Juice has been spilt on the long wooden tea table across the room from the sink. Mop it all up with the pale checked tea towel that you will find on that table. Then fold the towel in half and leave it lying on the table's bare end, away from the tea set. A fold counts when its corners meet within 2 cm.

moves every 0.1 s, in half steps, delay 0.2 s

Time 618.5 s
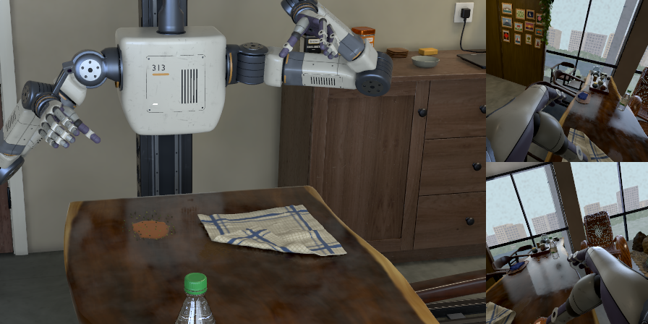C520 R414638666578547458475462411096t515488623i521606624m504606625r487607622l472604602e341684750 L534596706464559428424526560096t515512623i521394624m504394625r487393622l472396602e590628785

hold
R502500501
R506498502501498496500
R517494504501492491500
R527490507503488485500e501498491
R539484511505484479500e501496488
R548478515507478473500e505496486
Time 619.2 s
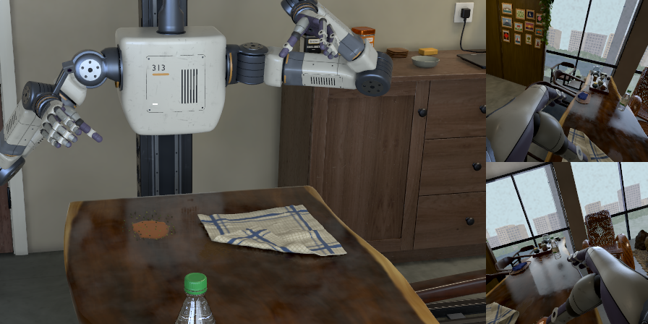C520 R416637667580545460476463410096t515488623i521606624m504606625r487607622l472604602e341685750 L534596706464559428424526560096t515512623i521394624m504394625r487393622l472396602e590628785

R555470519507474466500e508498486
R559466524511470461500e508498481
R560460530515466454500e511498478
R558452532520462448500e512496476
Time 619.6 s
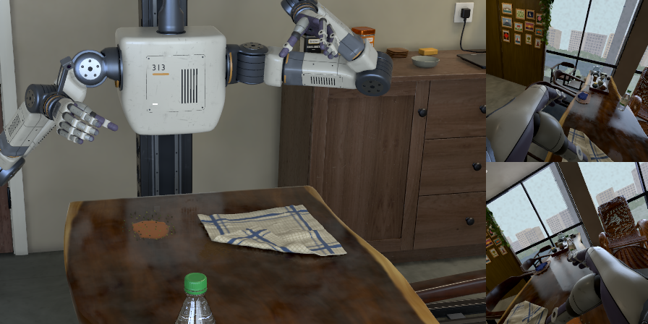C520 R426632670592530475484471406096t515488623i521606624m504606625r487607622l472604602e342684747 L534596706464559428424526560096t515512623i521394624m504394625r487393622l472396602e590628786

R556444535525460444500e511494474
R548438532530460440500e514492470
R539434528535458437500e515492469
R529432518543456432500e516490467
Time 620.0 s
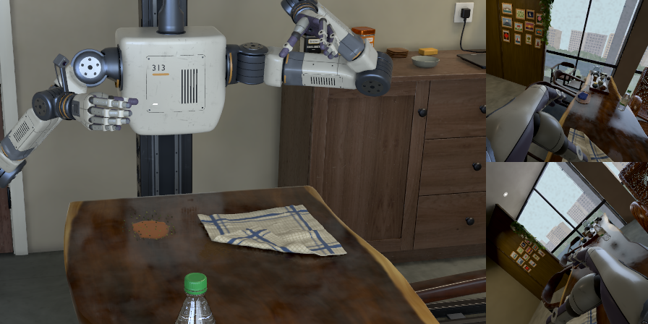C520 R439621678600495503502487401096t515488623i521606624m504606625r487607622l472604602e344683742 L534596706464559428424526560096t515512623i521394624m504394625r487393622l472396602e590628785

R518432506550456430500e517488466
R509438491557456430500e517486466
R501448474561456431500e518484464
R498462454569460431500e518482461
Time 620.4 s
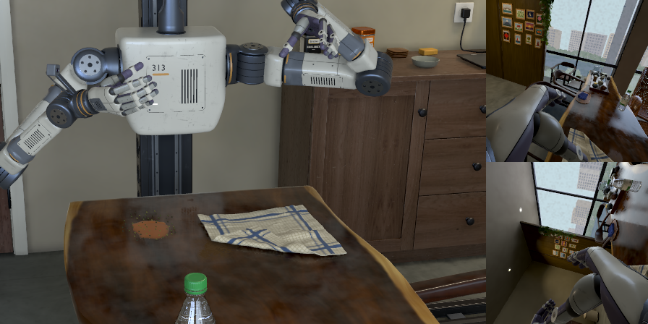C520 R445604683580445523533509406096t515488623i521606624m504606625r487607622l472604602e348681735 L534596706464559428424526560096t515512623i521394624m504394625r487393622l472396602e590628785

R497478434580460429500e521482461
R500492424592452425500e524480459
R506498429593446424500e527476458
R516504436592444425500e528472456
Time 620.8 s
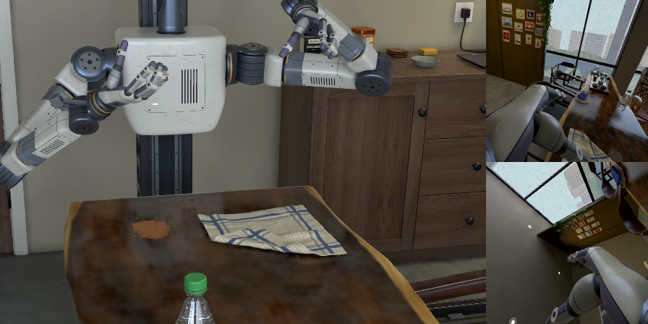C520 R443594673535406502568524431096t515488623i521606624m504606625r487607622l472604602e352678727 L534596706464560428424526560096t515512623i521394624m504394625r487393622l472396602e590628785

R527510445588444428500e528470456
R539522449590446429500e532468454
R547532457589450430500e531464456
R558542467588454435500e532460459
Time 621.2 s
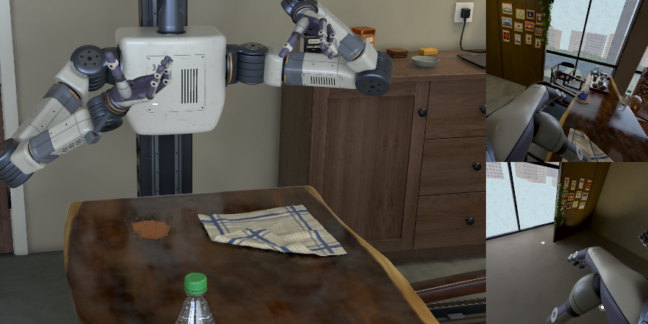C520 R444595657495417445597508479096t515488623i521606624m504606625r487607622l472604602e359673718 L534596706464559428424526560096t515512623i521394624m504394625r487393622l472396602e590628786

R562552478588460438500e531458460
R564558489585468442500e531458463
R564562499584474447500e530456465
R561564507584480451500e530454468
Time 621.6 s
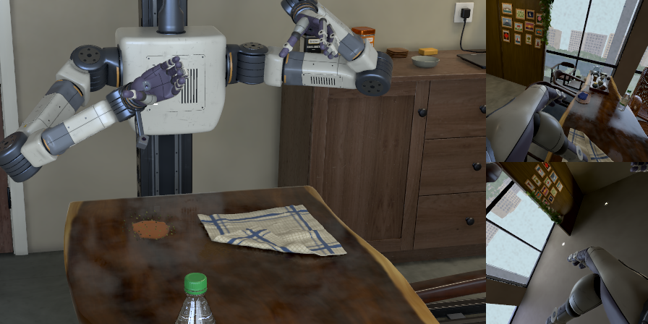C520 R456606648492472404593464503096t515488623i521606624m504606625r487607622l472604602e366665709 L534596706464559428424526560096t515512623i521394624m504394625r487393622l472396602e590628785

R556564518580488456500e528454471
R549562525574496462500e526454474
R541560529570502466500e526456477
R532558530565508470500e522454479
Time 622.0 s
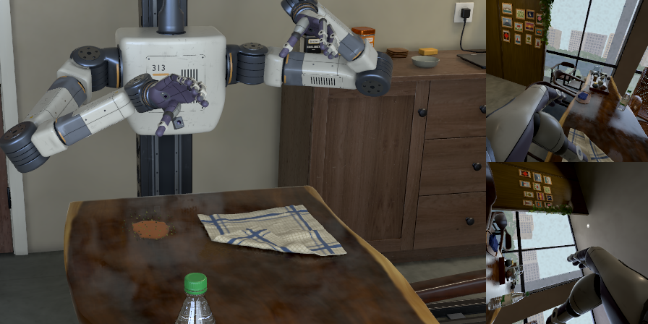C520 R469622649507532405575436484096t515488623i521606624m504606625r487607622l472604602e372656702 L534596706464559428424526560096t515512623i521394624m504394625r487393622l472396602e590628785

R526554533560512474500e523454482
R518550533554516479500e523458485
R510544531549518483500e521460488
R504538530543520488500e515460489
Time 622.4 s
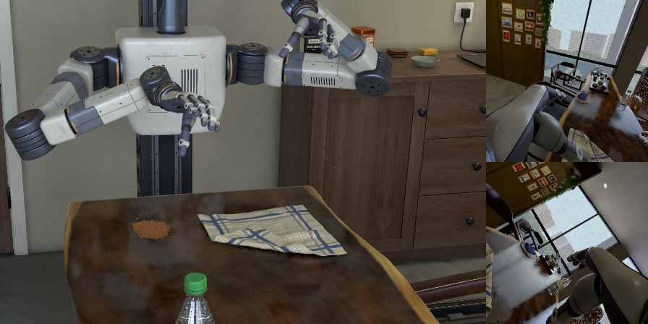C520 R477636656514569429558436450096t515488623i521606624m504606625r487607622l472604602e377647698 L534596706464559428424526560096t515512623i521394624m504394625r487393622l472396602e590628785

R500532527536520491500e519466491
R497528525530520492500e515470493
R494524518525520496500e509474494
R494518515520518497500e511476495
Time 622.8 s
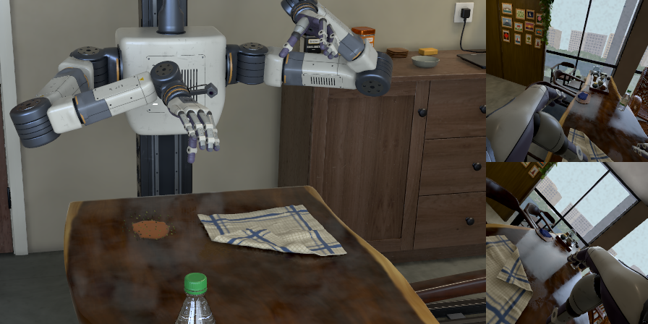C520 R478645664514587452543451424096t515488623i521606624m504606625r487607622l472604602e381639695 L534596706464559428424526560096t515512623i521394624m504394625r487393622l472396602e590628785

R495514514516514499500e512482496
R495510511511512498500e507486497
R494508505508508499500e503492500
R495504504504504501500e503494500
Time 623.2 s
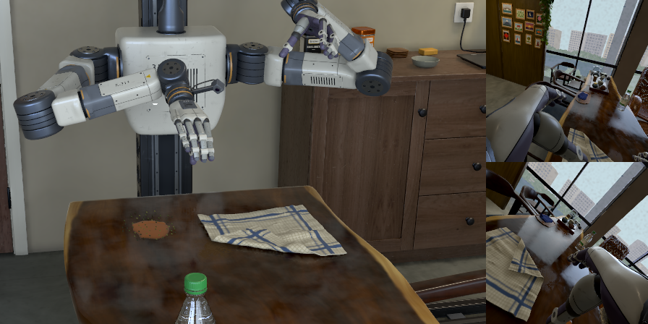C520 R477650668511593464531462413096t515488623i521606624m504606625r487607622l472604602e383634694 L534596706464559428424526560096t515512623i521394624m504394625r487393622l472396602e590628786

R497502500
hold
hold
hold
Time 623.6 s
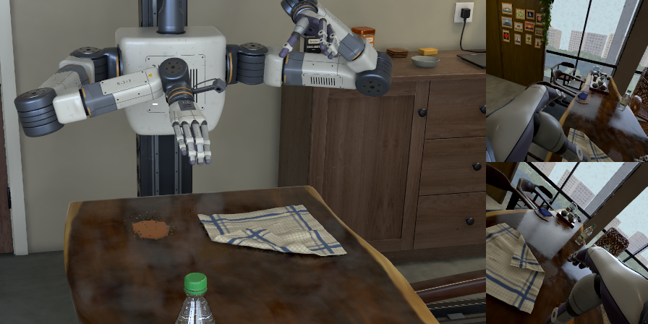C520 R476651669510594467528466410096t515488623i521606624m504606625r487607622l472604602e383633694 L534596706464559428424526560096t515512623i521394624m504394625r487393622l472396602e590628785

R506506499t500508501i500493501m500492500r500492500l500494503 L502534487506504487500t500492501i500507501m500508500r500508500l500506503
R510512497t500512501i500488501m500488500r500488500l500491505 L505570472515510476500t500489501i500512501m500512500r500512500l500509505
R513514495t500513501i500486501m500488500r500488500 L505586465518512471500t500487501i500514501m500512500r500512500
R513512495t500512500i500489500m500488500r500488500l501494503 L505586465516512470500t500488500i500511500m500512500r500512500l501506503
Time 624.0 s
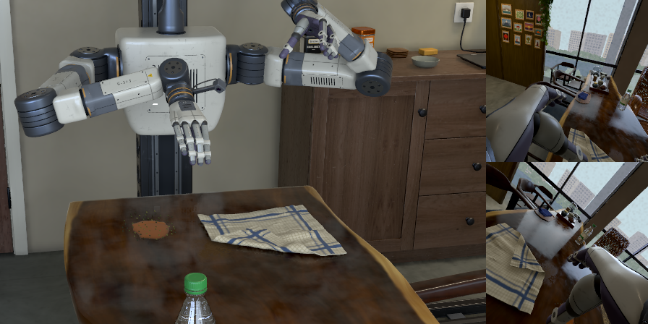C520 R476651669510594467528466410096t515490624i521604625m504605625r488605622l472603603e383633694 L534598705465562430426528561096t515510624i521396625m504396625r487395622l472397603e590628786

R512512496t500504500i500499500m500498500r500494500l501494502 L503584468515510472500t500498500i500499500m500501500r500506500l501505502
R510514497t500513500i500495500m500497500r500494500l501493502 L503586468516510470500t500487500i500506500m500504500r500506500l501507502
R511514495t500505500m500495500r500496500l500497501 L504584466516512470500t500495500i500504500m500505500r500504500l500503501
R511514495t500503500i500496500m500495500r500496500l500497501 L505584465516512470500i500503500m500505500r500504500l500504501
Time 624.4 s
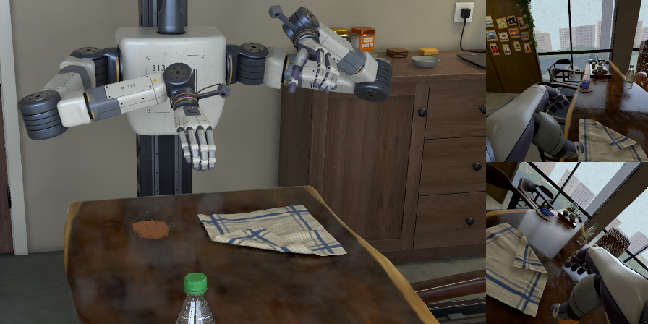C520 R479654668510594467528466410070t515505624i521589626m504590625r488589622l473593608e386635694 L536617698474576441438534571071t515496624i521410626m504410625r488410622l472407608e590633787

R512514496i500498500m500495500 L504586466515510472500t500500499m500501500e497514490
R512514496t501515499i500493500 L503586468515510472500t501483498i500508499m500504499e493516483
R512514496t500499500i500499500l500499500 L504586466516512470500t500501500i500503500m500502500
R511514495 L504586466516512470500i500501500
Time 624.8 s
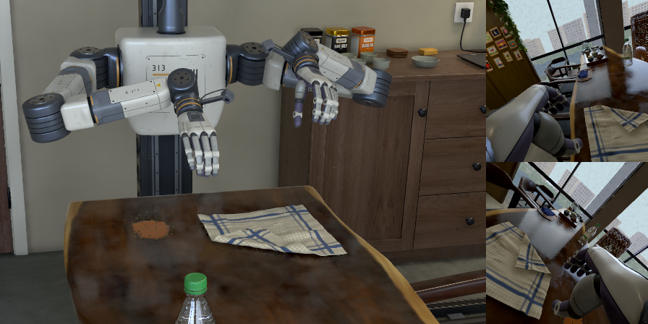C520 R481657667510594467528466410061t515510625i521586626m504586625r488585622l473588609e388636694 L537636692488587452452537580062t515490624i521413626m504413625r488415622l473412609e589637785

R511512495t499492500 L504586466516510470500
R511512495 L502580470514510473500
L501552481510506483500t500501500
hold
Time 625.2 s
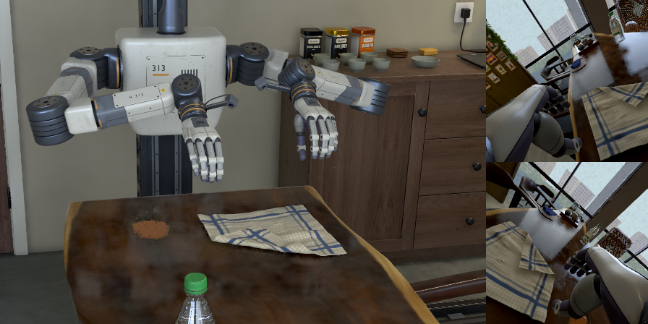C520 R483660666510594467528466410059t515510625i521584626m504584625r488585622l473587609e390638694 L539654685504593463467536587059t515490624i521416626m504415625r488415622l473413609e587643780

L500500500
R499500502
R501504498503500500500 L500502497502500501500
R501520491509502501500 L496518488509500504500
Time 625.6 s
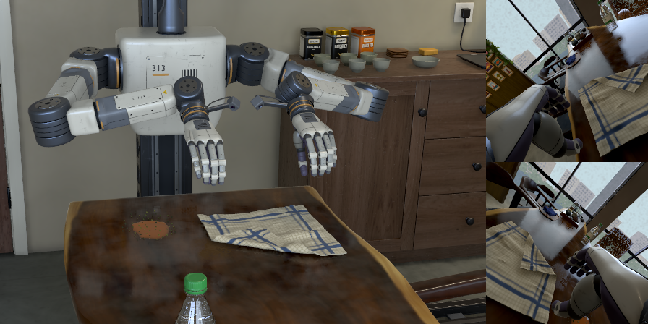C520 R484661666510594467528466410060t515510624i521584626m504584625r488585622l473587609e390638694 L539661683510594467472534590060t515491624i521416626m504415625r488415622l473413609e585645778

R503536482517502504500e504506501 L493534478515502506500
R502546477520500507500e504506501 L490544473520502507500
R500548476523500506500 L490546473523500506500
R501548478523500506500 L491546474523500506500
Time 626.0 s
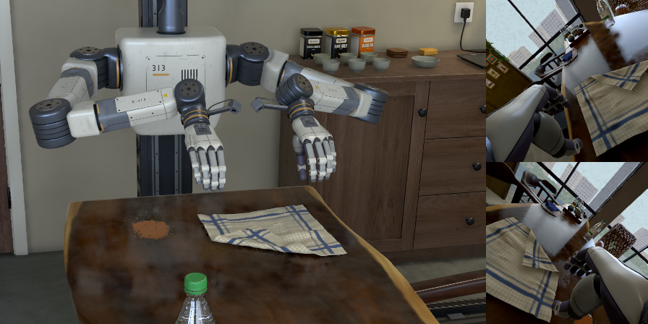C520 R485665664509596473528472408060t515510624i521584626m504584625r488585622l473587609e391639694 L539664681508596473472528592060t515491624i521416626m504415625r488415622l473413609e584646775

R501546481523500506500 L493546475520500507500
R503542485520500507500 L494542481520500507500
R503536490518502506500 L496536488520500507500
R501526496512502504500 L497526493512500504500e495498489
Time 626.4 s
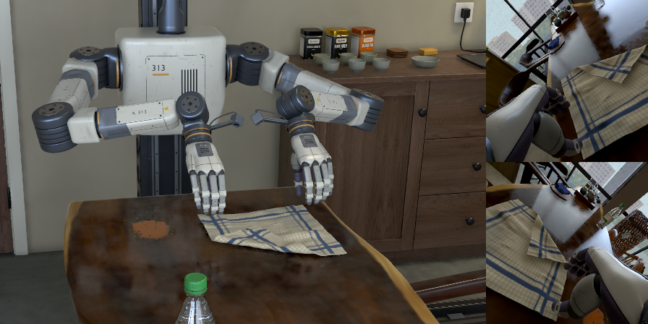C520 R485675660504599490529489405060t515510624i521584626m504584625r488585622l473587609e393642694 L536675676503599489471512595060t515491624i521416626m504415625r488415622l473413609e580649767

R498518499 L500520497
R500510500
hold
L500500500
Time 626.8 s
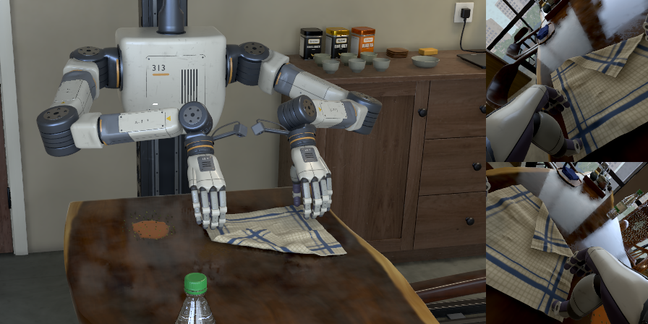C520 R485681659501600499528499404060t515510624i521584626m504584625r488585622l473587609e395644695 L536681674500600498471502596060t515491624i521416626m504415625r488415622l473413609e578649764

hold
hold
R500500500 L500502500
R500504500 L500506500
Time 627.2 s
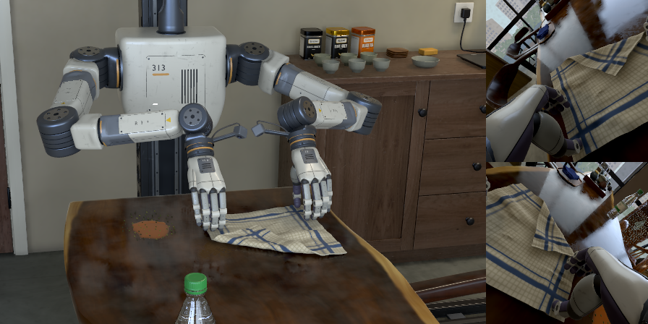C520 R485682659501600499528498404060t515510624i521584626m504584625r488585622l473587609e395645695 L536681674500600498471502596060t515491624i521416626m504415625r488415622l473413609e578650764

R500508500 L500508500
R500508500 L500508500
R500508500 L500508500
R500508500 L500508500
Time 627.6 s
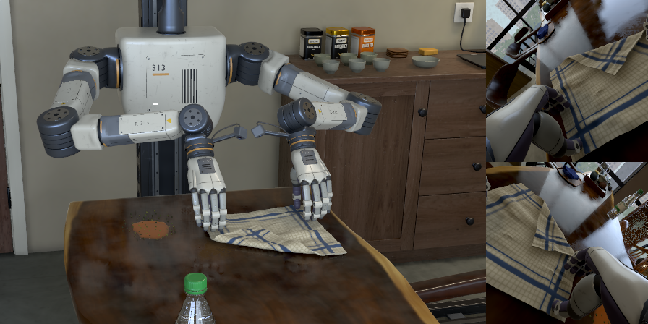C520 R485682659501600498528498404060t515510624i521584626m504584625r488585622l473587609e395645695 L536682674500600498471502596060t515491624i521416626m504415625r488415622l473413609e578650764

R500508500 L500508500
R500510500 L500508500
L501510498
hold
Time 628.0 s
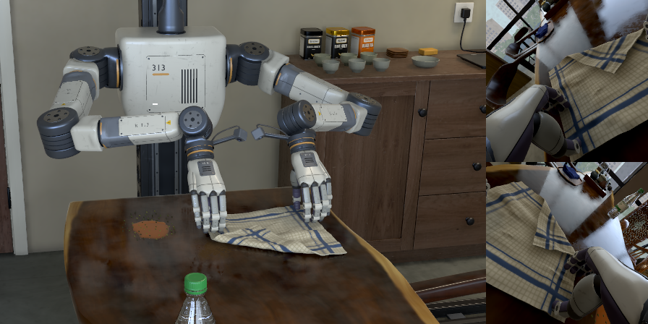C520 R485683659501600498528498404060t515509624i521584626m504584625r488585622l473587609e395646695 L536683674500600498471502596060t515491624i521416626m504415625r488415622l473413609e578651765

hold
Rt501502500m500499500r500499500l500499500 L500510500t500498500i500501500m500501500r500501500
Rt500506500i500496500m500495500r500495500l500495500 Lt500494500i500504500m500505500r500505500l500504500
hold
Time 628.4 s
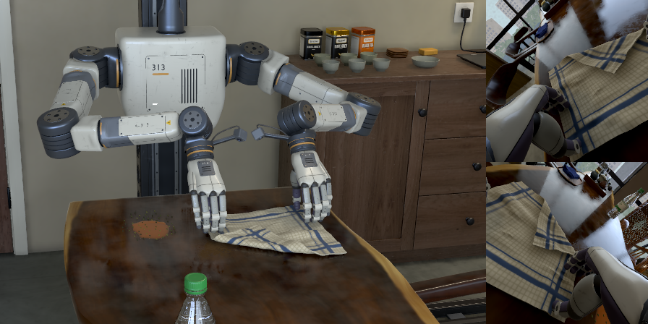C520 R485683659501600498528498404060t515509624i521584626m504584625r488585622l473587609e395646695 L536683674500600498471502596061t515491624i521416626m504416625r488415622l473413609e578651764

Ri500496500m500495500r500495500l500496500 Li500505500m500505500r500505500l500504500
R500510497t500505500i500495500m500495500r500495500l500496500 Lt500495500i500505500m500505500r500505500l500503500
R500512497i500495500m500495500r500495500l500496500 Lt500495500i500505500m500505500r500505500l500503500
Rt501500500i500495500m500495500r500495500l500496500 Lt500499500i500506500m500505500r500505500l500503500
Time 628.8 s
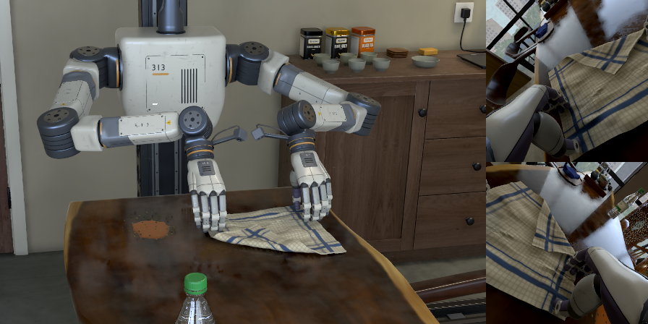C520 R485683659501600498528498404054t514512624i521581626m504580625r488580622l473582609e395646695 L536684674500600498471502596055t515490624i521420626m504420625r488420622l473417610e578651764

Ri500494500m500495500r500495500l500496500 Li500506500m500505500r500505500l500503500
R500510497i500494500m500495500r500495500l500496500 Li500506500m500505500r500505500l500503500
Ri500494500m500495500r500495500l500496500 Li500506500m500505500r500505500l500503500
R500510500i500494499m500495500r500495500l500496500 Li500506500m500505500r500505500l500503500
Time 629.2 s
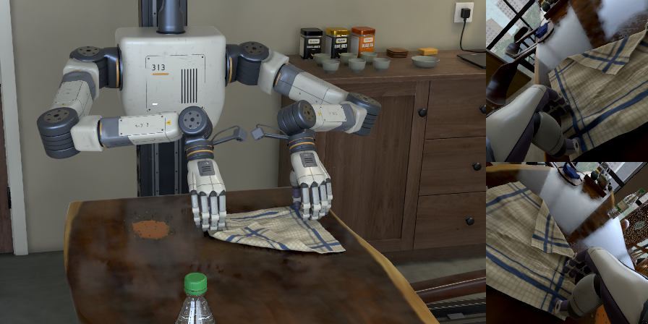C520 R485683659501600499528498404048t515512624i521574626m504574625r488574622l473577609e395646695 L536684674500600498471502596048t515489624i521427626m504426625r488426622l473421610e578651764

Ri500494499m500495500r500495500l500496500 Li500506499m500505500r500505500l500504500
Ri500494500m500496500r500495500l500496500 Li500506499m500505500r500505500
Rm500496500r500495500l500495500 Li500505500m500505500r500505500l500504500
R500512500i500496500m500496500r500495500l500495500 L501512498m500505500r500505500l500504500
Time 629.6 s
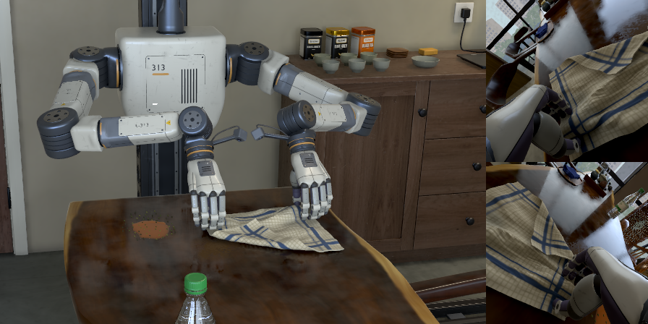C520 R485683659501600498528498404041t515512624i521567625m504568625r488567622l473572609e395646695 L536684674500600498471502596041t515489624i521434626m504432625r488432622l473425610e578651764

Ri500495500m500496500r500495500l500495500 Li500504500m500505500r500505500l500504500
Ri500495500m500496500r500495500l500494500 Li500505500m500505500r500505500l500505500
Ri500495500m500496500r500495500l500494500 L502510501i500505500m500505500r500505500l500505500
R501510498i500494500m500496501r500495500l500494500 Li500505500m500504500r500505500l500506500
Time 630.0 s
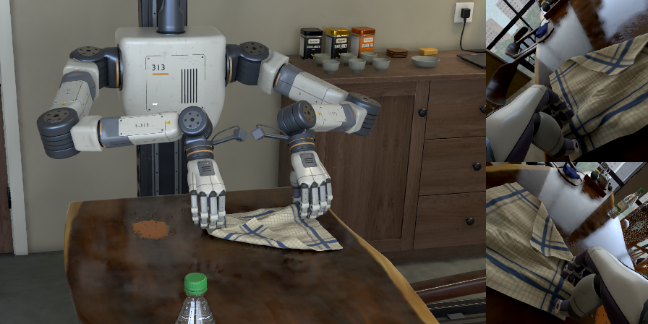C520 R485683659501600498528498404035t515512624i521561625m504563625r488561622l472566609e395646695 L536684674500600498471502596036t514490624i521440625m504438625r488439622l473430610e578651764

Ri500494500m500496501r500495500l500494500 Li500505500m500504500r500505500l500506500
Ri500494499m500496500r500494500l500494500 L501510498i500505500m500504500r500505500l500506500
R500512500i500493499m500495500r500494500l500494500 Li500505499m500504500r500505500l500506500
Rm500495500r500494500l500494500 Li500506499m500504500r500506500l500506500
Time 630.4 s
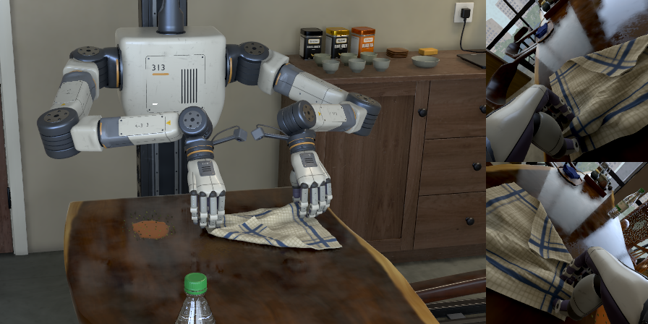C520 R485683659501600499528498404030t515512624i521555626m504558625r488555622l472558610e395646695 L536684674500600498471502596029t515489624i521446626m504443625r488445622l472437610e578651765

Ri500495499m500496500l500495500 Lm500504500r500505500l500506500
Rm500496500 Lm500504500l500506500
Rm500496500 L501512498m500504500l500506499
R500510500m500496501 Lt500494500i500499500m500502500l501505499
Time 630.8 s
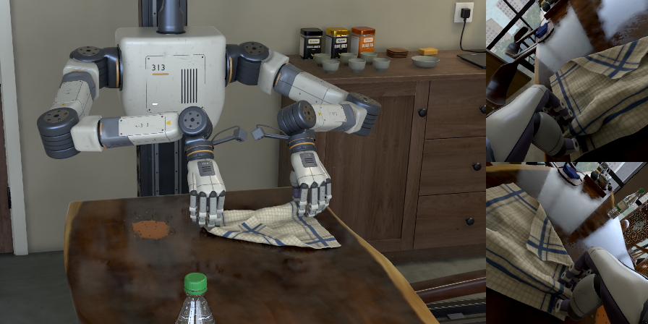C520 R485683659501600498528498404023t515512624i521548625m504551625r488548622l472551610e395646695 L536684674500600498471502596024t515489624i521452625m504448625r488452622l472444610e578651764

Rt501515500i500497499m500501500 Lt501485500i500501500m500499500
Rt501521498i499495498m500500499 L502510501t501479498i499504498m500501499
R501512498t501524497i499493497m500498499 Lt502476497i499507497m500503499
R500512497t501518497m500496499 Lt501482497i499507497m500504499
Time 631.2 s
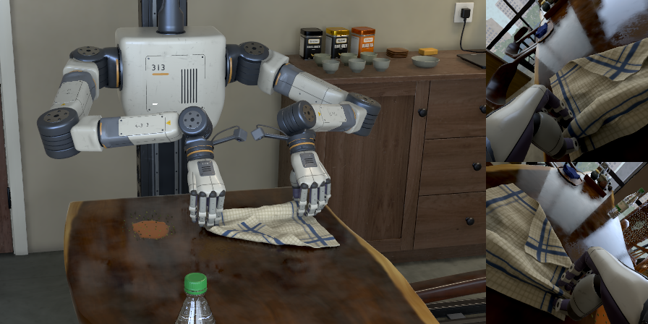C520 R485683659501600498528498404018t515514624i521546624m504547625r488547622l472549610e395646695 L536684674500600498471502596020t514487624i521453624m504452625r488453622l473451609e578651764

Rt501513497m500496499 Li500505498m500504499
Rt501513497m500496499 Lt501488497m500504499
Rt501513497
Lt501487497
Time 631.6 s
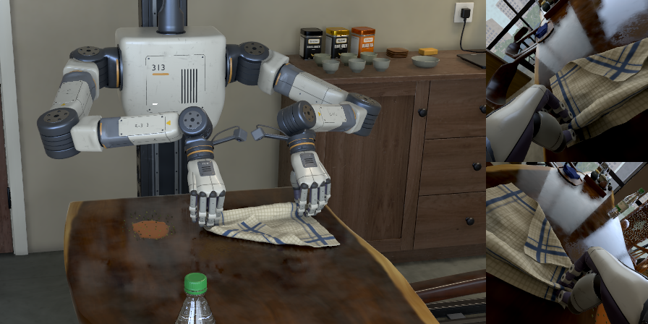C520 R485684659501600498528498404002t515528624i521544623m504546624r488547622l472549610e395646695 L536684674500600498471502596002t515472623i521456623m504453624r488453622l473451609e578651765

hold
R501488496494500498500t501514497 L501486496496500499500
R500452490485500497500 L504448491486500495500t501487497
R497420483479500495500 L500418483480500493500
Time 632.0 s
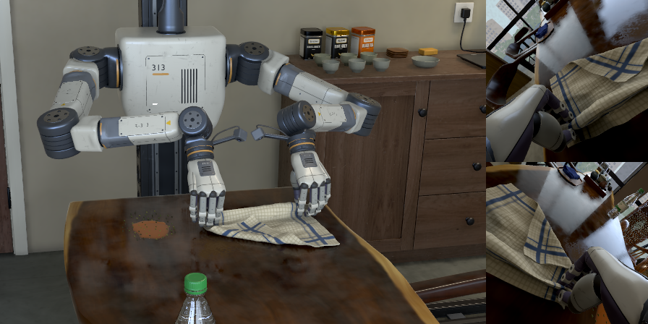C520 R485683659501600498528498404001t515529624i521544624m504545625r488547622l472549610e395646695 L536684674500600498471502596002t515472623i521456623m504454624r488453622l473451609e578651765

R491410479479500495500 L493410478479500492500t501487497
R485416470482500494500t501513496e482460494 L485418470482502494500
R479424461486500495500e481462496 L480426459488502496500
R474426454490502497500e480464498 L476428451491502496500
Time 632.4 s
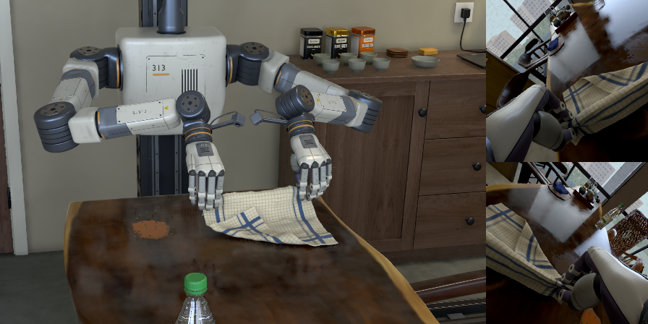C520 R484670656504599486528485405001t516530624i521545624m504546625r488547622l472549610e393641694 L536670671504599486471515595001t516471624i522455624m504454625r488453622l473451609e578647763

R469428451490502497500e480462498 L471426448490502497500
R467428450490502497500 L468428448490502497500e468468448
R467428447491502496500 L468428445490500497500
R463426442491502496500 L464426440488500496500
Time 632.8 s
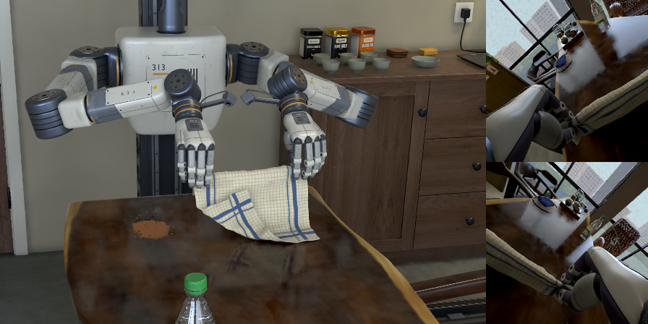C520 R479654646506597477527476407001t516530624i521545624m504546625r488547622l472549610e389633693 L531654661506597478473523594001t516470624i522455624m504454625r488453622l473451609e573642753

R458432441490502497500 L459432437488502496500
R451442434490502497500 L452442429490502497500
R446456427491502499500 L446458425492502497500
R438474422494502498500 L437474419494502498500
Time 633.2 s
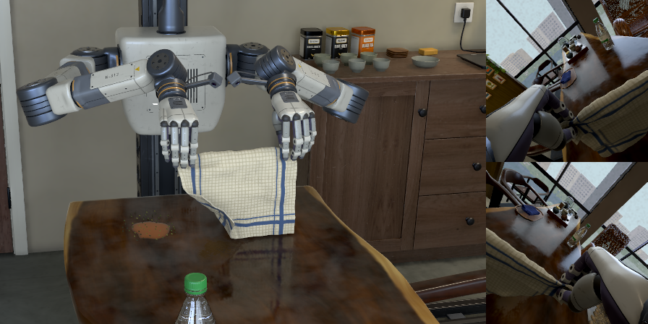C520 R471639634508595470525469408001t516530624i521545624m504546625r488547622l472549610e385626694 L523638648508595470475531592001t516470624i522454624m504454625r488453622l473451609e564635742

R435488419494502498500 L436488418494502498500
R433500421494502498500 L436498418494502498500
R435504422 L436504418494502498500e417478458
R436504425497502498500 L436506421496502499500
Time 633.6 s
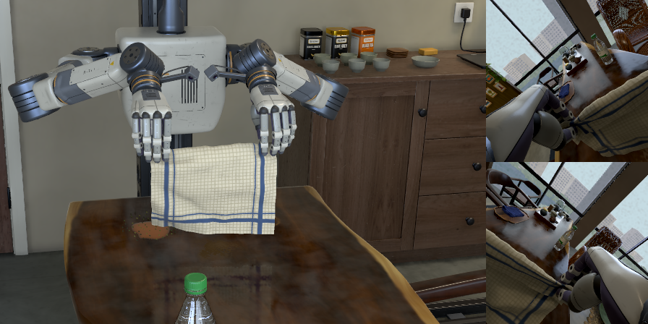C520 R459632618509593466523464409001t516530624i521545624m504546625r488547622l472549610e380625695 L511632631509594466477535591001t516470624i522454624m504454625r488453622l473451609e548630730

R437502426496504499500 L437504423496502499500
R452502446e497494500 L452504444496502499500e441488480
R480502476e496494502 L480502473e466492493
R500500497497500500500
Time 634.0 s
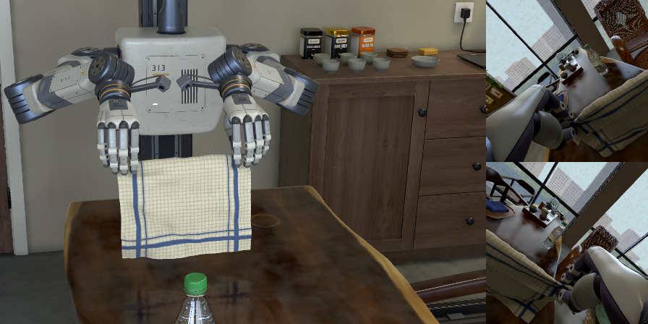C520 R445633601509593463521462410001t516530624i521545624m504546625r488547622l472549610e378625695 L497633614509593464478537590001t516470624i522454624m504454625r488453622l473451609e528624722

hold
R500500500
hold
R499504502 L498506503
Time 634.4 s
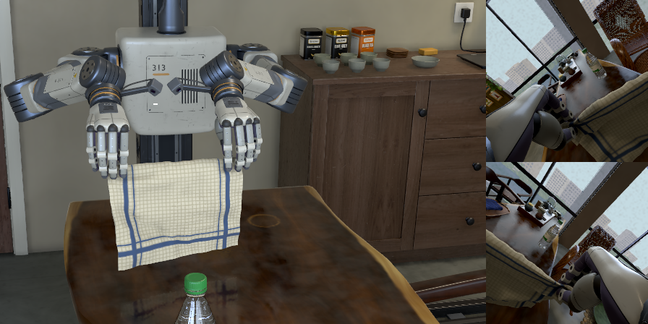C520 R443633598508592462521461410001t516530624i521545624m504546625r488547622l472549610e378625695 L495633611509592462479539590001t516470624i522454624m504454625r488453622l473451609e524623721

R498528516 L497528515499502502500
R494552530 L495552528
R488554548501500498500 L490556545
R485542563503500500500 L484544560502500501500
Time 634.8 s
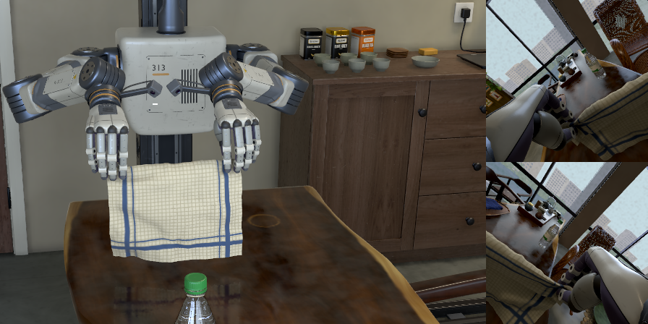C520 R442635600508592462521461410001t516530624i521545624m504546625r488547622l472549610e376626695 L494635612509592462479539590001t516470624i522454624m504454625r488453622l473451609e526625721

R482532573 L482532573504500501500
R482528573504500501500e447512523 L483526576e540524516
R482532573e448510525 L482530573504500501500e537520517
R483536569506500502500 L483536569506500502500
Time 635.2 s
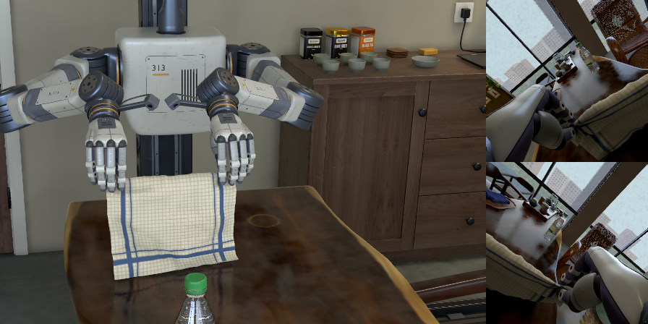C520 R439644612509592462521461410001t516530624i521545624m504546625r488547622l472549610e365633699 L491645624508592462479538590001t516470624i522454624m504454625r488453622l473451609e535635724

R484544564508500503500 L484544564509500501500
R486552558510500503500 L486552558510500503500
R488560555510500503500 L486558554510500503500
R489562554510500503500 L489562554510500503500
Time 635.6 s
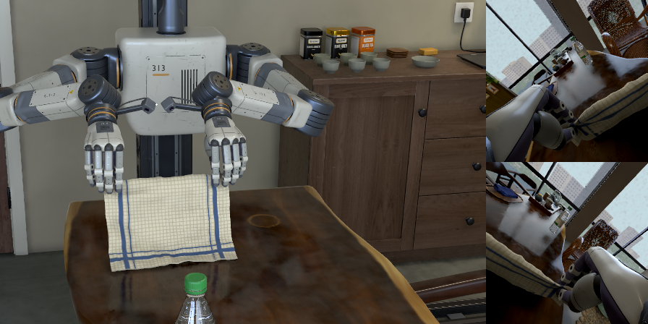C520 R436652627508594466521465409001t516530624i521545624m504546625r488547622l472549610e355636704 L488652639507594466479535591001t516470624i522454624m504454625r488453622l473451609e542640728

R488564555510500503500 L488562555510500503500
R487560557513500502500e473510520 L485560556513500502500e511528515
R486550558519500504500 L486550558519500504500e507518510
R484538560525500506500 L486540561525500506500
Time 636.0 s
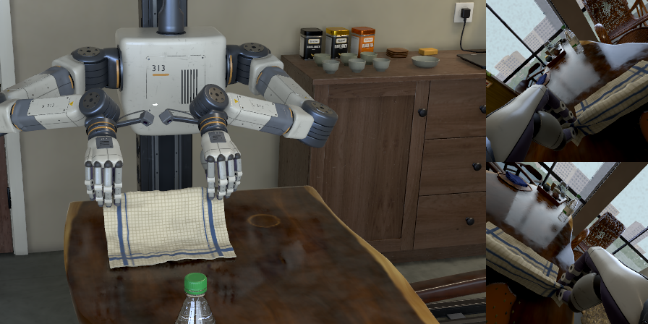C520 R433665639506596472521472406001t516530624i521545624m504546625r488547622l472549610e349641709 L485665651505596472478528593001t516470624i522454624m504454625r488453622l473451609e545649731

R487526560527498507500 L484528560528500505500
R486518554530500506500 L486518554530500506500
R491520533531500508500 L491518533531502508500
R499522509530500506500 L497522510531502508500
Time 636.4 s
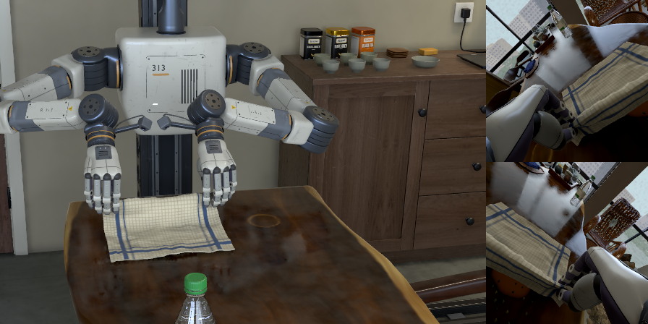C520 R430674652503599488522488403001t516530624i521545624m504546625r488547622l472549610e345641712 L482674664502599488477512597001t516470624i522454624m504454625r488453622l473451609e546652733

R504524491 L503526490
R506524482502500501500 L504524481500500500500
R504524481488500499500 L505522479485500497500
R504520481479500495500 L506520482479500495500
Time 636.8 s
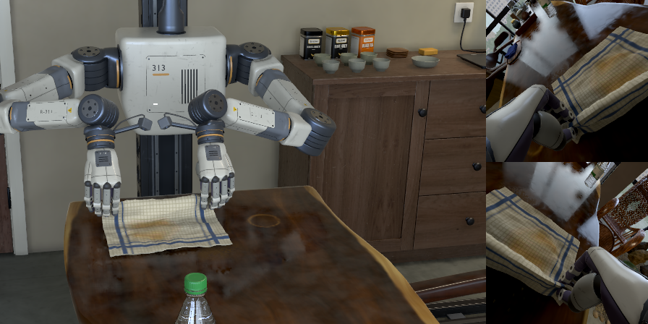C520 R429678656499600506522506403000t516530624i521545624m504546625r488547622l472549610e348641710 L481679669498600507478493597001t516470624i522455624m504454625r488453622l473451609e544654732

R501518488473500493500 L503518490473498493500
R500514497470498494500 L500514497470498494500e515512513
R499510502481498496500 L499508502481498496500
R499508502 L500510500494500498500
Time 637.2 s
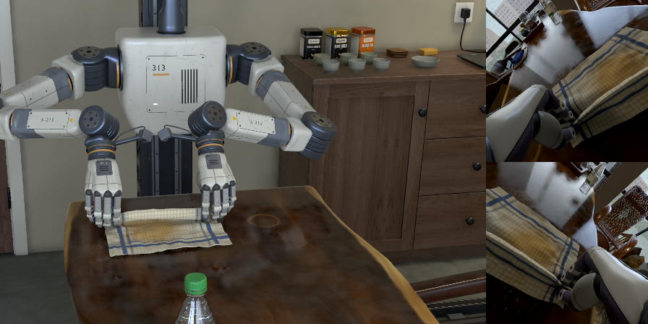C520 R430683652502600494522493403001t516530624i521546624m504546625r488547622l472549610e346644712 L482683664501600493478507597001t516470624i522454624m504454625r488453622l473451609e545657734

R500510497498500499500
hold
hold
hold
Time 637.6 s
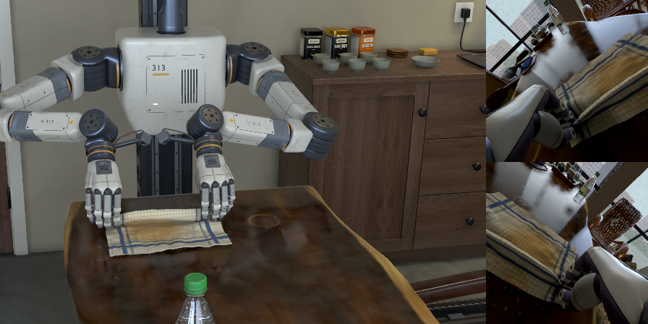C520 R430683652504599484523484404001t515531624i521547624m504546625r488547622l472549610e344645714 L482683665503599484478516596001t516470624i522454624m504454625r488453622l473451609e547657735

hold
L501510498
hold
hold
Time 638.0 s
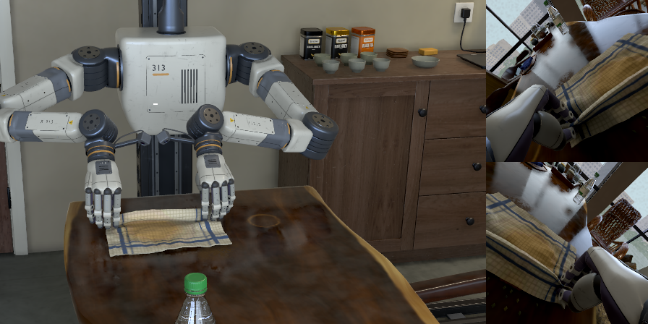C520 R430683652504599484523483404001t515531624i521547624m504546625r488547622l472549610e344646714 L482683665503599484478516596001t516470624i522454624m504453625r488453622l473451609e547657735

hold
R499508502t500508498i499498499m500501499r499504501l499504501 L502510501t500492498i499501500m500499500r499495501l498496502
R497508508t500494501i501517504m500517502r498519502l497517503 L500508507t500506500i500483503m500482502r498481502l496483504
R495506511t500479501i500535502m500536502r497538501l500529502 L499508512t499520501i502465503m500466501r499464501l499471502
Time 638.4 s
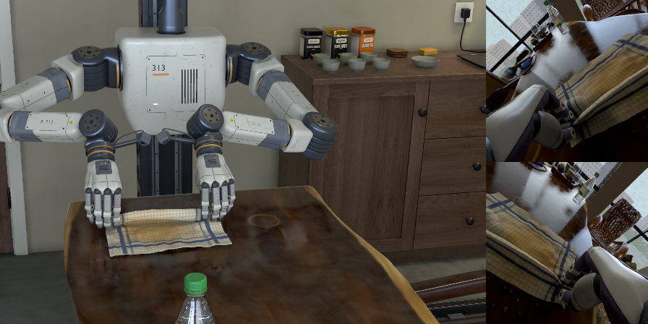C520 R430683652504599484523484404001t515531624i521547624m504546625r488547622l472549610e344645714 L482683665503599484478516596001t516470624i522454624m504453625r488453622l473451609e547657735

R495504514t499474501i500534500m501536501r499533499l502531499 L498506513t499526501i500467501m501464500r500466499l502469499
R495504514t499472500i499521498m501522498r502520498l503522497 L497504515t499527501i499479499m501478499r502480498l503477497
R495506514t500477499i500511498m500510498r503508498l502512497 L497506515t500523499i498488498m500490499r501491498l502487497
R495508514t500481498i500505499l501506498 L497508515t500518498r501497499
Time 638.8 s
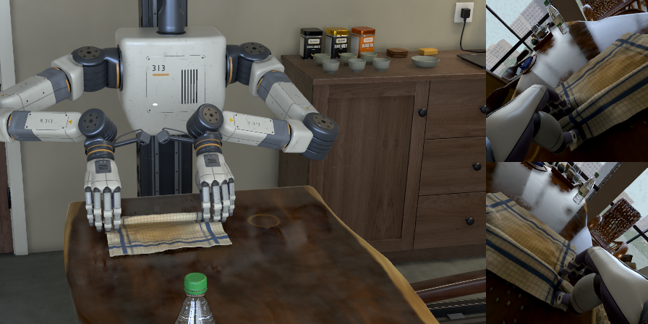C520 R429682654504599484523483404042t515521624i521576627m504578628r485580624l471577612e343645715 L481683667503599484477516596041t515480624i523425627m504423627r486421624l471424612e547657736

R494508515l500503499 L498508516t501514498
R494508515t500490499 L498508516l500499500
R494506515t500494500 L497506515t501505500
R495506514t500497501 L497506515t500502500
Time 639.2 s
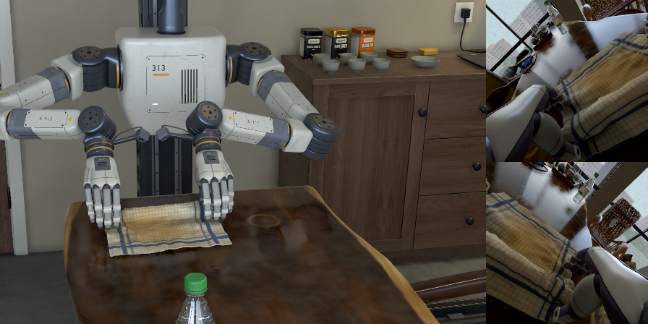C520 R428682657504599484523484404071t515501623i521587625m504587626r488588622l473589609e342645716 L481682670503599485478516596071t515499623i521413625m504413626r488412622l472411609e548658736

R495506514t501500501 L497506515t500499501
R497506515t501502500 L498506513t500498501
R494506515t501502500 L497506515t500498501
R494506515t501502500 L497506515t500498500
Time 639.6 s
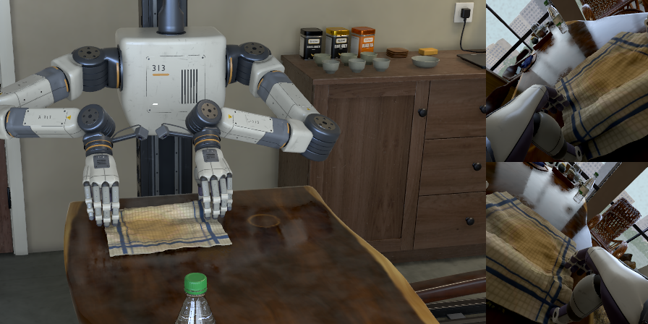C520 R427682660504599485523484404074t515499624i521587625m504587626r488588622l472590609e340645717 L480682673503599485477515596073t515500623i521413625m504413626r488412622l472410609e548658736

R495506514t500501500 L497506515t500499500
R495506514t500501500 L497506515
R495506514 L497506515t500501500
R497506515t500499500 L500506514
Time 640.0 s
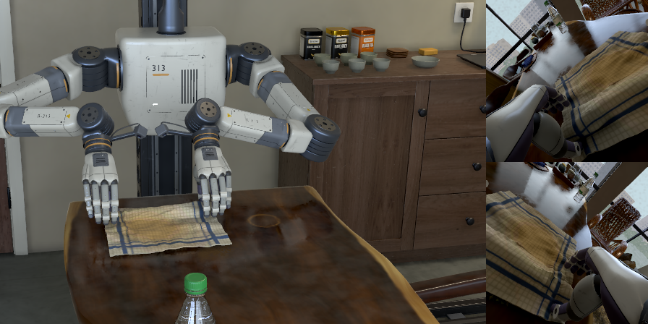C520 R426682663504599484523484404068t516505624i521587625m504587626r488588622l472590609e339645719 L480682676503599485477516596067t515495624i521413625m504413626r488412622l472410609e548659737

R495506514 L500506514t499501500
R494506515 L498506516
R494506515t499497501 L497506515
R495506511 L499506512
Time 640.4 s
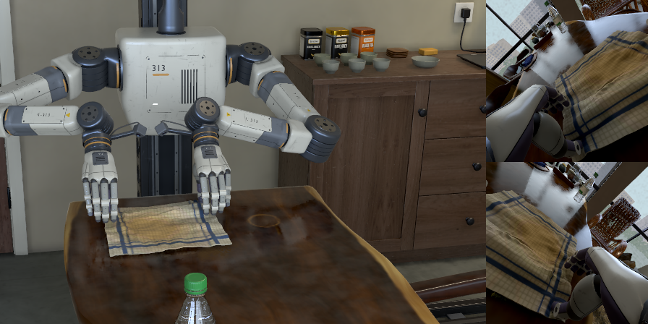C520 R426682666504599484523484404065t516507624i521587625m504587626r488588622l472590609e337645720 L479682678503599485477516596066t516493624i521413625m504413626r488412622l472410609e549660737

hold
R499506502 Lt499503500
Rt498495499
Rt498494499
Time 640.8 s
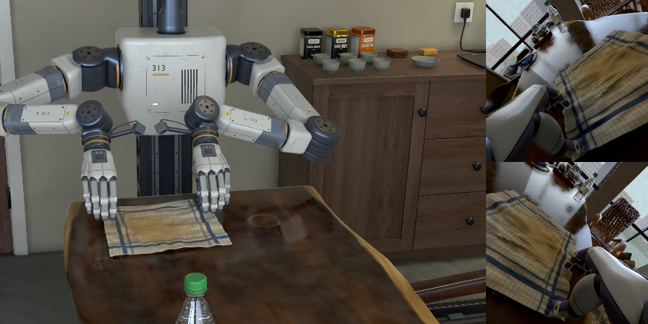C520 R425682668504599484523484404064t516509625i521587625m504587626r488588622l472590609e336644721 L479682681503599485477516596065t515492624i521413625m504413626r488412622l472410609e549660738

L500506500t499504500
R500498500504500501500t499500500i500498500m500499500r500494500l500493500 L501498498503500500500t499499500i500501500m500501500r500506500l500506500
R501478496514500505500t500507500i500496500m500498500 L501478496512500501500t500493500i500504500m500502499
R504464488517500504500t500502500i500499500m500499500l500496500 L502462487516500502500t500498500i500501500m500501500r500505500
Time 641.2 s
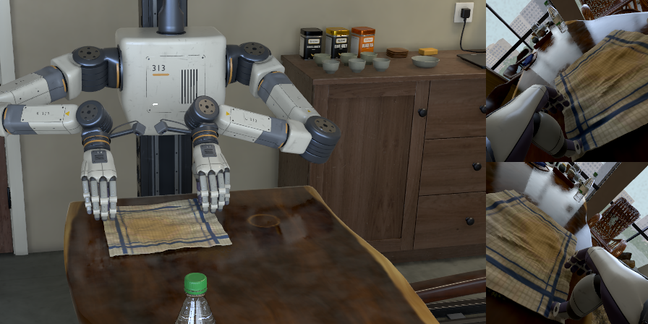C520 R425682668504599484522484404066t516506624i521587625m504587626r488588622l472590609e336644721 L479682681503599485477515596065t515493624i521413625m504413626r488412622l472410609e549660738

R507460476510500503500t500508500i500496500m500498500r500497500l500499500 L506460475t500493500i500504500m500503500r500503500l500502500
R510470465t500499500i500499500r500502500l501502500 L508470464t500502500i500501500m500501500r500497500l500497500
R510478458497500500500i499500500l500502500 L510478458497500500500l500497500
R511484454493500500500i500501500 L511482454494500498500i500499500r500497500l500497500
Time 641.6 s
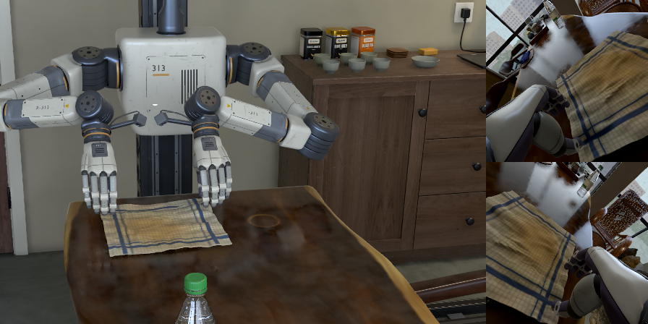C520 R426676666502600493523493403060t515510624i521584625m504586626r488582622l472584609e340642717 L479676678502600493477507597059t515489624i521416625m504415625r488418622l472417609e547656735

R511482449491500499500i500501500l500502500 L513484450492500497500e499478492
R510486458492500497500r500501500 L510486458494500498500
R506494477 L506492477
hold
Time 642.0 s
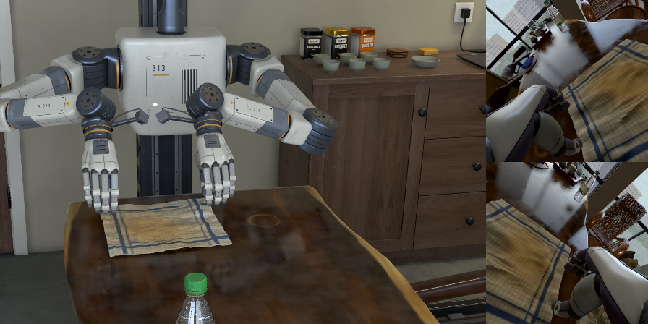C520 R428672656502599490523490403060t515509624i521584625m504585626r488584622l472586609e344641713 L482672668503599490477511597060t515490624i521416625m504416625r488415622l472413609e546653733

R500500500
hold
R502510497502498501500 L500510497502498501500
R508528489508498503500 L499530492506498502500
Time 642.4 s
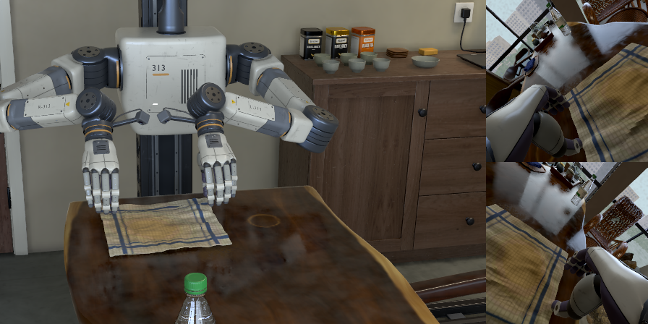C520 R429671653503599488523488403060t515509624i521584625m504585626r488585622l473587609e345641712 L483671666503599489477512597060t515491624i521416625m504416625r488415622l472413609e546651732

R512546484512496504500e518508488 L499548487512498504500
R509554484515496503500e517510490 L501556488514496505500
R504548491510496503500e511510495 L502548494509496504500
R501530498504498501500 L500530497
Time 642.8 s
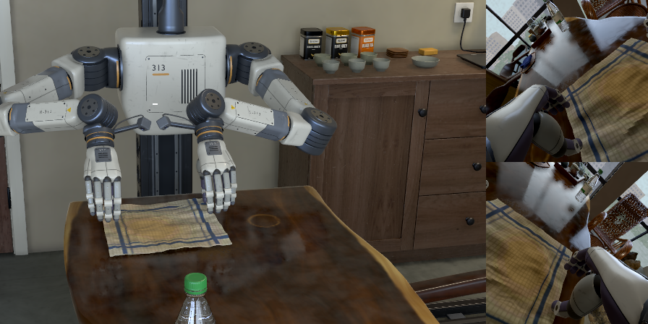C520 R430676651501600493524493403060t515509624i521584625m504585626r488585622l473587609e347643711 L482676664502600493476507597060t515491624i521416625m504416625r488415622l472413609e545654733

R499516502 L500516500502500501500
R500508500
R500504500 L500504500
hold
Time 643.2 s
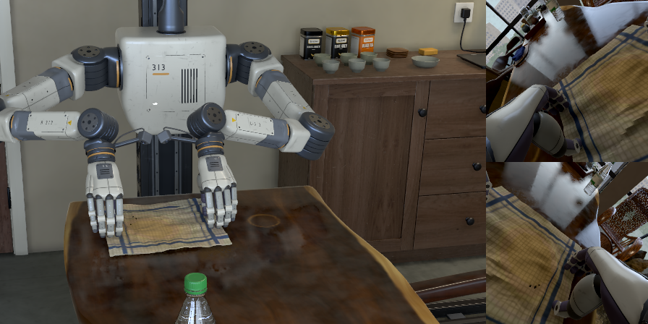C520 R430683650500600498526498403060t515509624i521584625m504585626r488585622l473587609e348644711 L482683664500600498474502597060t515490624i521416625m504416625r488415622l472413609e544657733

L500504500
Rm500499500
hold
Rt499500500 Lt500501500
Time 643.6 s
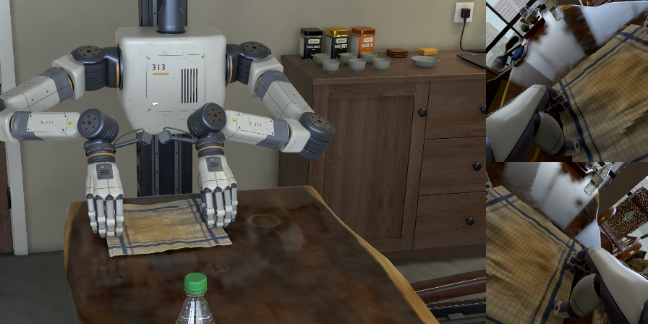C520 R430683650500600498526498403060t515509624i521584625m504585626r488585622l473587609e348644711 L482683664500600498475502597060t515490624i521416625m504416625r488415622l472413609e544657733

R500506500m501499499 L500506500
L500508500
R500508500
hold
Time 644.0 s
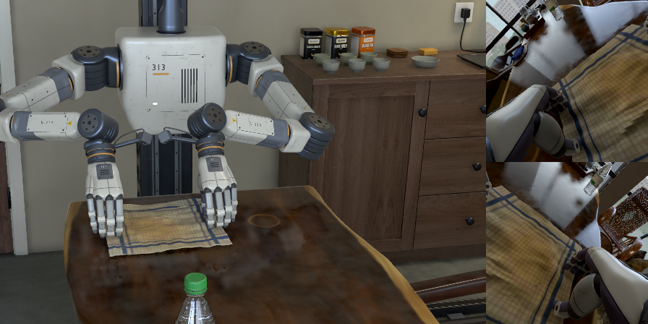C520 R430683650500600498526498403060t515509624i521584625m504584625r488585622l473587609e348645711 L482683664500600498475502597060t515490624i521416625m504416625r488415622l472413609e544657733

R498510499m499501501
L500510500t500502500
hold
hold
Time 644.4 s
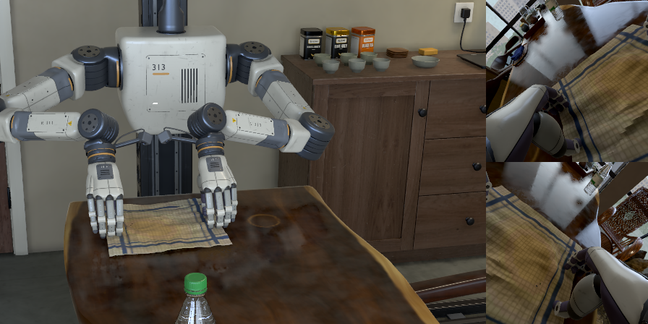C520 R431684650501600498526498403060t515509624i521584625m504584625r488585622l473587609e348645710 L482684664500600498475502597060t515490624i521416625m504415625r488415622l472413609e544657733

Lm501500500
Rt501500500
hold
hold
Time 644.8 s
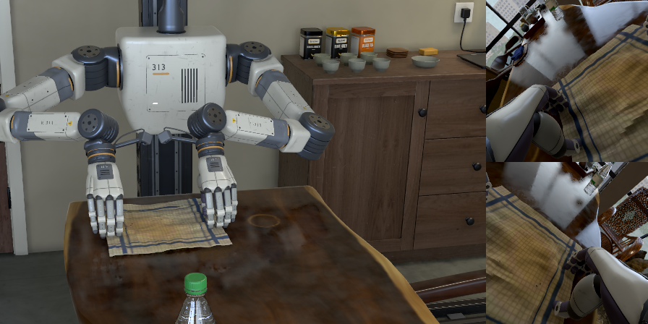C520 R431684650501600498526498403060t515509624i521584625m504584625r488585622l473587609e349645710 L482684664500600498475502597060t515490624i521416625m504415625r488415622l472413609e544657733

hold
Lt500503500
Lm499501500
hold
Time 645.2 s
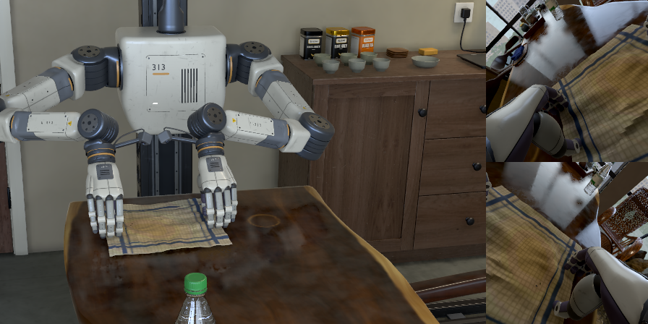C520 R430684650501600498526498403060t515509624i521584625m504584625r488585622l473587609e348645711 L482684664500600498475502597060t515490624i521416625m505415625r488415622l472413609e544657733

Rm501500500 Lt500503501
hold
Lm500500501
hold
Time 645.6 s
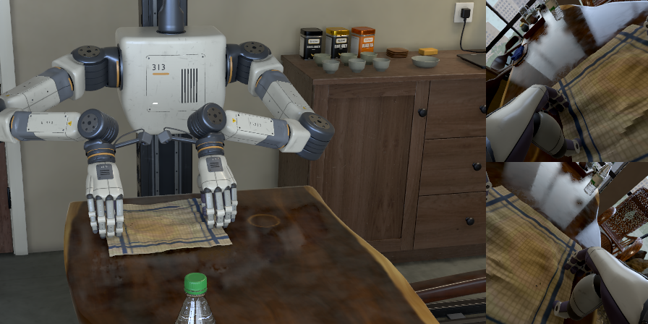C520 R430684650501600498526498403060t515509624i521584625m504584625r488585622l473587609e348645711 L482684664500600498475502597059t515490624i521416625m504416625r488415622l472413609e544657733

Lm500499500
hold
Rm499500500
Rt500499501 Lt501505499r500501500l500501500
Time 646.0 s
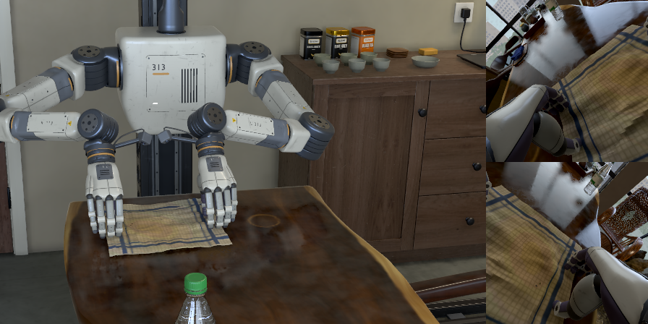C520 R430684650500600498526498403060t515509624i521584625m505584625r488585622l473587609e348645711 L482683664500600498475502597059t515490625i521416625m504416626r488415622l472413609e544657733

Lt501498500i500503500m500502500r500506500l500506500
Rm500501500 Lt501491500i500506500m500504500
Lt501490500i500507500m500505500r500506500l500505500
Rt500498500r500499500l500499500 L501510498t501492500i500504500r500504500l500503500
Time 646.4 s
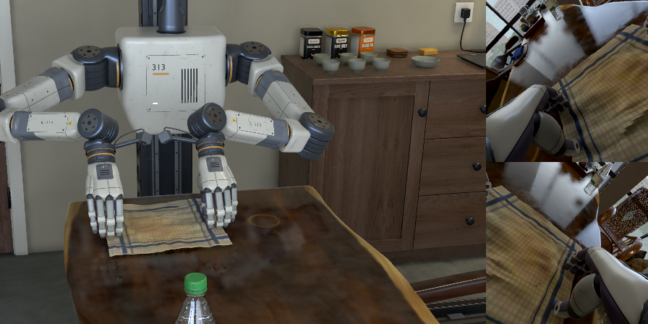C520 R430683650500600498526498403060t515509625i521584625m504584625r488585622l473587609e348645710 L482684664500600498475502597060t515490624i521417625m504416625r488417622l472416610e544657733

Rt500503500i500497500m500498500r500494500l500494500 Li500502500m500504500r500505500l500504500
Rt500509499i500494500m500496500 Li500502500m500504500r500505500l500505500
Rt501513499i500492500m500495500r500495500l500496500 Lt500497500
Rm500495500r500497500l500497500 Lt500496500i500502500m500503500r500503500l500503500
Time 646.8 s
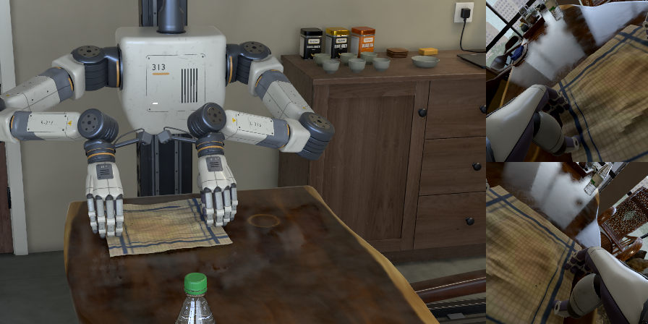C520 R430683650500600498526498403060t515510625i521584625m504585625r488583622l473585609e348645710 L482683664500600498475502597049t515486625i521423625m504420625r488424622l472422609e544657733

Rt501514498i500493499m500494499r500495500l500495500 Lt501491499i500504500m500503500r500502500l500502500
Rt501514498i500493499m500493499r500494500l500494500 Lt501485498i500507499m500505499r500502500l500502500
Rt501514498i500494499m500494499r500494500l500495500 Lt501484498i500508499m500505499r500502500l500503500
Rt501513499i500495500m500495500r500495500l500495500 Lt501487498i500507499m500506499r500504500l500504500
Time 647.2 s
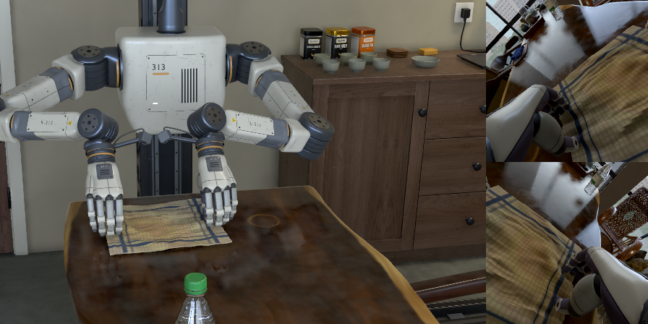C520 R430683651500600498526498403046t515516624i521575625m504579625r488577622l473579609e348645711 L482683664500600498475502597045t515484625i521426625m504424625r488428622l472426609e544657733

Rt501512498i500496500m500496500r500496500l500496500 Lt501490498i500506499m500506499r500505500l500505500
Rt500508499i500495500m500495500r500495500l500495500 L501508498t501493498i500505499m500506499r500505500l500505500
Rt500507499i500494499m500494500r500495500l500495500 Lt500495499i500505499m500505500r500504500l500504500
Rt500505499r500496500l500495500 Lt500496500r500503500l500503500
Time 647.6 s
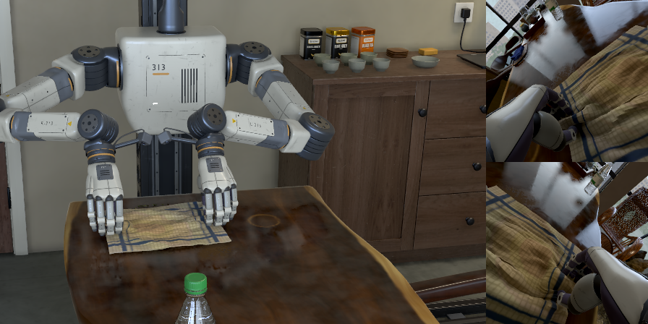C520 R430684650501600498526498403026t516529623i521568625m504572624r488570622l472572609e348645711 L482684664500600498475502597021t516468622i521434624m504430624r488432622l472430609e544657734

Rt500505499i500495499m500495500r500496500l500496500 Lt500497500i500503500m500503501r500503500l500503500
R500502500t500504499i500496500m500496500r500496500l500496500 L500502500t500497499i500503500m500503500r500503500l500503500
R499478502498500499500 L500480500497500498500t500497499i500503500m500504500r500503500l501503500
R500452500494500498500t500503500i500497500m500497500r500497500l500497500 L500452500495500497500t500497500i500503500r500503500l501503500
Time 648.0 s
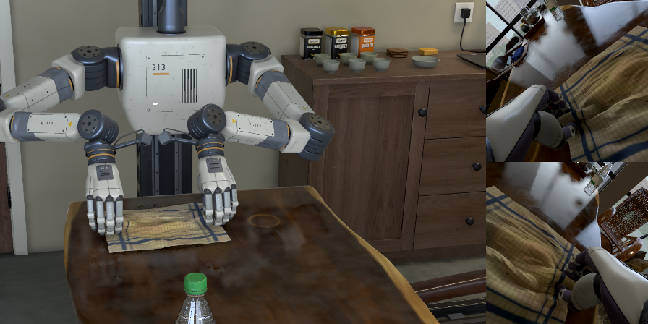C520 R430684650501600498526497403014t516536622i521562624m504566624r488565622l472566609e348645711 L482684664500600497475503597011t516463622i521439623m504435624r488437622l472435609e544657734

R501436498491500499500t500503500i500497500m500497500r500497500l500497500 L500434500492500497500t500497500i500503500m500503500r500503500
R502434497491500499500t500503500i500497500m500497500r500497500l500497500 L504434498491500496500t500497500i500503500m500502500r500503500l500503500
R508438489490502497500t500503499i500497499m500497500r500497500l500497500 L510438490490500497500t500497499i500504499m500503500r500503500l500503500
R513438482488502496500t500504499i500496499m500497500r500497500l500497500 L514438480488500496500t500496499i500504499m500503500r500503500l500503500
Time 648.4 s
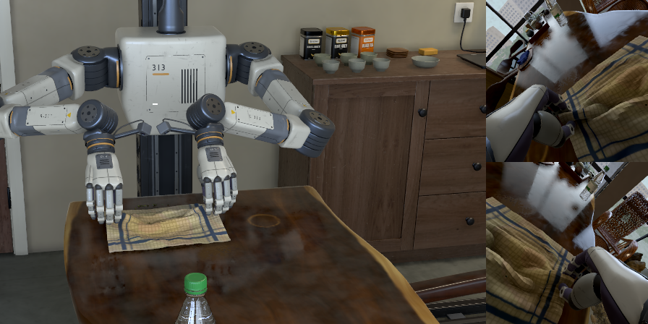C520 R431676650501600494526494404006t516539621i521559624m504562624r488560622l472562609e348642710 L482676663502600494475506597005t517460621i521442624m504439624r488441622l473439609e544654732

R518436478488500496500m500497500 L517436476488500496500i500504499
R521434473486500495500t500504499r500498500l500498500 L521434471485502497500t500496499m500502500l500502500e511464495
R530436468485502497500t500504499i500496499m500498500r500498500 L531434466485502497500t500495499i500505499r500501500e516464499
R541440463485502497500t500505499i499495499l500498500e538476473 L544440462485500497500m500502500r500502500e524466505
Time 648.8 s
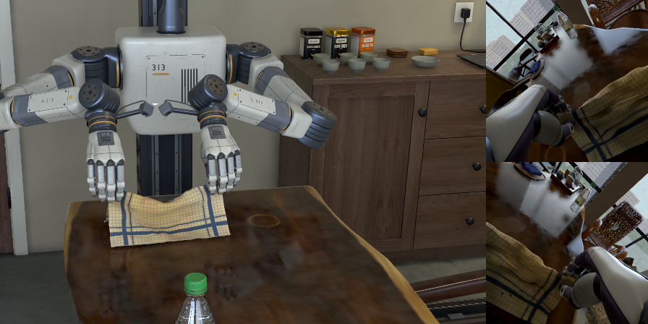C520 R433662646504599486525486404002t516541621i521557624m504559624r488557622l472559609e350639708 L485663660504599486475515596002t516459621i521443624m504442624r488444622l473442609e544647730

R559460461488500496500m500498500r500498500 L561460460488500496500t500494499i499506499l500502500e531476512
R573480459490500497500t500506498i499494498l500498500 L574480457491500499500t500494498i499506498m500502499r500502500e535494520
R583494459491500499500m500498499r500498500 L584492457491502499500t500493498i499507498m500502500r500502500l500502500e537502524
R586498458491502499500i500493498m500498499 L586498458492502497500i500508498m500503500l500502500e539504528
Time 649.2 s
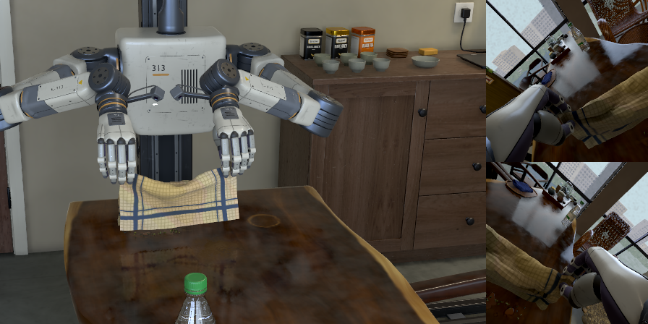C520 R442650639506597476524475406001t516541622i521557625m504557624r488555622l472557609e358635703 L494650652507597476476525594000t516459622i521443625m504444624r488446622l473444610e549641731

R588498459492502497500 L588498459492500497500e534500524
R585498460492500497500 L586498458491500499500t500492497r500502500
R586500458491500499500t501507498m500498499l501499500 L589498458491500499500t500491497i499508497m501503499l500501500
R586500458491500499500 L588502459491500499500l500501500
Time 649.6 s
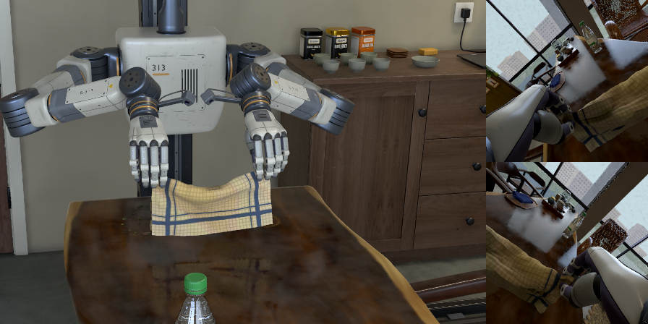C520 R460649629507595471523470407001t516541622i521557625m504556624r488553622l472555609e376634696 L512649642508595471477530593000t516459623i521444625m504445625r488448622l472446610e556641736

R584510464492500497500r500499500 L583512463491500499500
R574526472492500497500i500493498m500497500 L575526470492500497500
R542546493491500499500 L542542493494500498500l500501500
R510558514l500499500e492532504 L510556517494500498500i500509497
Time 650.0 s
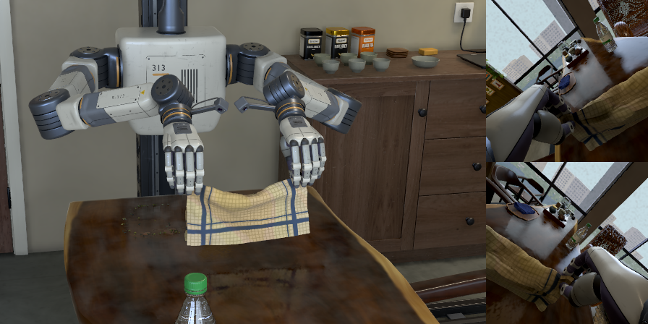C520 R478650621508594466523465409000t516541622i521557625m504556624r488553622l473554609e394634693 L530650633509593465478536591000t516459623i520444626m505446625r488450622l472447610e561642740

R490556532494502498500t500508498i499492498r500499500e469534505 L490556535494500498500
R487550542492502497500t500509497e464534506 L488552541494500498500
R489550546492500497500i499492497m500497498l500499500 L489550546494500498500r500501500
R489550546494498498500t501510497i500491497m500496499r500498500l500498500 L489548546491500499500t500490497e524530542
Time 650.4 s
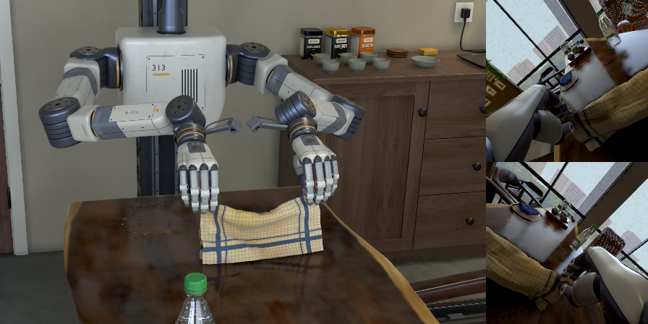C520 R483660622509592462522461411000t516541623i521556625m504555625r488552622l473554609e396639694 L535660635510592461479540589000t516459623i521444626m505446625r488450622l472448610e565648746

R487548550494500498500 L488548548491500499500
R487546552491500499500 L487546552491500499500m500503499
R488544555491500499500i499491497m501496498l500499500 L487544557492500497500
R487538557491500499500t501511496i499490497r500499500 L486538558492500497500m500504498l500501500
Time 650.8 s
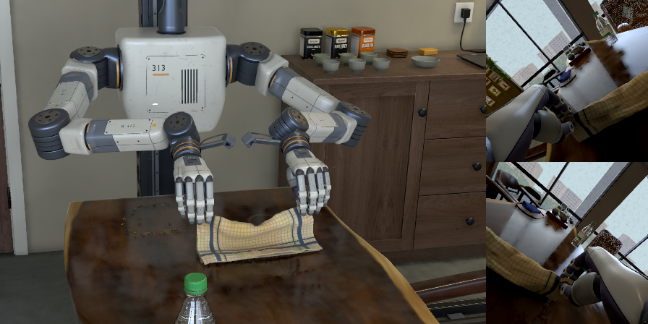C520 R480670632511589457521455413000t516541623i521556626m503555625r488550622l473552609e389647696 L533670644511589456479546587000t516459623i521444626m505446625r488450622l472448610e570655754

R485530563494500498500e475524511 L484532560494500498500
R484522564494500498500m500496498e476516510 L485522563494500498500
R485514563494500498500 L484514564494500498500
R485514563494500498500 L485514563494500498500
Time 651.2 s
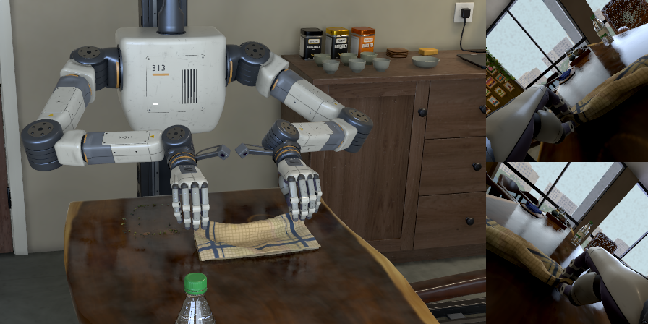C520 R477678644512586451521449416000t516541623i522556626m504555625r488549622l472551609e383655699 L530678657513586451480551584000t516459623i521444626m504446625r488451622l472449610e573662764

R488512555493500500500l500499500 L488512555493500500500e515506538
R489512546493500500500 L489512546493500500500
R493506527496500499500 L493506527
L497502508
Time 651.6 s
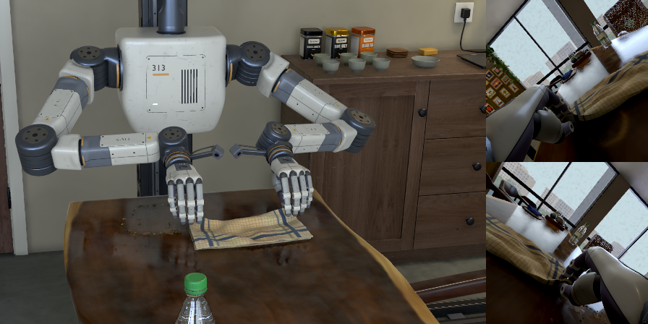C520 R474681657513583446520445419000t516541623i522555626m504555625r488549622l472551609e379659701 L527681670513583446480556581000t516459623i521444626m504446625r488451622l472449610e577664773

hold
hold
hold
hold
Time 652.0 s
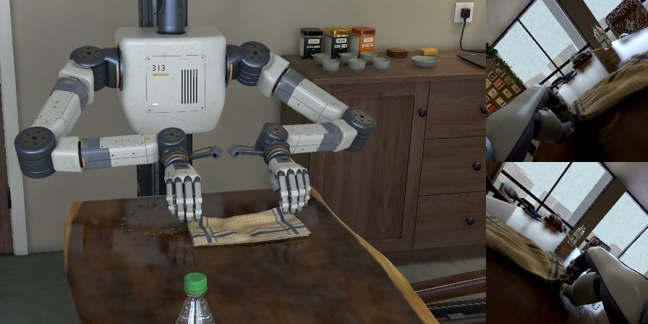C520 R474682660513582445520443420000t516541623i522555626m504555625r488549622l472550609e378660702 L526682673514582445480557580000t516459623i521444626m504446625r488451622l472449610e577665775

hold
hold
hold
R503472492508500503500 L503472492507500500500
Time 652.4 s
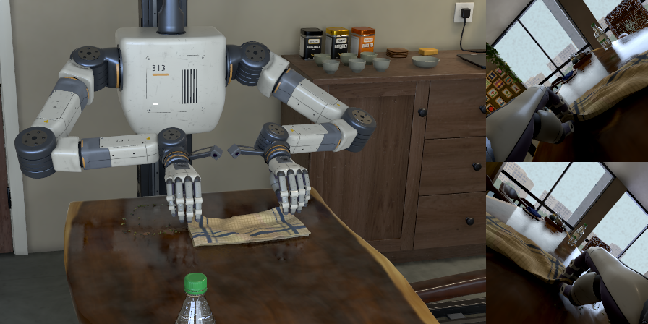C520 R474682660513582445520443420000t516541623i522555626m504555625r488549622l472550609e378660702 L526682673514582445480557580000t516459623i521444626m504446625r488451622l472449610e577665775

R503442485515500503500e511456481 L503444485515500503500
R502426480519500504500 L501428478519500504500
R499432474518500506500 L497432476519502504500
R494434467514500505500 L494432467515502503500
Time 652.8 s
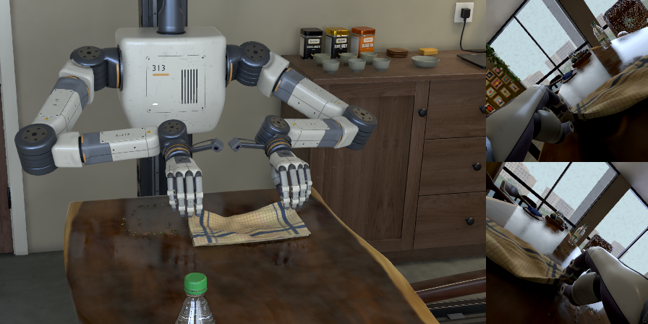C520 R474676659512585449520448417000t516541623i522555626m504555625r488549622l472550609e379656700 L527676671513585449480553583000t516459623i521444626m504446625r488451622l472449610e577661772

R489434460510500503500 L492434460510500503500e482462443
R486430454509500501500 L485432452508500503500e475462438
R480432449509500501500 L477434449508500503500e467464435
R464444443 L464444443506500502500e453468428
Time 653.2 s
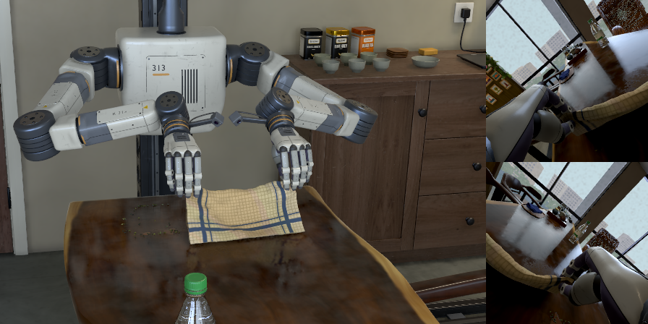C520 R473662653510591459522458412000t516541623i522555626m504554625r488549622l472550609e381647697 L525662665510591459479542588000t516459623i521444626m504446625r488451622l472449610e575654761

R448458439504500501500 L448458439504500501500e443474425
R430476436 L432476437i499510497e434480427
R422490437 L423490438e430486433
R420498441 L420496441r500501500e425490440
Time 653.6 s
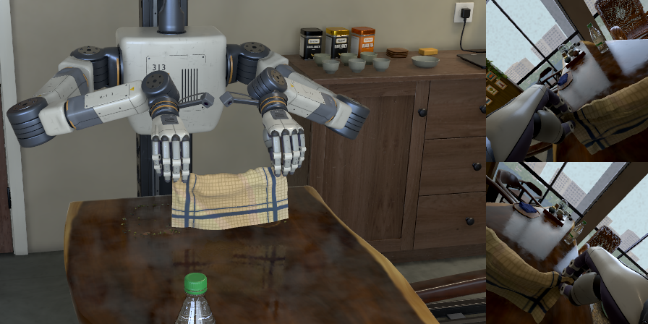C520 R466650641509593463522462410000t516541623i522555626m504554625r488549622l472550609e377639696 L518650654509593463479538590000t516459623i521444626m504446625r488451622l472449610e566647746

R420498441 L420498441t500489496e423486443
R418498439 L420498441m500504499
R418498439 L418500439
R418500439e460492518 L418500439
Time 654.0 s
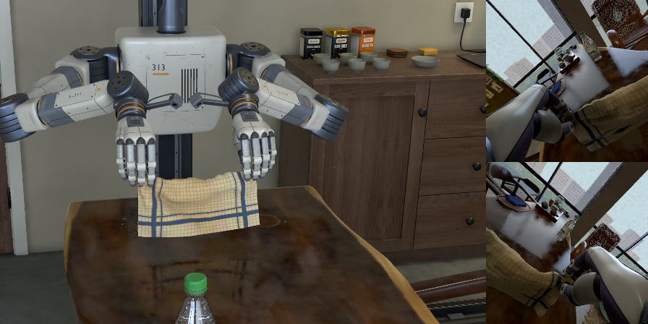C520 R449649628509593464522463410000t516541623i522555626m504554625r488549622l472550609e366638700 L501649641509593464479537590000t516459623i521444626m504446625r488451622l472449610e550644733

R420504443 L419506445i500510496l500501500
R438528466497500500500 L438528466
R461554492496500499500 L460554491496500499500
R481564516494500498500 L481564516494500498500t500488496
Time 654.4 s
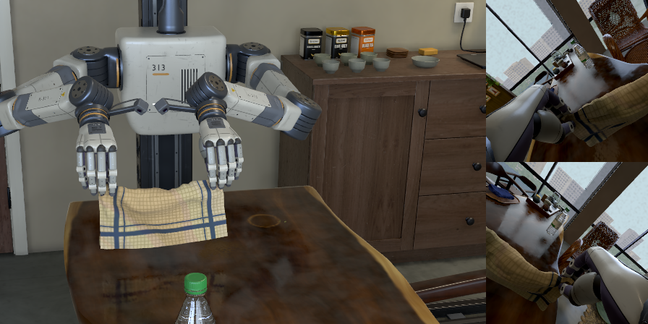C520 R432649616509593464522463410000t516541623i522555626m504554625r488549622l472550609e358637703 L484649628509593464479537590000t516460623i521444626m504447625r488452622l472449610e531640724

R490556532494500498500 L490558535493500500500e521540515
R490552545494500498500 L493552544493500500500
R487550550494502498500 L490550549491500499500r500501500
R489550551491500499500 L489552551492500497500m500504498
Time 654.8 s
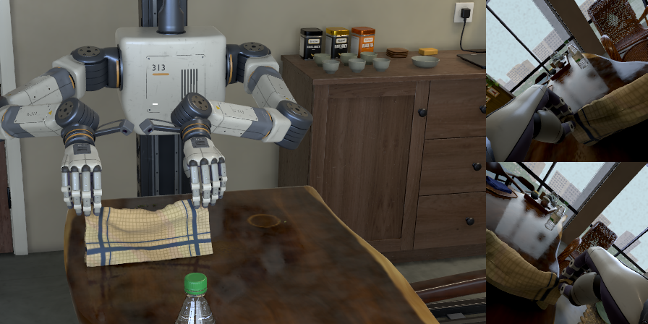C520 R426661617510591461522459411000t516541623i522555626m504554625r488549622l472550609e351643708 L478661630510591461479541589000t516459624i522444626m504447625r488452622l472450610e530647725

R487550552491500499500 L487550552492500497500
R488548555491500499500e463518538 L488548555492500497500
R487544557492500497500e463512538 L487544557491500499500e515534520
R487538560494500498500 L487538560494500498500e513530519
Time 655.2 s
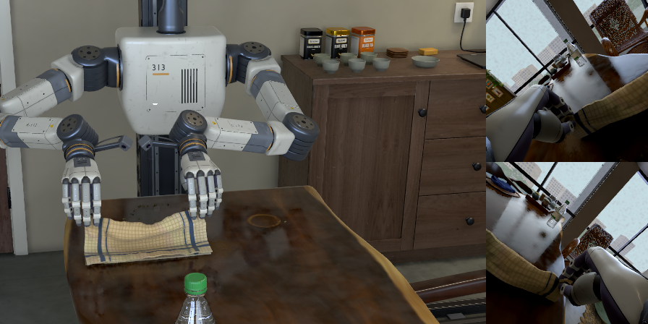C520 R423671628510589455521454414000t516541623i522555626m504554625r488549622l472550609e343649716 L476671640511589455480546586000t516459624i522444626m504447625r488452622l472450610e534657729

R486528561494500498500 L484528560494500498500e510526517
R484520560494500498500 L487520560e507522515
R487514552 L487514552496500499500e504518512
R492508531 L492508531
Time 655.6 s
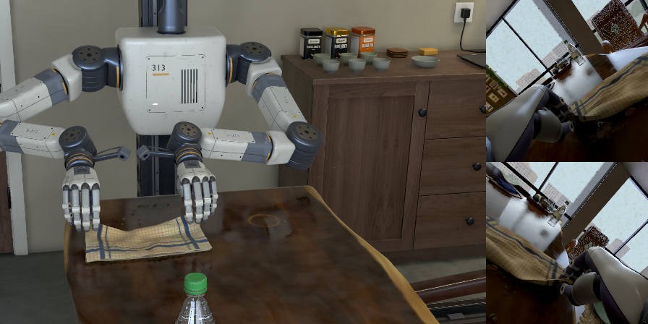C520 R421679640512586450520449417000t516541623i522555626m504554625r488549622l472550609e336651724 L473679653512586450480552583000t516459624i522444626m504447625r488452622l472450610e537663733

R497502510500500500500 L497504510
hold
hold
hold
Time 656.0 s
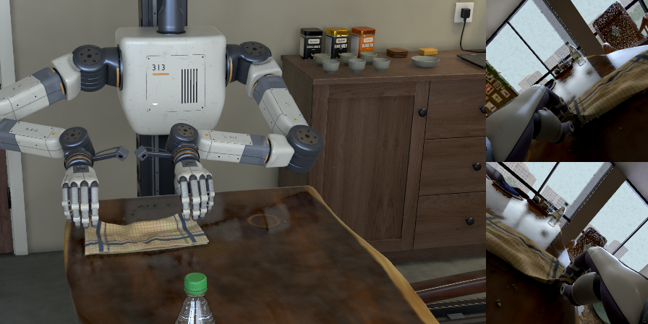C520 R419681647512585448520447418000t516541623i522555626m504554625r488549622l472550609e332651729 L471681660512584448481554582000t516459624i522444626m504447625r488452622l472450610e538666735

R499502504 L498500506
R497504510 L497500510503500500500
R495504514 L496500512
R495502514 L496500512
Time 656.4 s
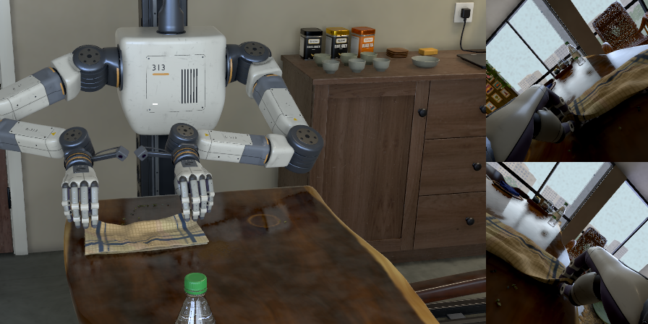C520 R419681648512585448520447418000t516541623i522555626m504554625r488549622l472550609e332651729 L471681660512585448481553582000t516459624i522444626m504447625r488452622l472450610e538666735

R498502513 L496502512
R498502513 L498502513
R495502514 L497502515
R495500514 L497500515
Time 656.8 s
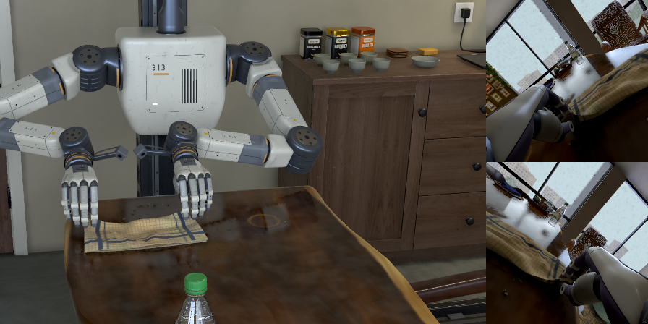C520 R418681651512585448520447418000t516541623i522555626m504554625r488549622l472550609e331651730 L470681663513585449481552583000t516459624i522444626m504447625r488452622l472450610e538667736

R496500512502500501500 L496500512502500501500
R498500513 L496500512
R498500513 L496500512
R496500512 L498500513
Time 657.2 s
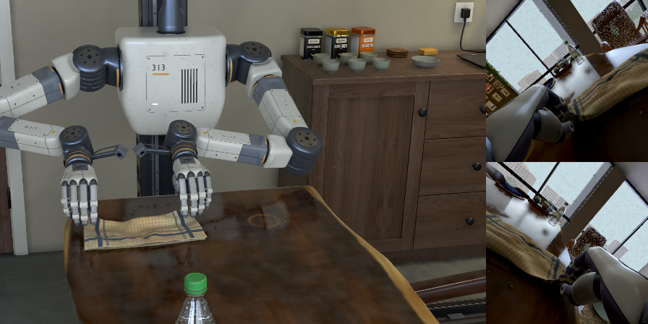C520 R417682653512585449520447417000t516541623i522555626m504554625r488549622l472550609e329650732 L470681666512585449481552583000t516459624i522444626m504447625r488452622l472450610e538668736

R496500512 L496500512
R496502512 L496502512
R498502513503500500500 L496500512503500500500
R498500513 L498500513e500496497
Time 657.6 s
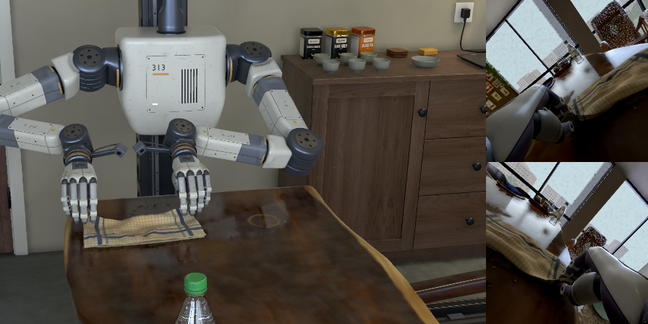C520 R416681656512585449520448417000t516541623i522555626m504554625r488549622l472550609e328649733 L469681669512586450480552583000t516459624i522444626m504447625r488452622l472450610e538669737

R496500512 L496500512e500496497
R496500512 L497500510
R496500512 L496500512
R497500510 L498500513
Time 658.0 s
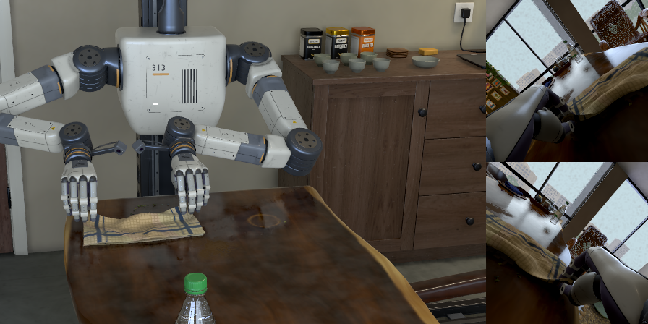C520 R416682659512586450520449417000t516541623i522555626m504554625r488549622l472550609e327649735 L468681671512586451480551584000t516459624i522444626m504447625r488452622l472450610e537668736

R497500510502500501500 L497500510
R499500512 L497500510502500501500
R498500513 L496500512
R496500512 L496500512
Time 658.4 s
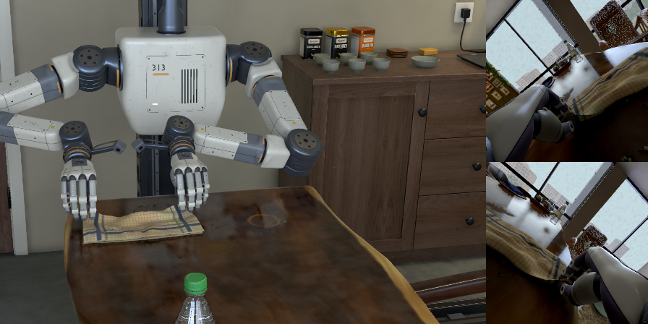C520 R415682661512586450520449416000t516541623i522555626m504554625r488549622l472550609e326648736 L468681674512586451480551584000t516459624i522444626m504447625r488452622l472450610e537669737

R496500509 L497500510
R497500510 L497500510
R497500510 L497500510
R497500510502500501500 L497500510
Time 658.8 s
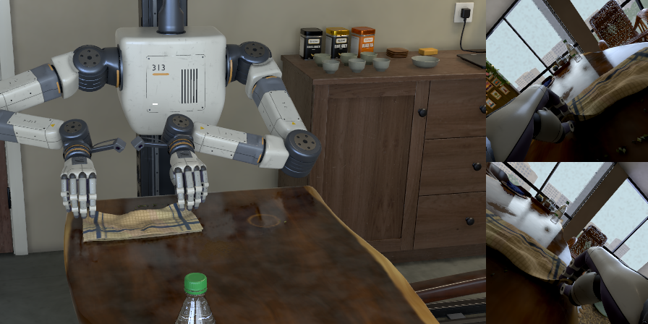C520 R415682664512586451520449416000t516541623i522555626m504554625r488549622l472550609e325647737 L467681676512586451480550584000t516459624i522444626m504447625r488452622l472450610e537670737

R497500510 L497500510
R499500509 L497500510503500500500
R498500506
hold
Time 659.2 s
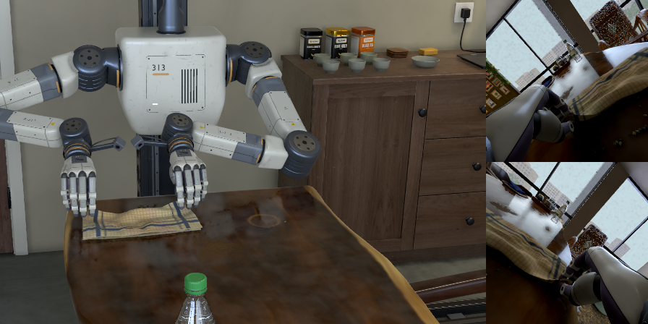C520 R414682666511587451520450416000t516541623i522555626m504554625r488549622l472550609e325646738 L467681678512586451480550584000t516459624i522444626m504447625r488452622l472450610e537670737

hold
hold
hold
R501476498507500500500 L501476498503500502500e500486490
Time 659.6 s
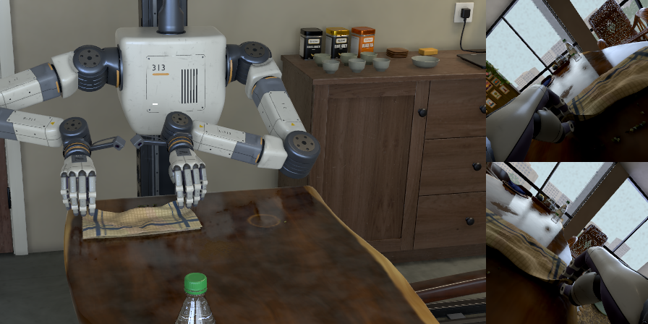C520 R414682667511587451520450416000t516541623i522555626m504554625r488549622l472550609e324646738 L467681679512587452480549585000t516459624i522444626m504447625r488452622l472450610e536670737

R502450494512500501500 L502452494508500503500e498474482
R504438491513500502500 L504440491512500504500e495468479
R506440487513500502500 L506442487512502504500e496470482
R510442483510500503500 L513442482510500503500e500470483
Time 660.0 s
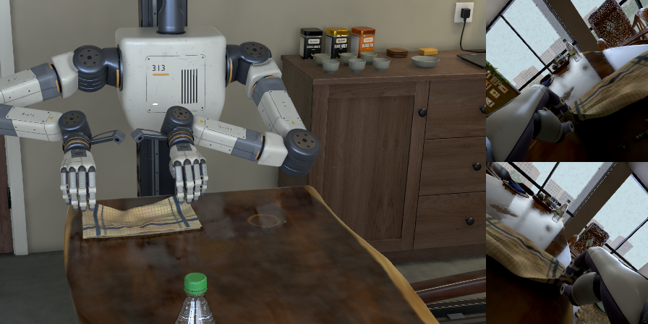C520 R414677666511589455520454414000t516541623i522555626m504554625r488549622l472550609e324644737 L467677679511588454480547586000t516459624i522444626m504447625r488452622l472450610e536668735

R516444477506500502500 L518444478506500502500e502468484
R524442470504500501500 L522442472504500501500
R530442465504500501500e537490448 L528442464504500501500
R536440459506500502500e547490440 L534440458504500501500
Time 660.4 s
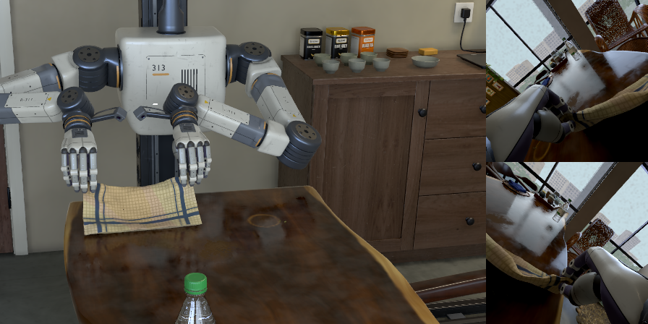C520 R416665663510592462521460411000t516541623i522555626m504554625r488549622l472550609e328642731 L469665675509592461479540589000t516459624i522444626m504447625r488452622l472450610e536661732

R542444454 L544444455504500501500
R558458453502500501500 L561458452
R574474452 L575476453
R582488453 L584488454
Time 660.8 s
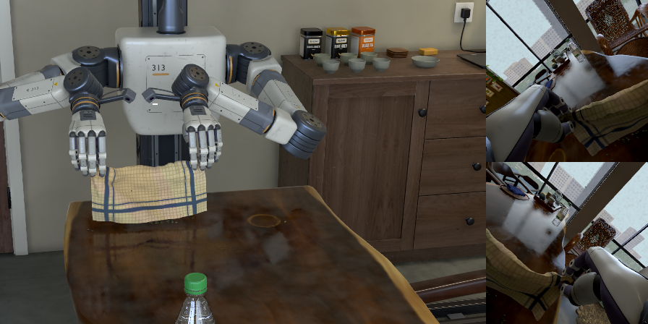C520 R423653655509593465521464409000t516541623i522555626m504554625r488549622l472550609e337641719 L476653667508593464479537591000t516459624i522444626m504447625r488452622l472450610e538654730

R585496452 L586496455
R586500455e582500453 L584498454e548494526
R586498455e583494459 L584498454497500500500e545494527
R586498455 L586498455e539494525
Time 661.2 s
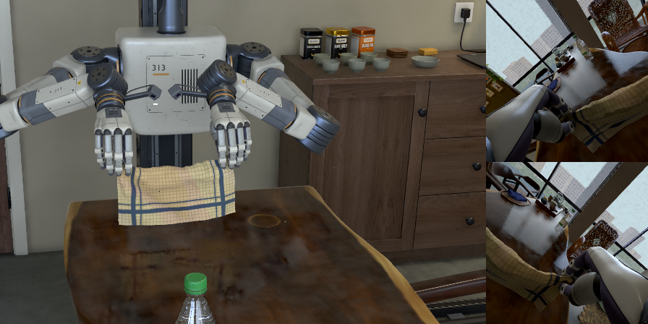C520 R440649644508594466522465409000t516541623i522555626m504554625r488549622l472550609e355642706 L493649657508593465479536591000t516459624i522444626m504447625r488452622l472450610e548652734

R587498454 L588500455e535492523
R588498452497500500500 L590498453
R587498454 L587498454
R587498454497500498500 L587498454
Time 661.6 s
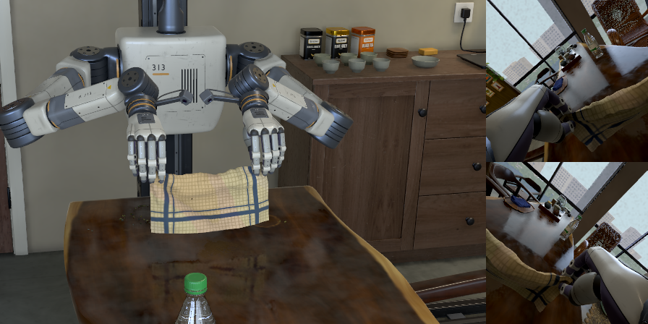C520 R458649635508593465522464409000t516541623i522555626m504554625r488549622l472550609e373641697 L511649647508593464479537591000t516459624i522444626m504447625r488452622l472450610e556650739

R587500454 L587500454498500499500
R586508455 L587508456
R578520462e580490501 L578520462496500499500
R546540486496500499500e539510503 L548540487
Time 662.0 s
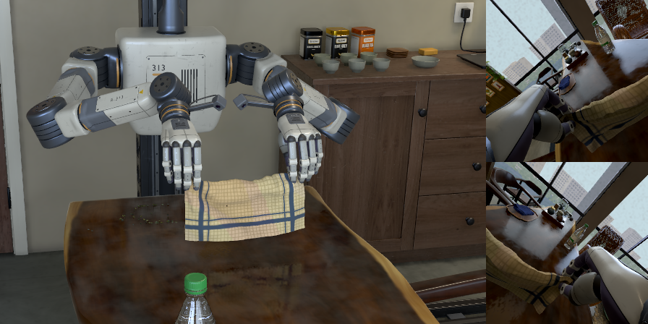C520 R477648625509593464521463409000t516541623i522555626m504554625r488549622l472550609e393639694 L529649637508593464479537591000t516459624i522444626m504447625r488452622l472450610e560648741

R514556512494500498500e494532505 L512556514494500498500
R492562531492500497500 L490558532494500498500
R488552538492500497500 L488552541494500498500
R488550545494500498500 L490550545493500500500
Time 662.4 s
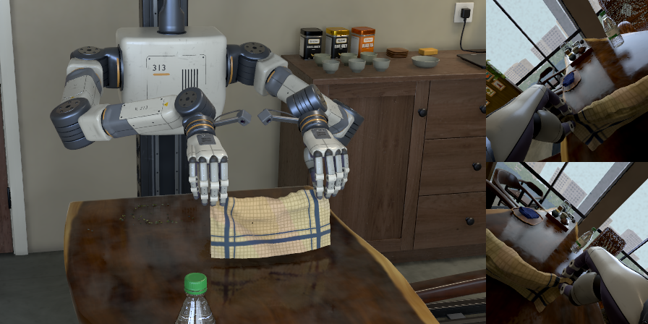C520 R488656621509592463522462410000t516541623i522555626m504554625r488549622l472550609e403640694 L540656634509592462480539590000t516459624i522444626m504447625r488452622l472450610e563652745

R488548548494500498500 L489550546491500499500
R487550550492500497500 L487550550492500497500e521530547
R487550552491500499500 L486548551492500497500
R486544554491500499500 L486544554491500499500
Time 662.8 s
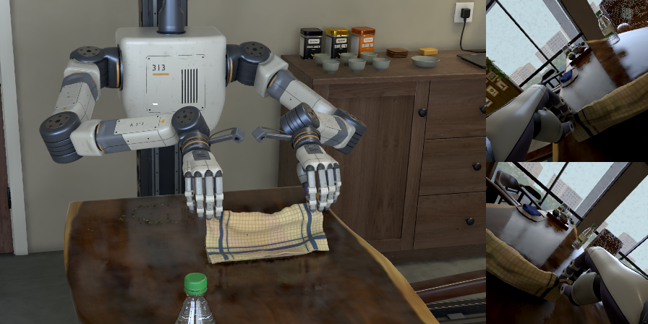C520 R485667630510590458521456412000t516541623i522555626m504554625r488549622l472550609e396650696 L538667643510590457480544587000t516459624i522444626m504447625r488452622l472450610e567660755

R486538558491500499500e471530514 L486540558493500500500
R486530561494500498500e474526513 L486530561494500498500
R485524566494500498500e476522513 L485522566494500498500
R485516566494500498500 L485516566494500498500
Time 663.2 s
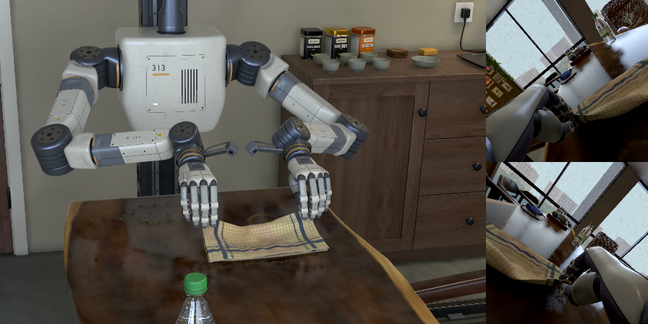C520 R482676642512587452520450416000t516541623i522555626m504554625r488549622l472550609e389658699 L535676654511587451480550584000t516459624i522444626m504447625r488452622l472450610e571667766

R485514563494500498500 L485514563494500498500
R485512556493500500500 L485512556494500498500
R489512546493500500500 L486512547491500499500
R493508527496500499500 L493508527
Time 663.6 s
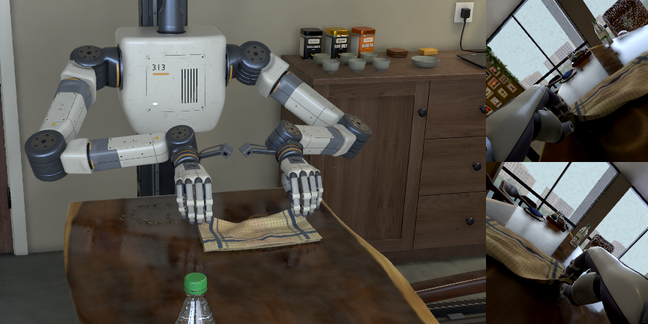C520 R479680655513584447519446418000t516541623i522555626m504554625r488549622l472550609e384663702 L532680668512584447481554582000t516459624i522444626m504447625r488452622l472450610e574670776

hold
hold
hold
hold
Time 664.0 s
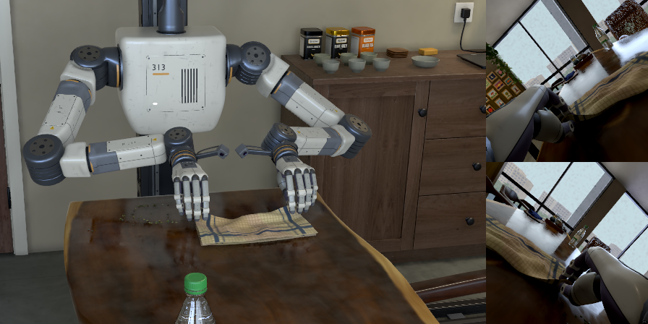C520 R478681662514582444519443420000t516541623i522555626m504554625r488549622l472550609e383666704 L530681674513581443482558579000t516459624i522444626m504447625r488452622l472450610e575672782

hold
L500500500
hold
hold
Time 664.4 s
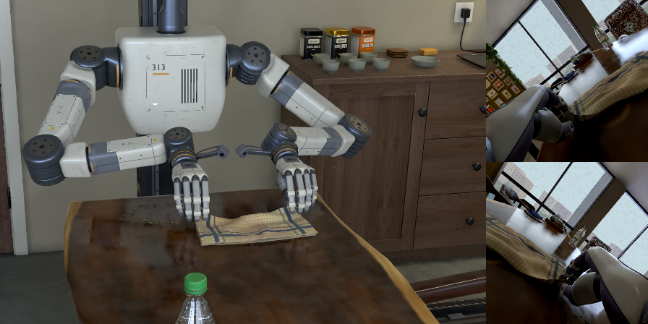C520 R478681661514582444519443420000t516541623i522555626m504554625r488549622l472550609e383666704 L530682674513582444482558580000t516459624i522444626m504447625r488452622l472450610e575672782

hold
hold
R500496500t500510497i499492497m500497499r499501500l500502500 L500498500t500490496i499509497m500502498r500498500l500499500
R500494500t500499499i499502499m500506500r499509501l498509501 L500494500t499501499i499499499m500494500r499491501l499494501
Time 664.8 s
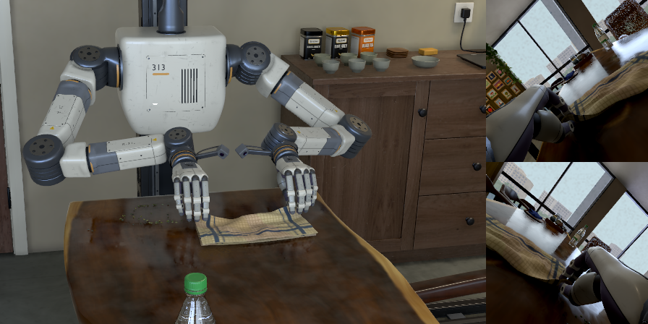C520 R478681661514582445519443420000t516541623i522555626m504554625r488549622l472550609e383666704 L530681674513582444482558580000t516459624i522444626m504447625r488452622l472450610e575672782

R500492500t499484501i499515500m500515500r499520501l498522501e502490494 L500492500t499517501i499486500m500482501r499481501l497479501
R500490500t499476501i499520499m500520500r500523500l499522501 L500490500t499524501i499481499m500479500r500478500l500474500
R500488500t500478501i500518500m500516500r501516499l501518499 L500488500t500522501i500482500r501479499l502479499
R499488502t500488500r501510499l502509499 L500488500t500511500m500492500
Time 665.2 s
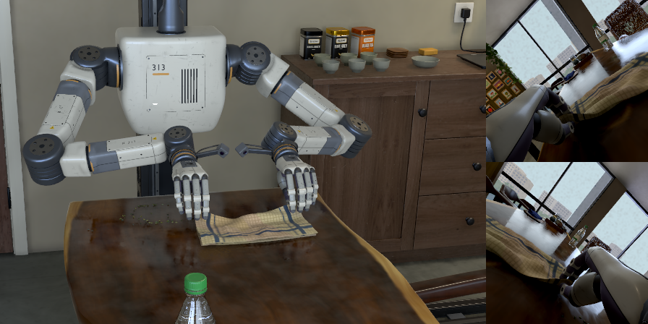C520 R478680661514582445519443420007t515538623i521559626m504560625r487558623l471560610e383665703 L530681674513582444482558580007t515462623i521441626m504440625r487443622l471443611e575671781

R498486506502500501500t500496500i500503500r500506499l502506499 L500486507503500500500m500497500l501496499e506486495
R498482513506500502500 L498482513506500502500r500498500
R495474521509500501500 L496474519509500501500
R492468526510500503500 L496468527510500503500
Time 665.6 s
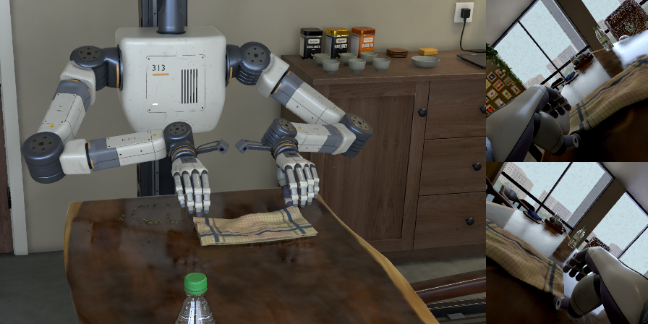C520 R477678662514582445519443420045t515517624i521577626m504576625r488576622l472578610e383663703 L530678674513582444482557580045t515483624i521423626m504424625r488423622l472422610e576670781

R485460528512502504500 L501460533513500502500
R478456531514502505500 L505454538515500503500
R471450531517500504500e494468488 L513450541517498504500
R465446529518500506500 L516448543519500504500
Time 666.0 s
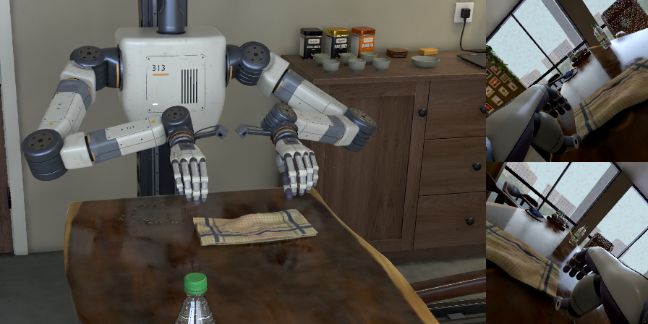C520 R476671667512586451520450416045t515516624i521577625m504576625r487577621l473580609e384661701 L530672680511586451481551584045t515483624i521423626m504423625r488423622l472421609e579665780

R462446529518500506500 L519446543519500504500
R465450529518500506500 L518448540519500504500
R471458524515500503500 L516456533515500503500
R478468517510500503500 L513468526510500503500
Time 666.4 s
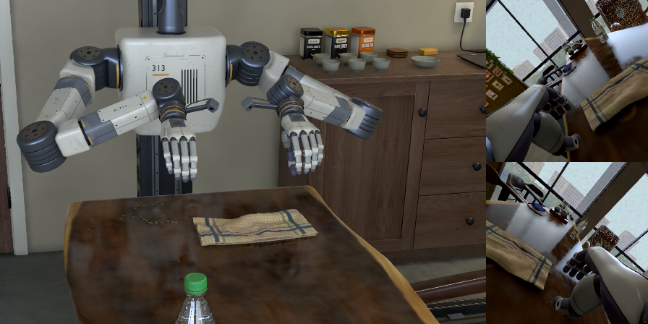C520 R468661674509592462521461410045t515516624i521577625m504576625r487577621l473580609e382655699 L533661689509592462479539590045t515483624i521423626m504423625r488423622l472421609e583657781

R487482511506500502500 L507482515506500502500e508480506
hold
L501500498
hold
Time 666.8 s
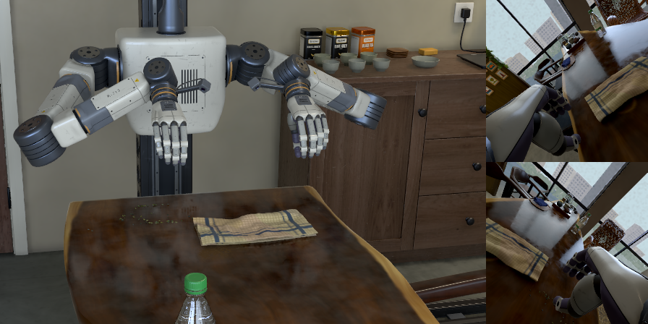C520 R464654679507595470522469408045t515516624i521577625m504576625r487577621l473580609e381651698 L535654696507595470478531593045t515483624i521423626m504423625r488422622l472421609e585651781

hold
hold
hold
hold
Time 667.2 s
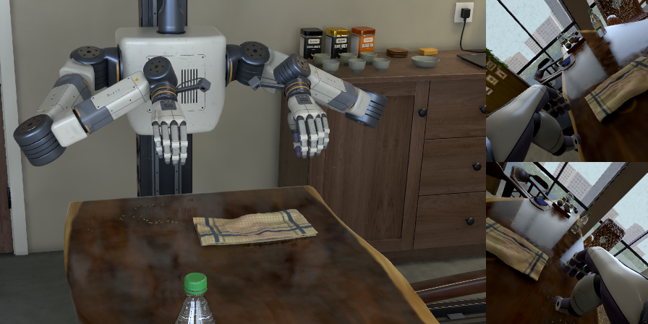C520 R464654679507595470522469407045t515516624i521577625m504576625r487577621l473580609e381651698 L535654695507595470478531593045t515483624i521423626m504423625r488422622l472421609e585651782

hold
hold
hold
hold
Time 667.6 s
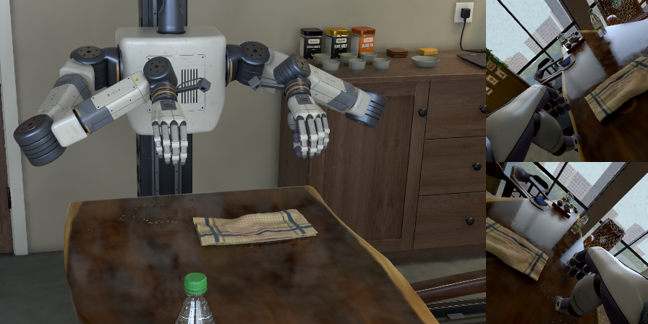C520 R464654678507595470522469407045t515516624i521577625m504576625r487577621l473580609e381651698 L535654695507595470478531593045t515483624i521423626m504423625r488422622l472421609e585651782

hold
hold
hold
hold
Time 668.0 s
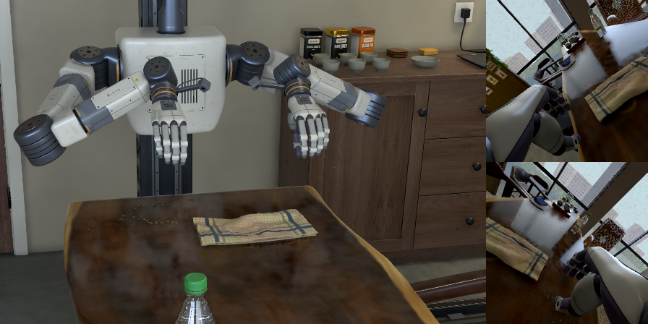C520 R464654679507595470522469407045t515516624i521577625m504576625r487577621l473580609e381651698 L535654695507595470478531593045t515483624i521423626m504423625r488422622l472421609e585651781

hold
hold
hold
hold
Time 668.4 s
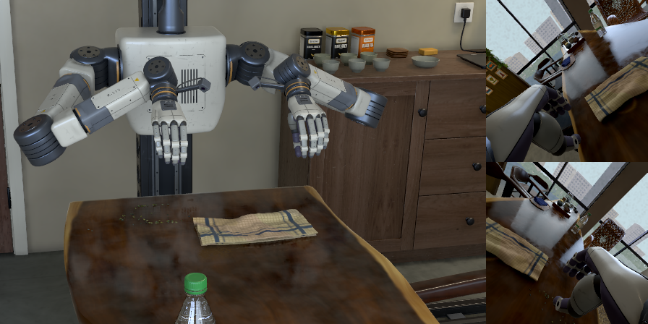C520 R464654679507595470522469407045t515516624i521577625m504576625r487577621l473580609e381651698 L535654695507595470478531593045t515483624i521423626m504423625r488422622l472421609e585651781

done
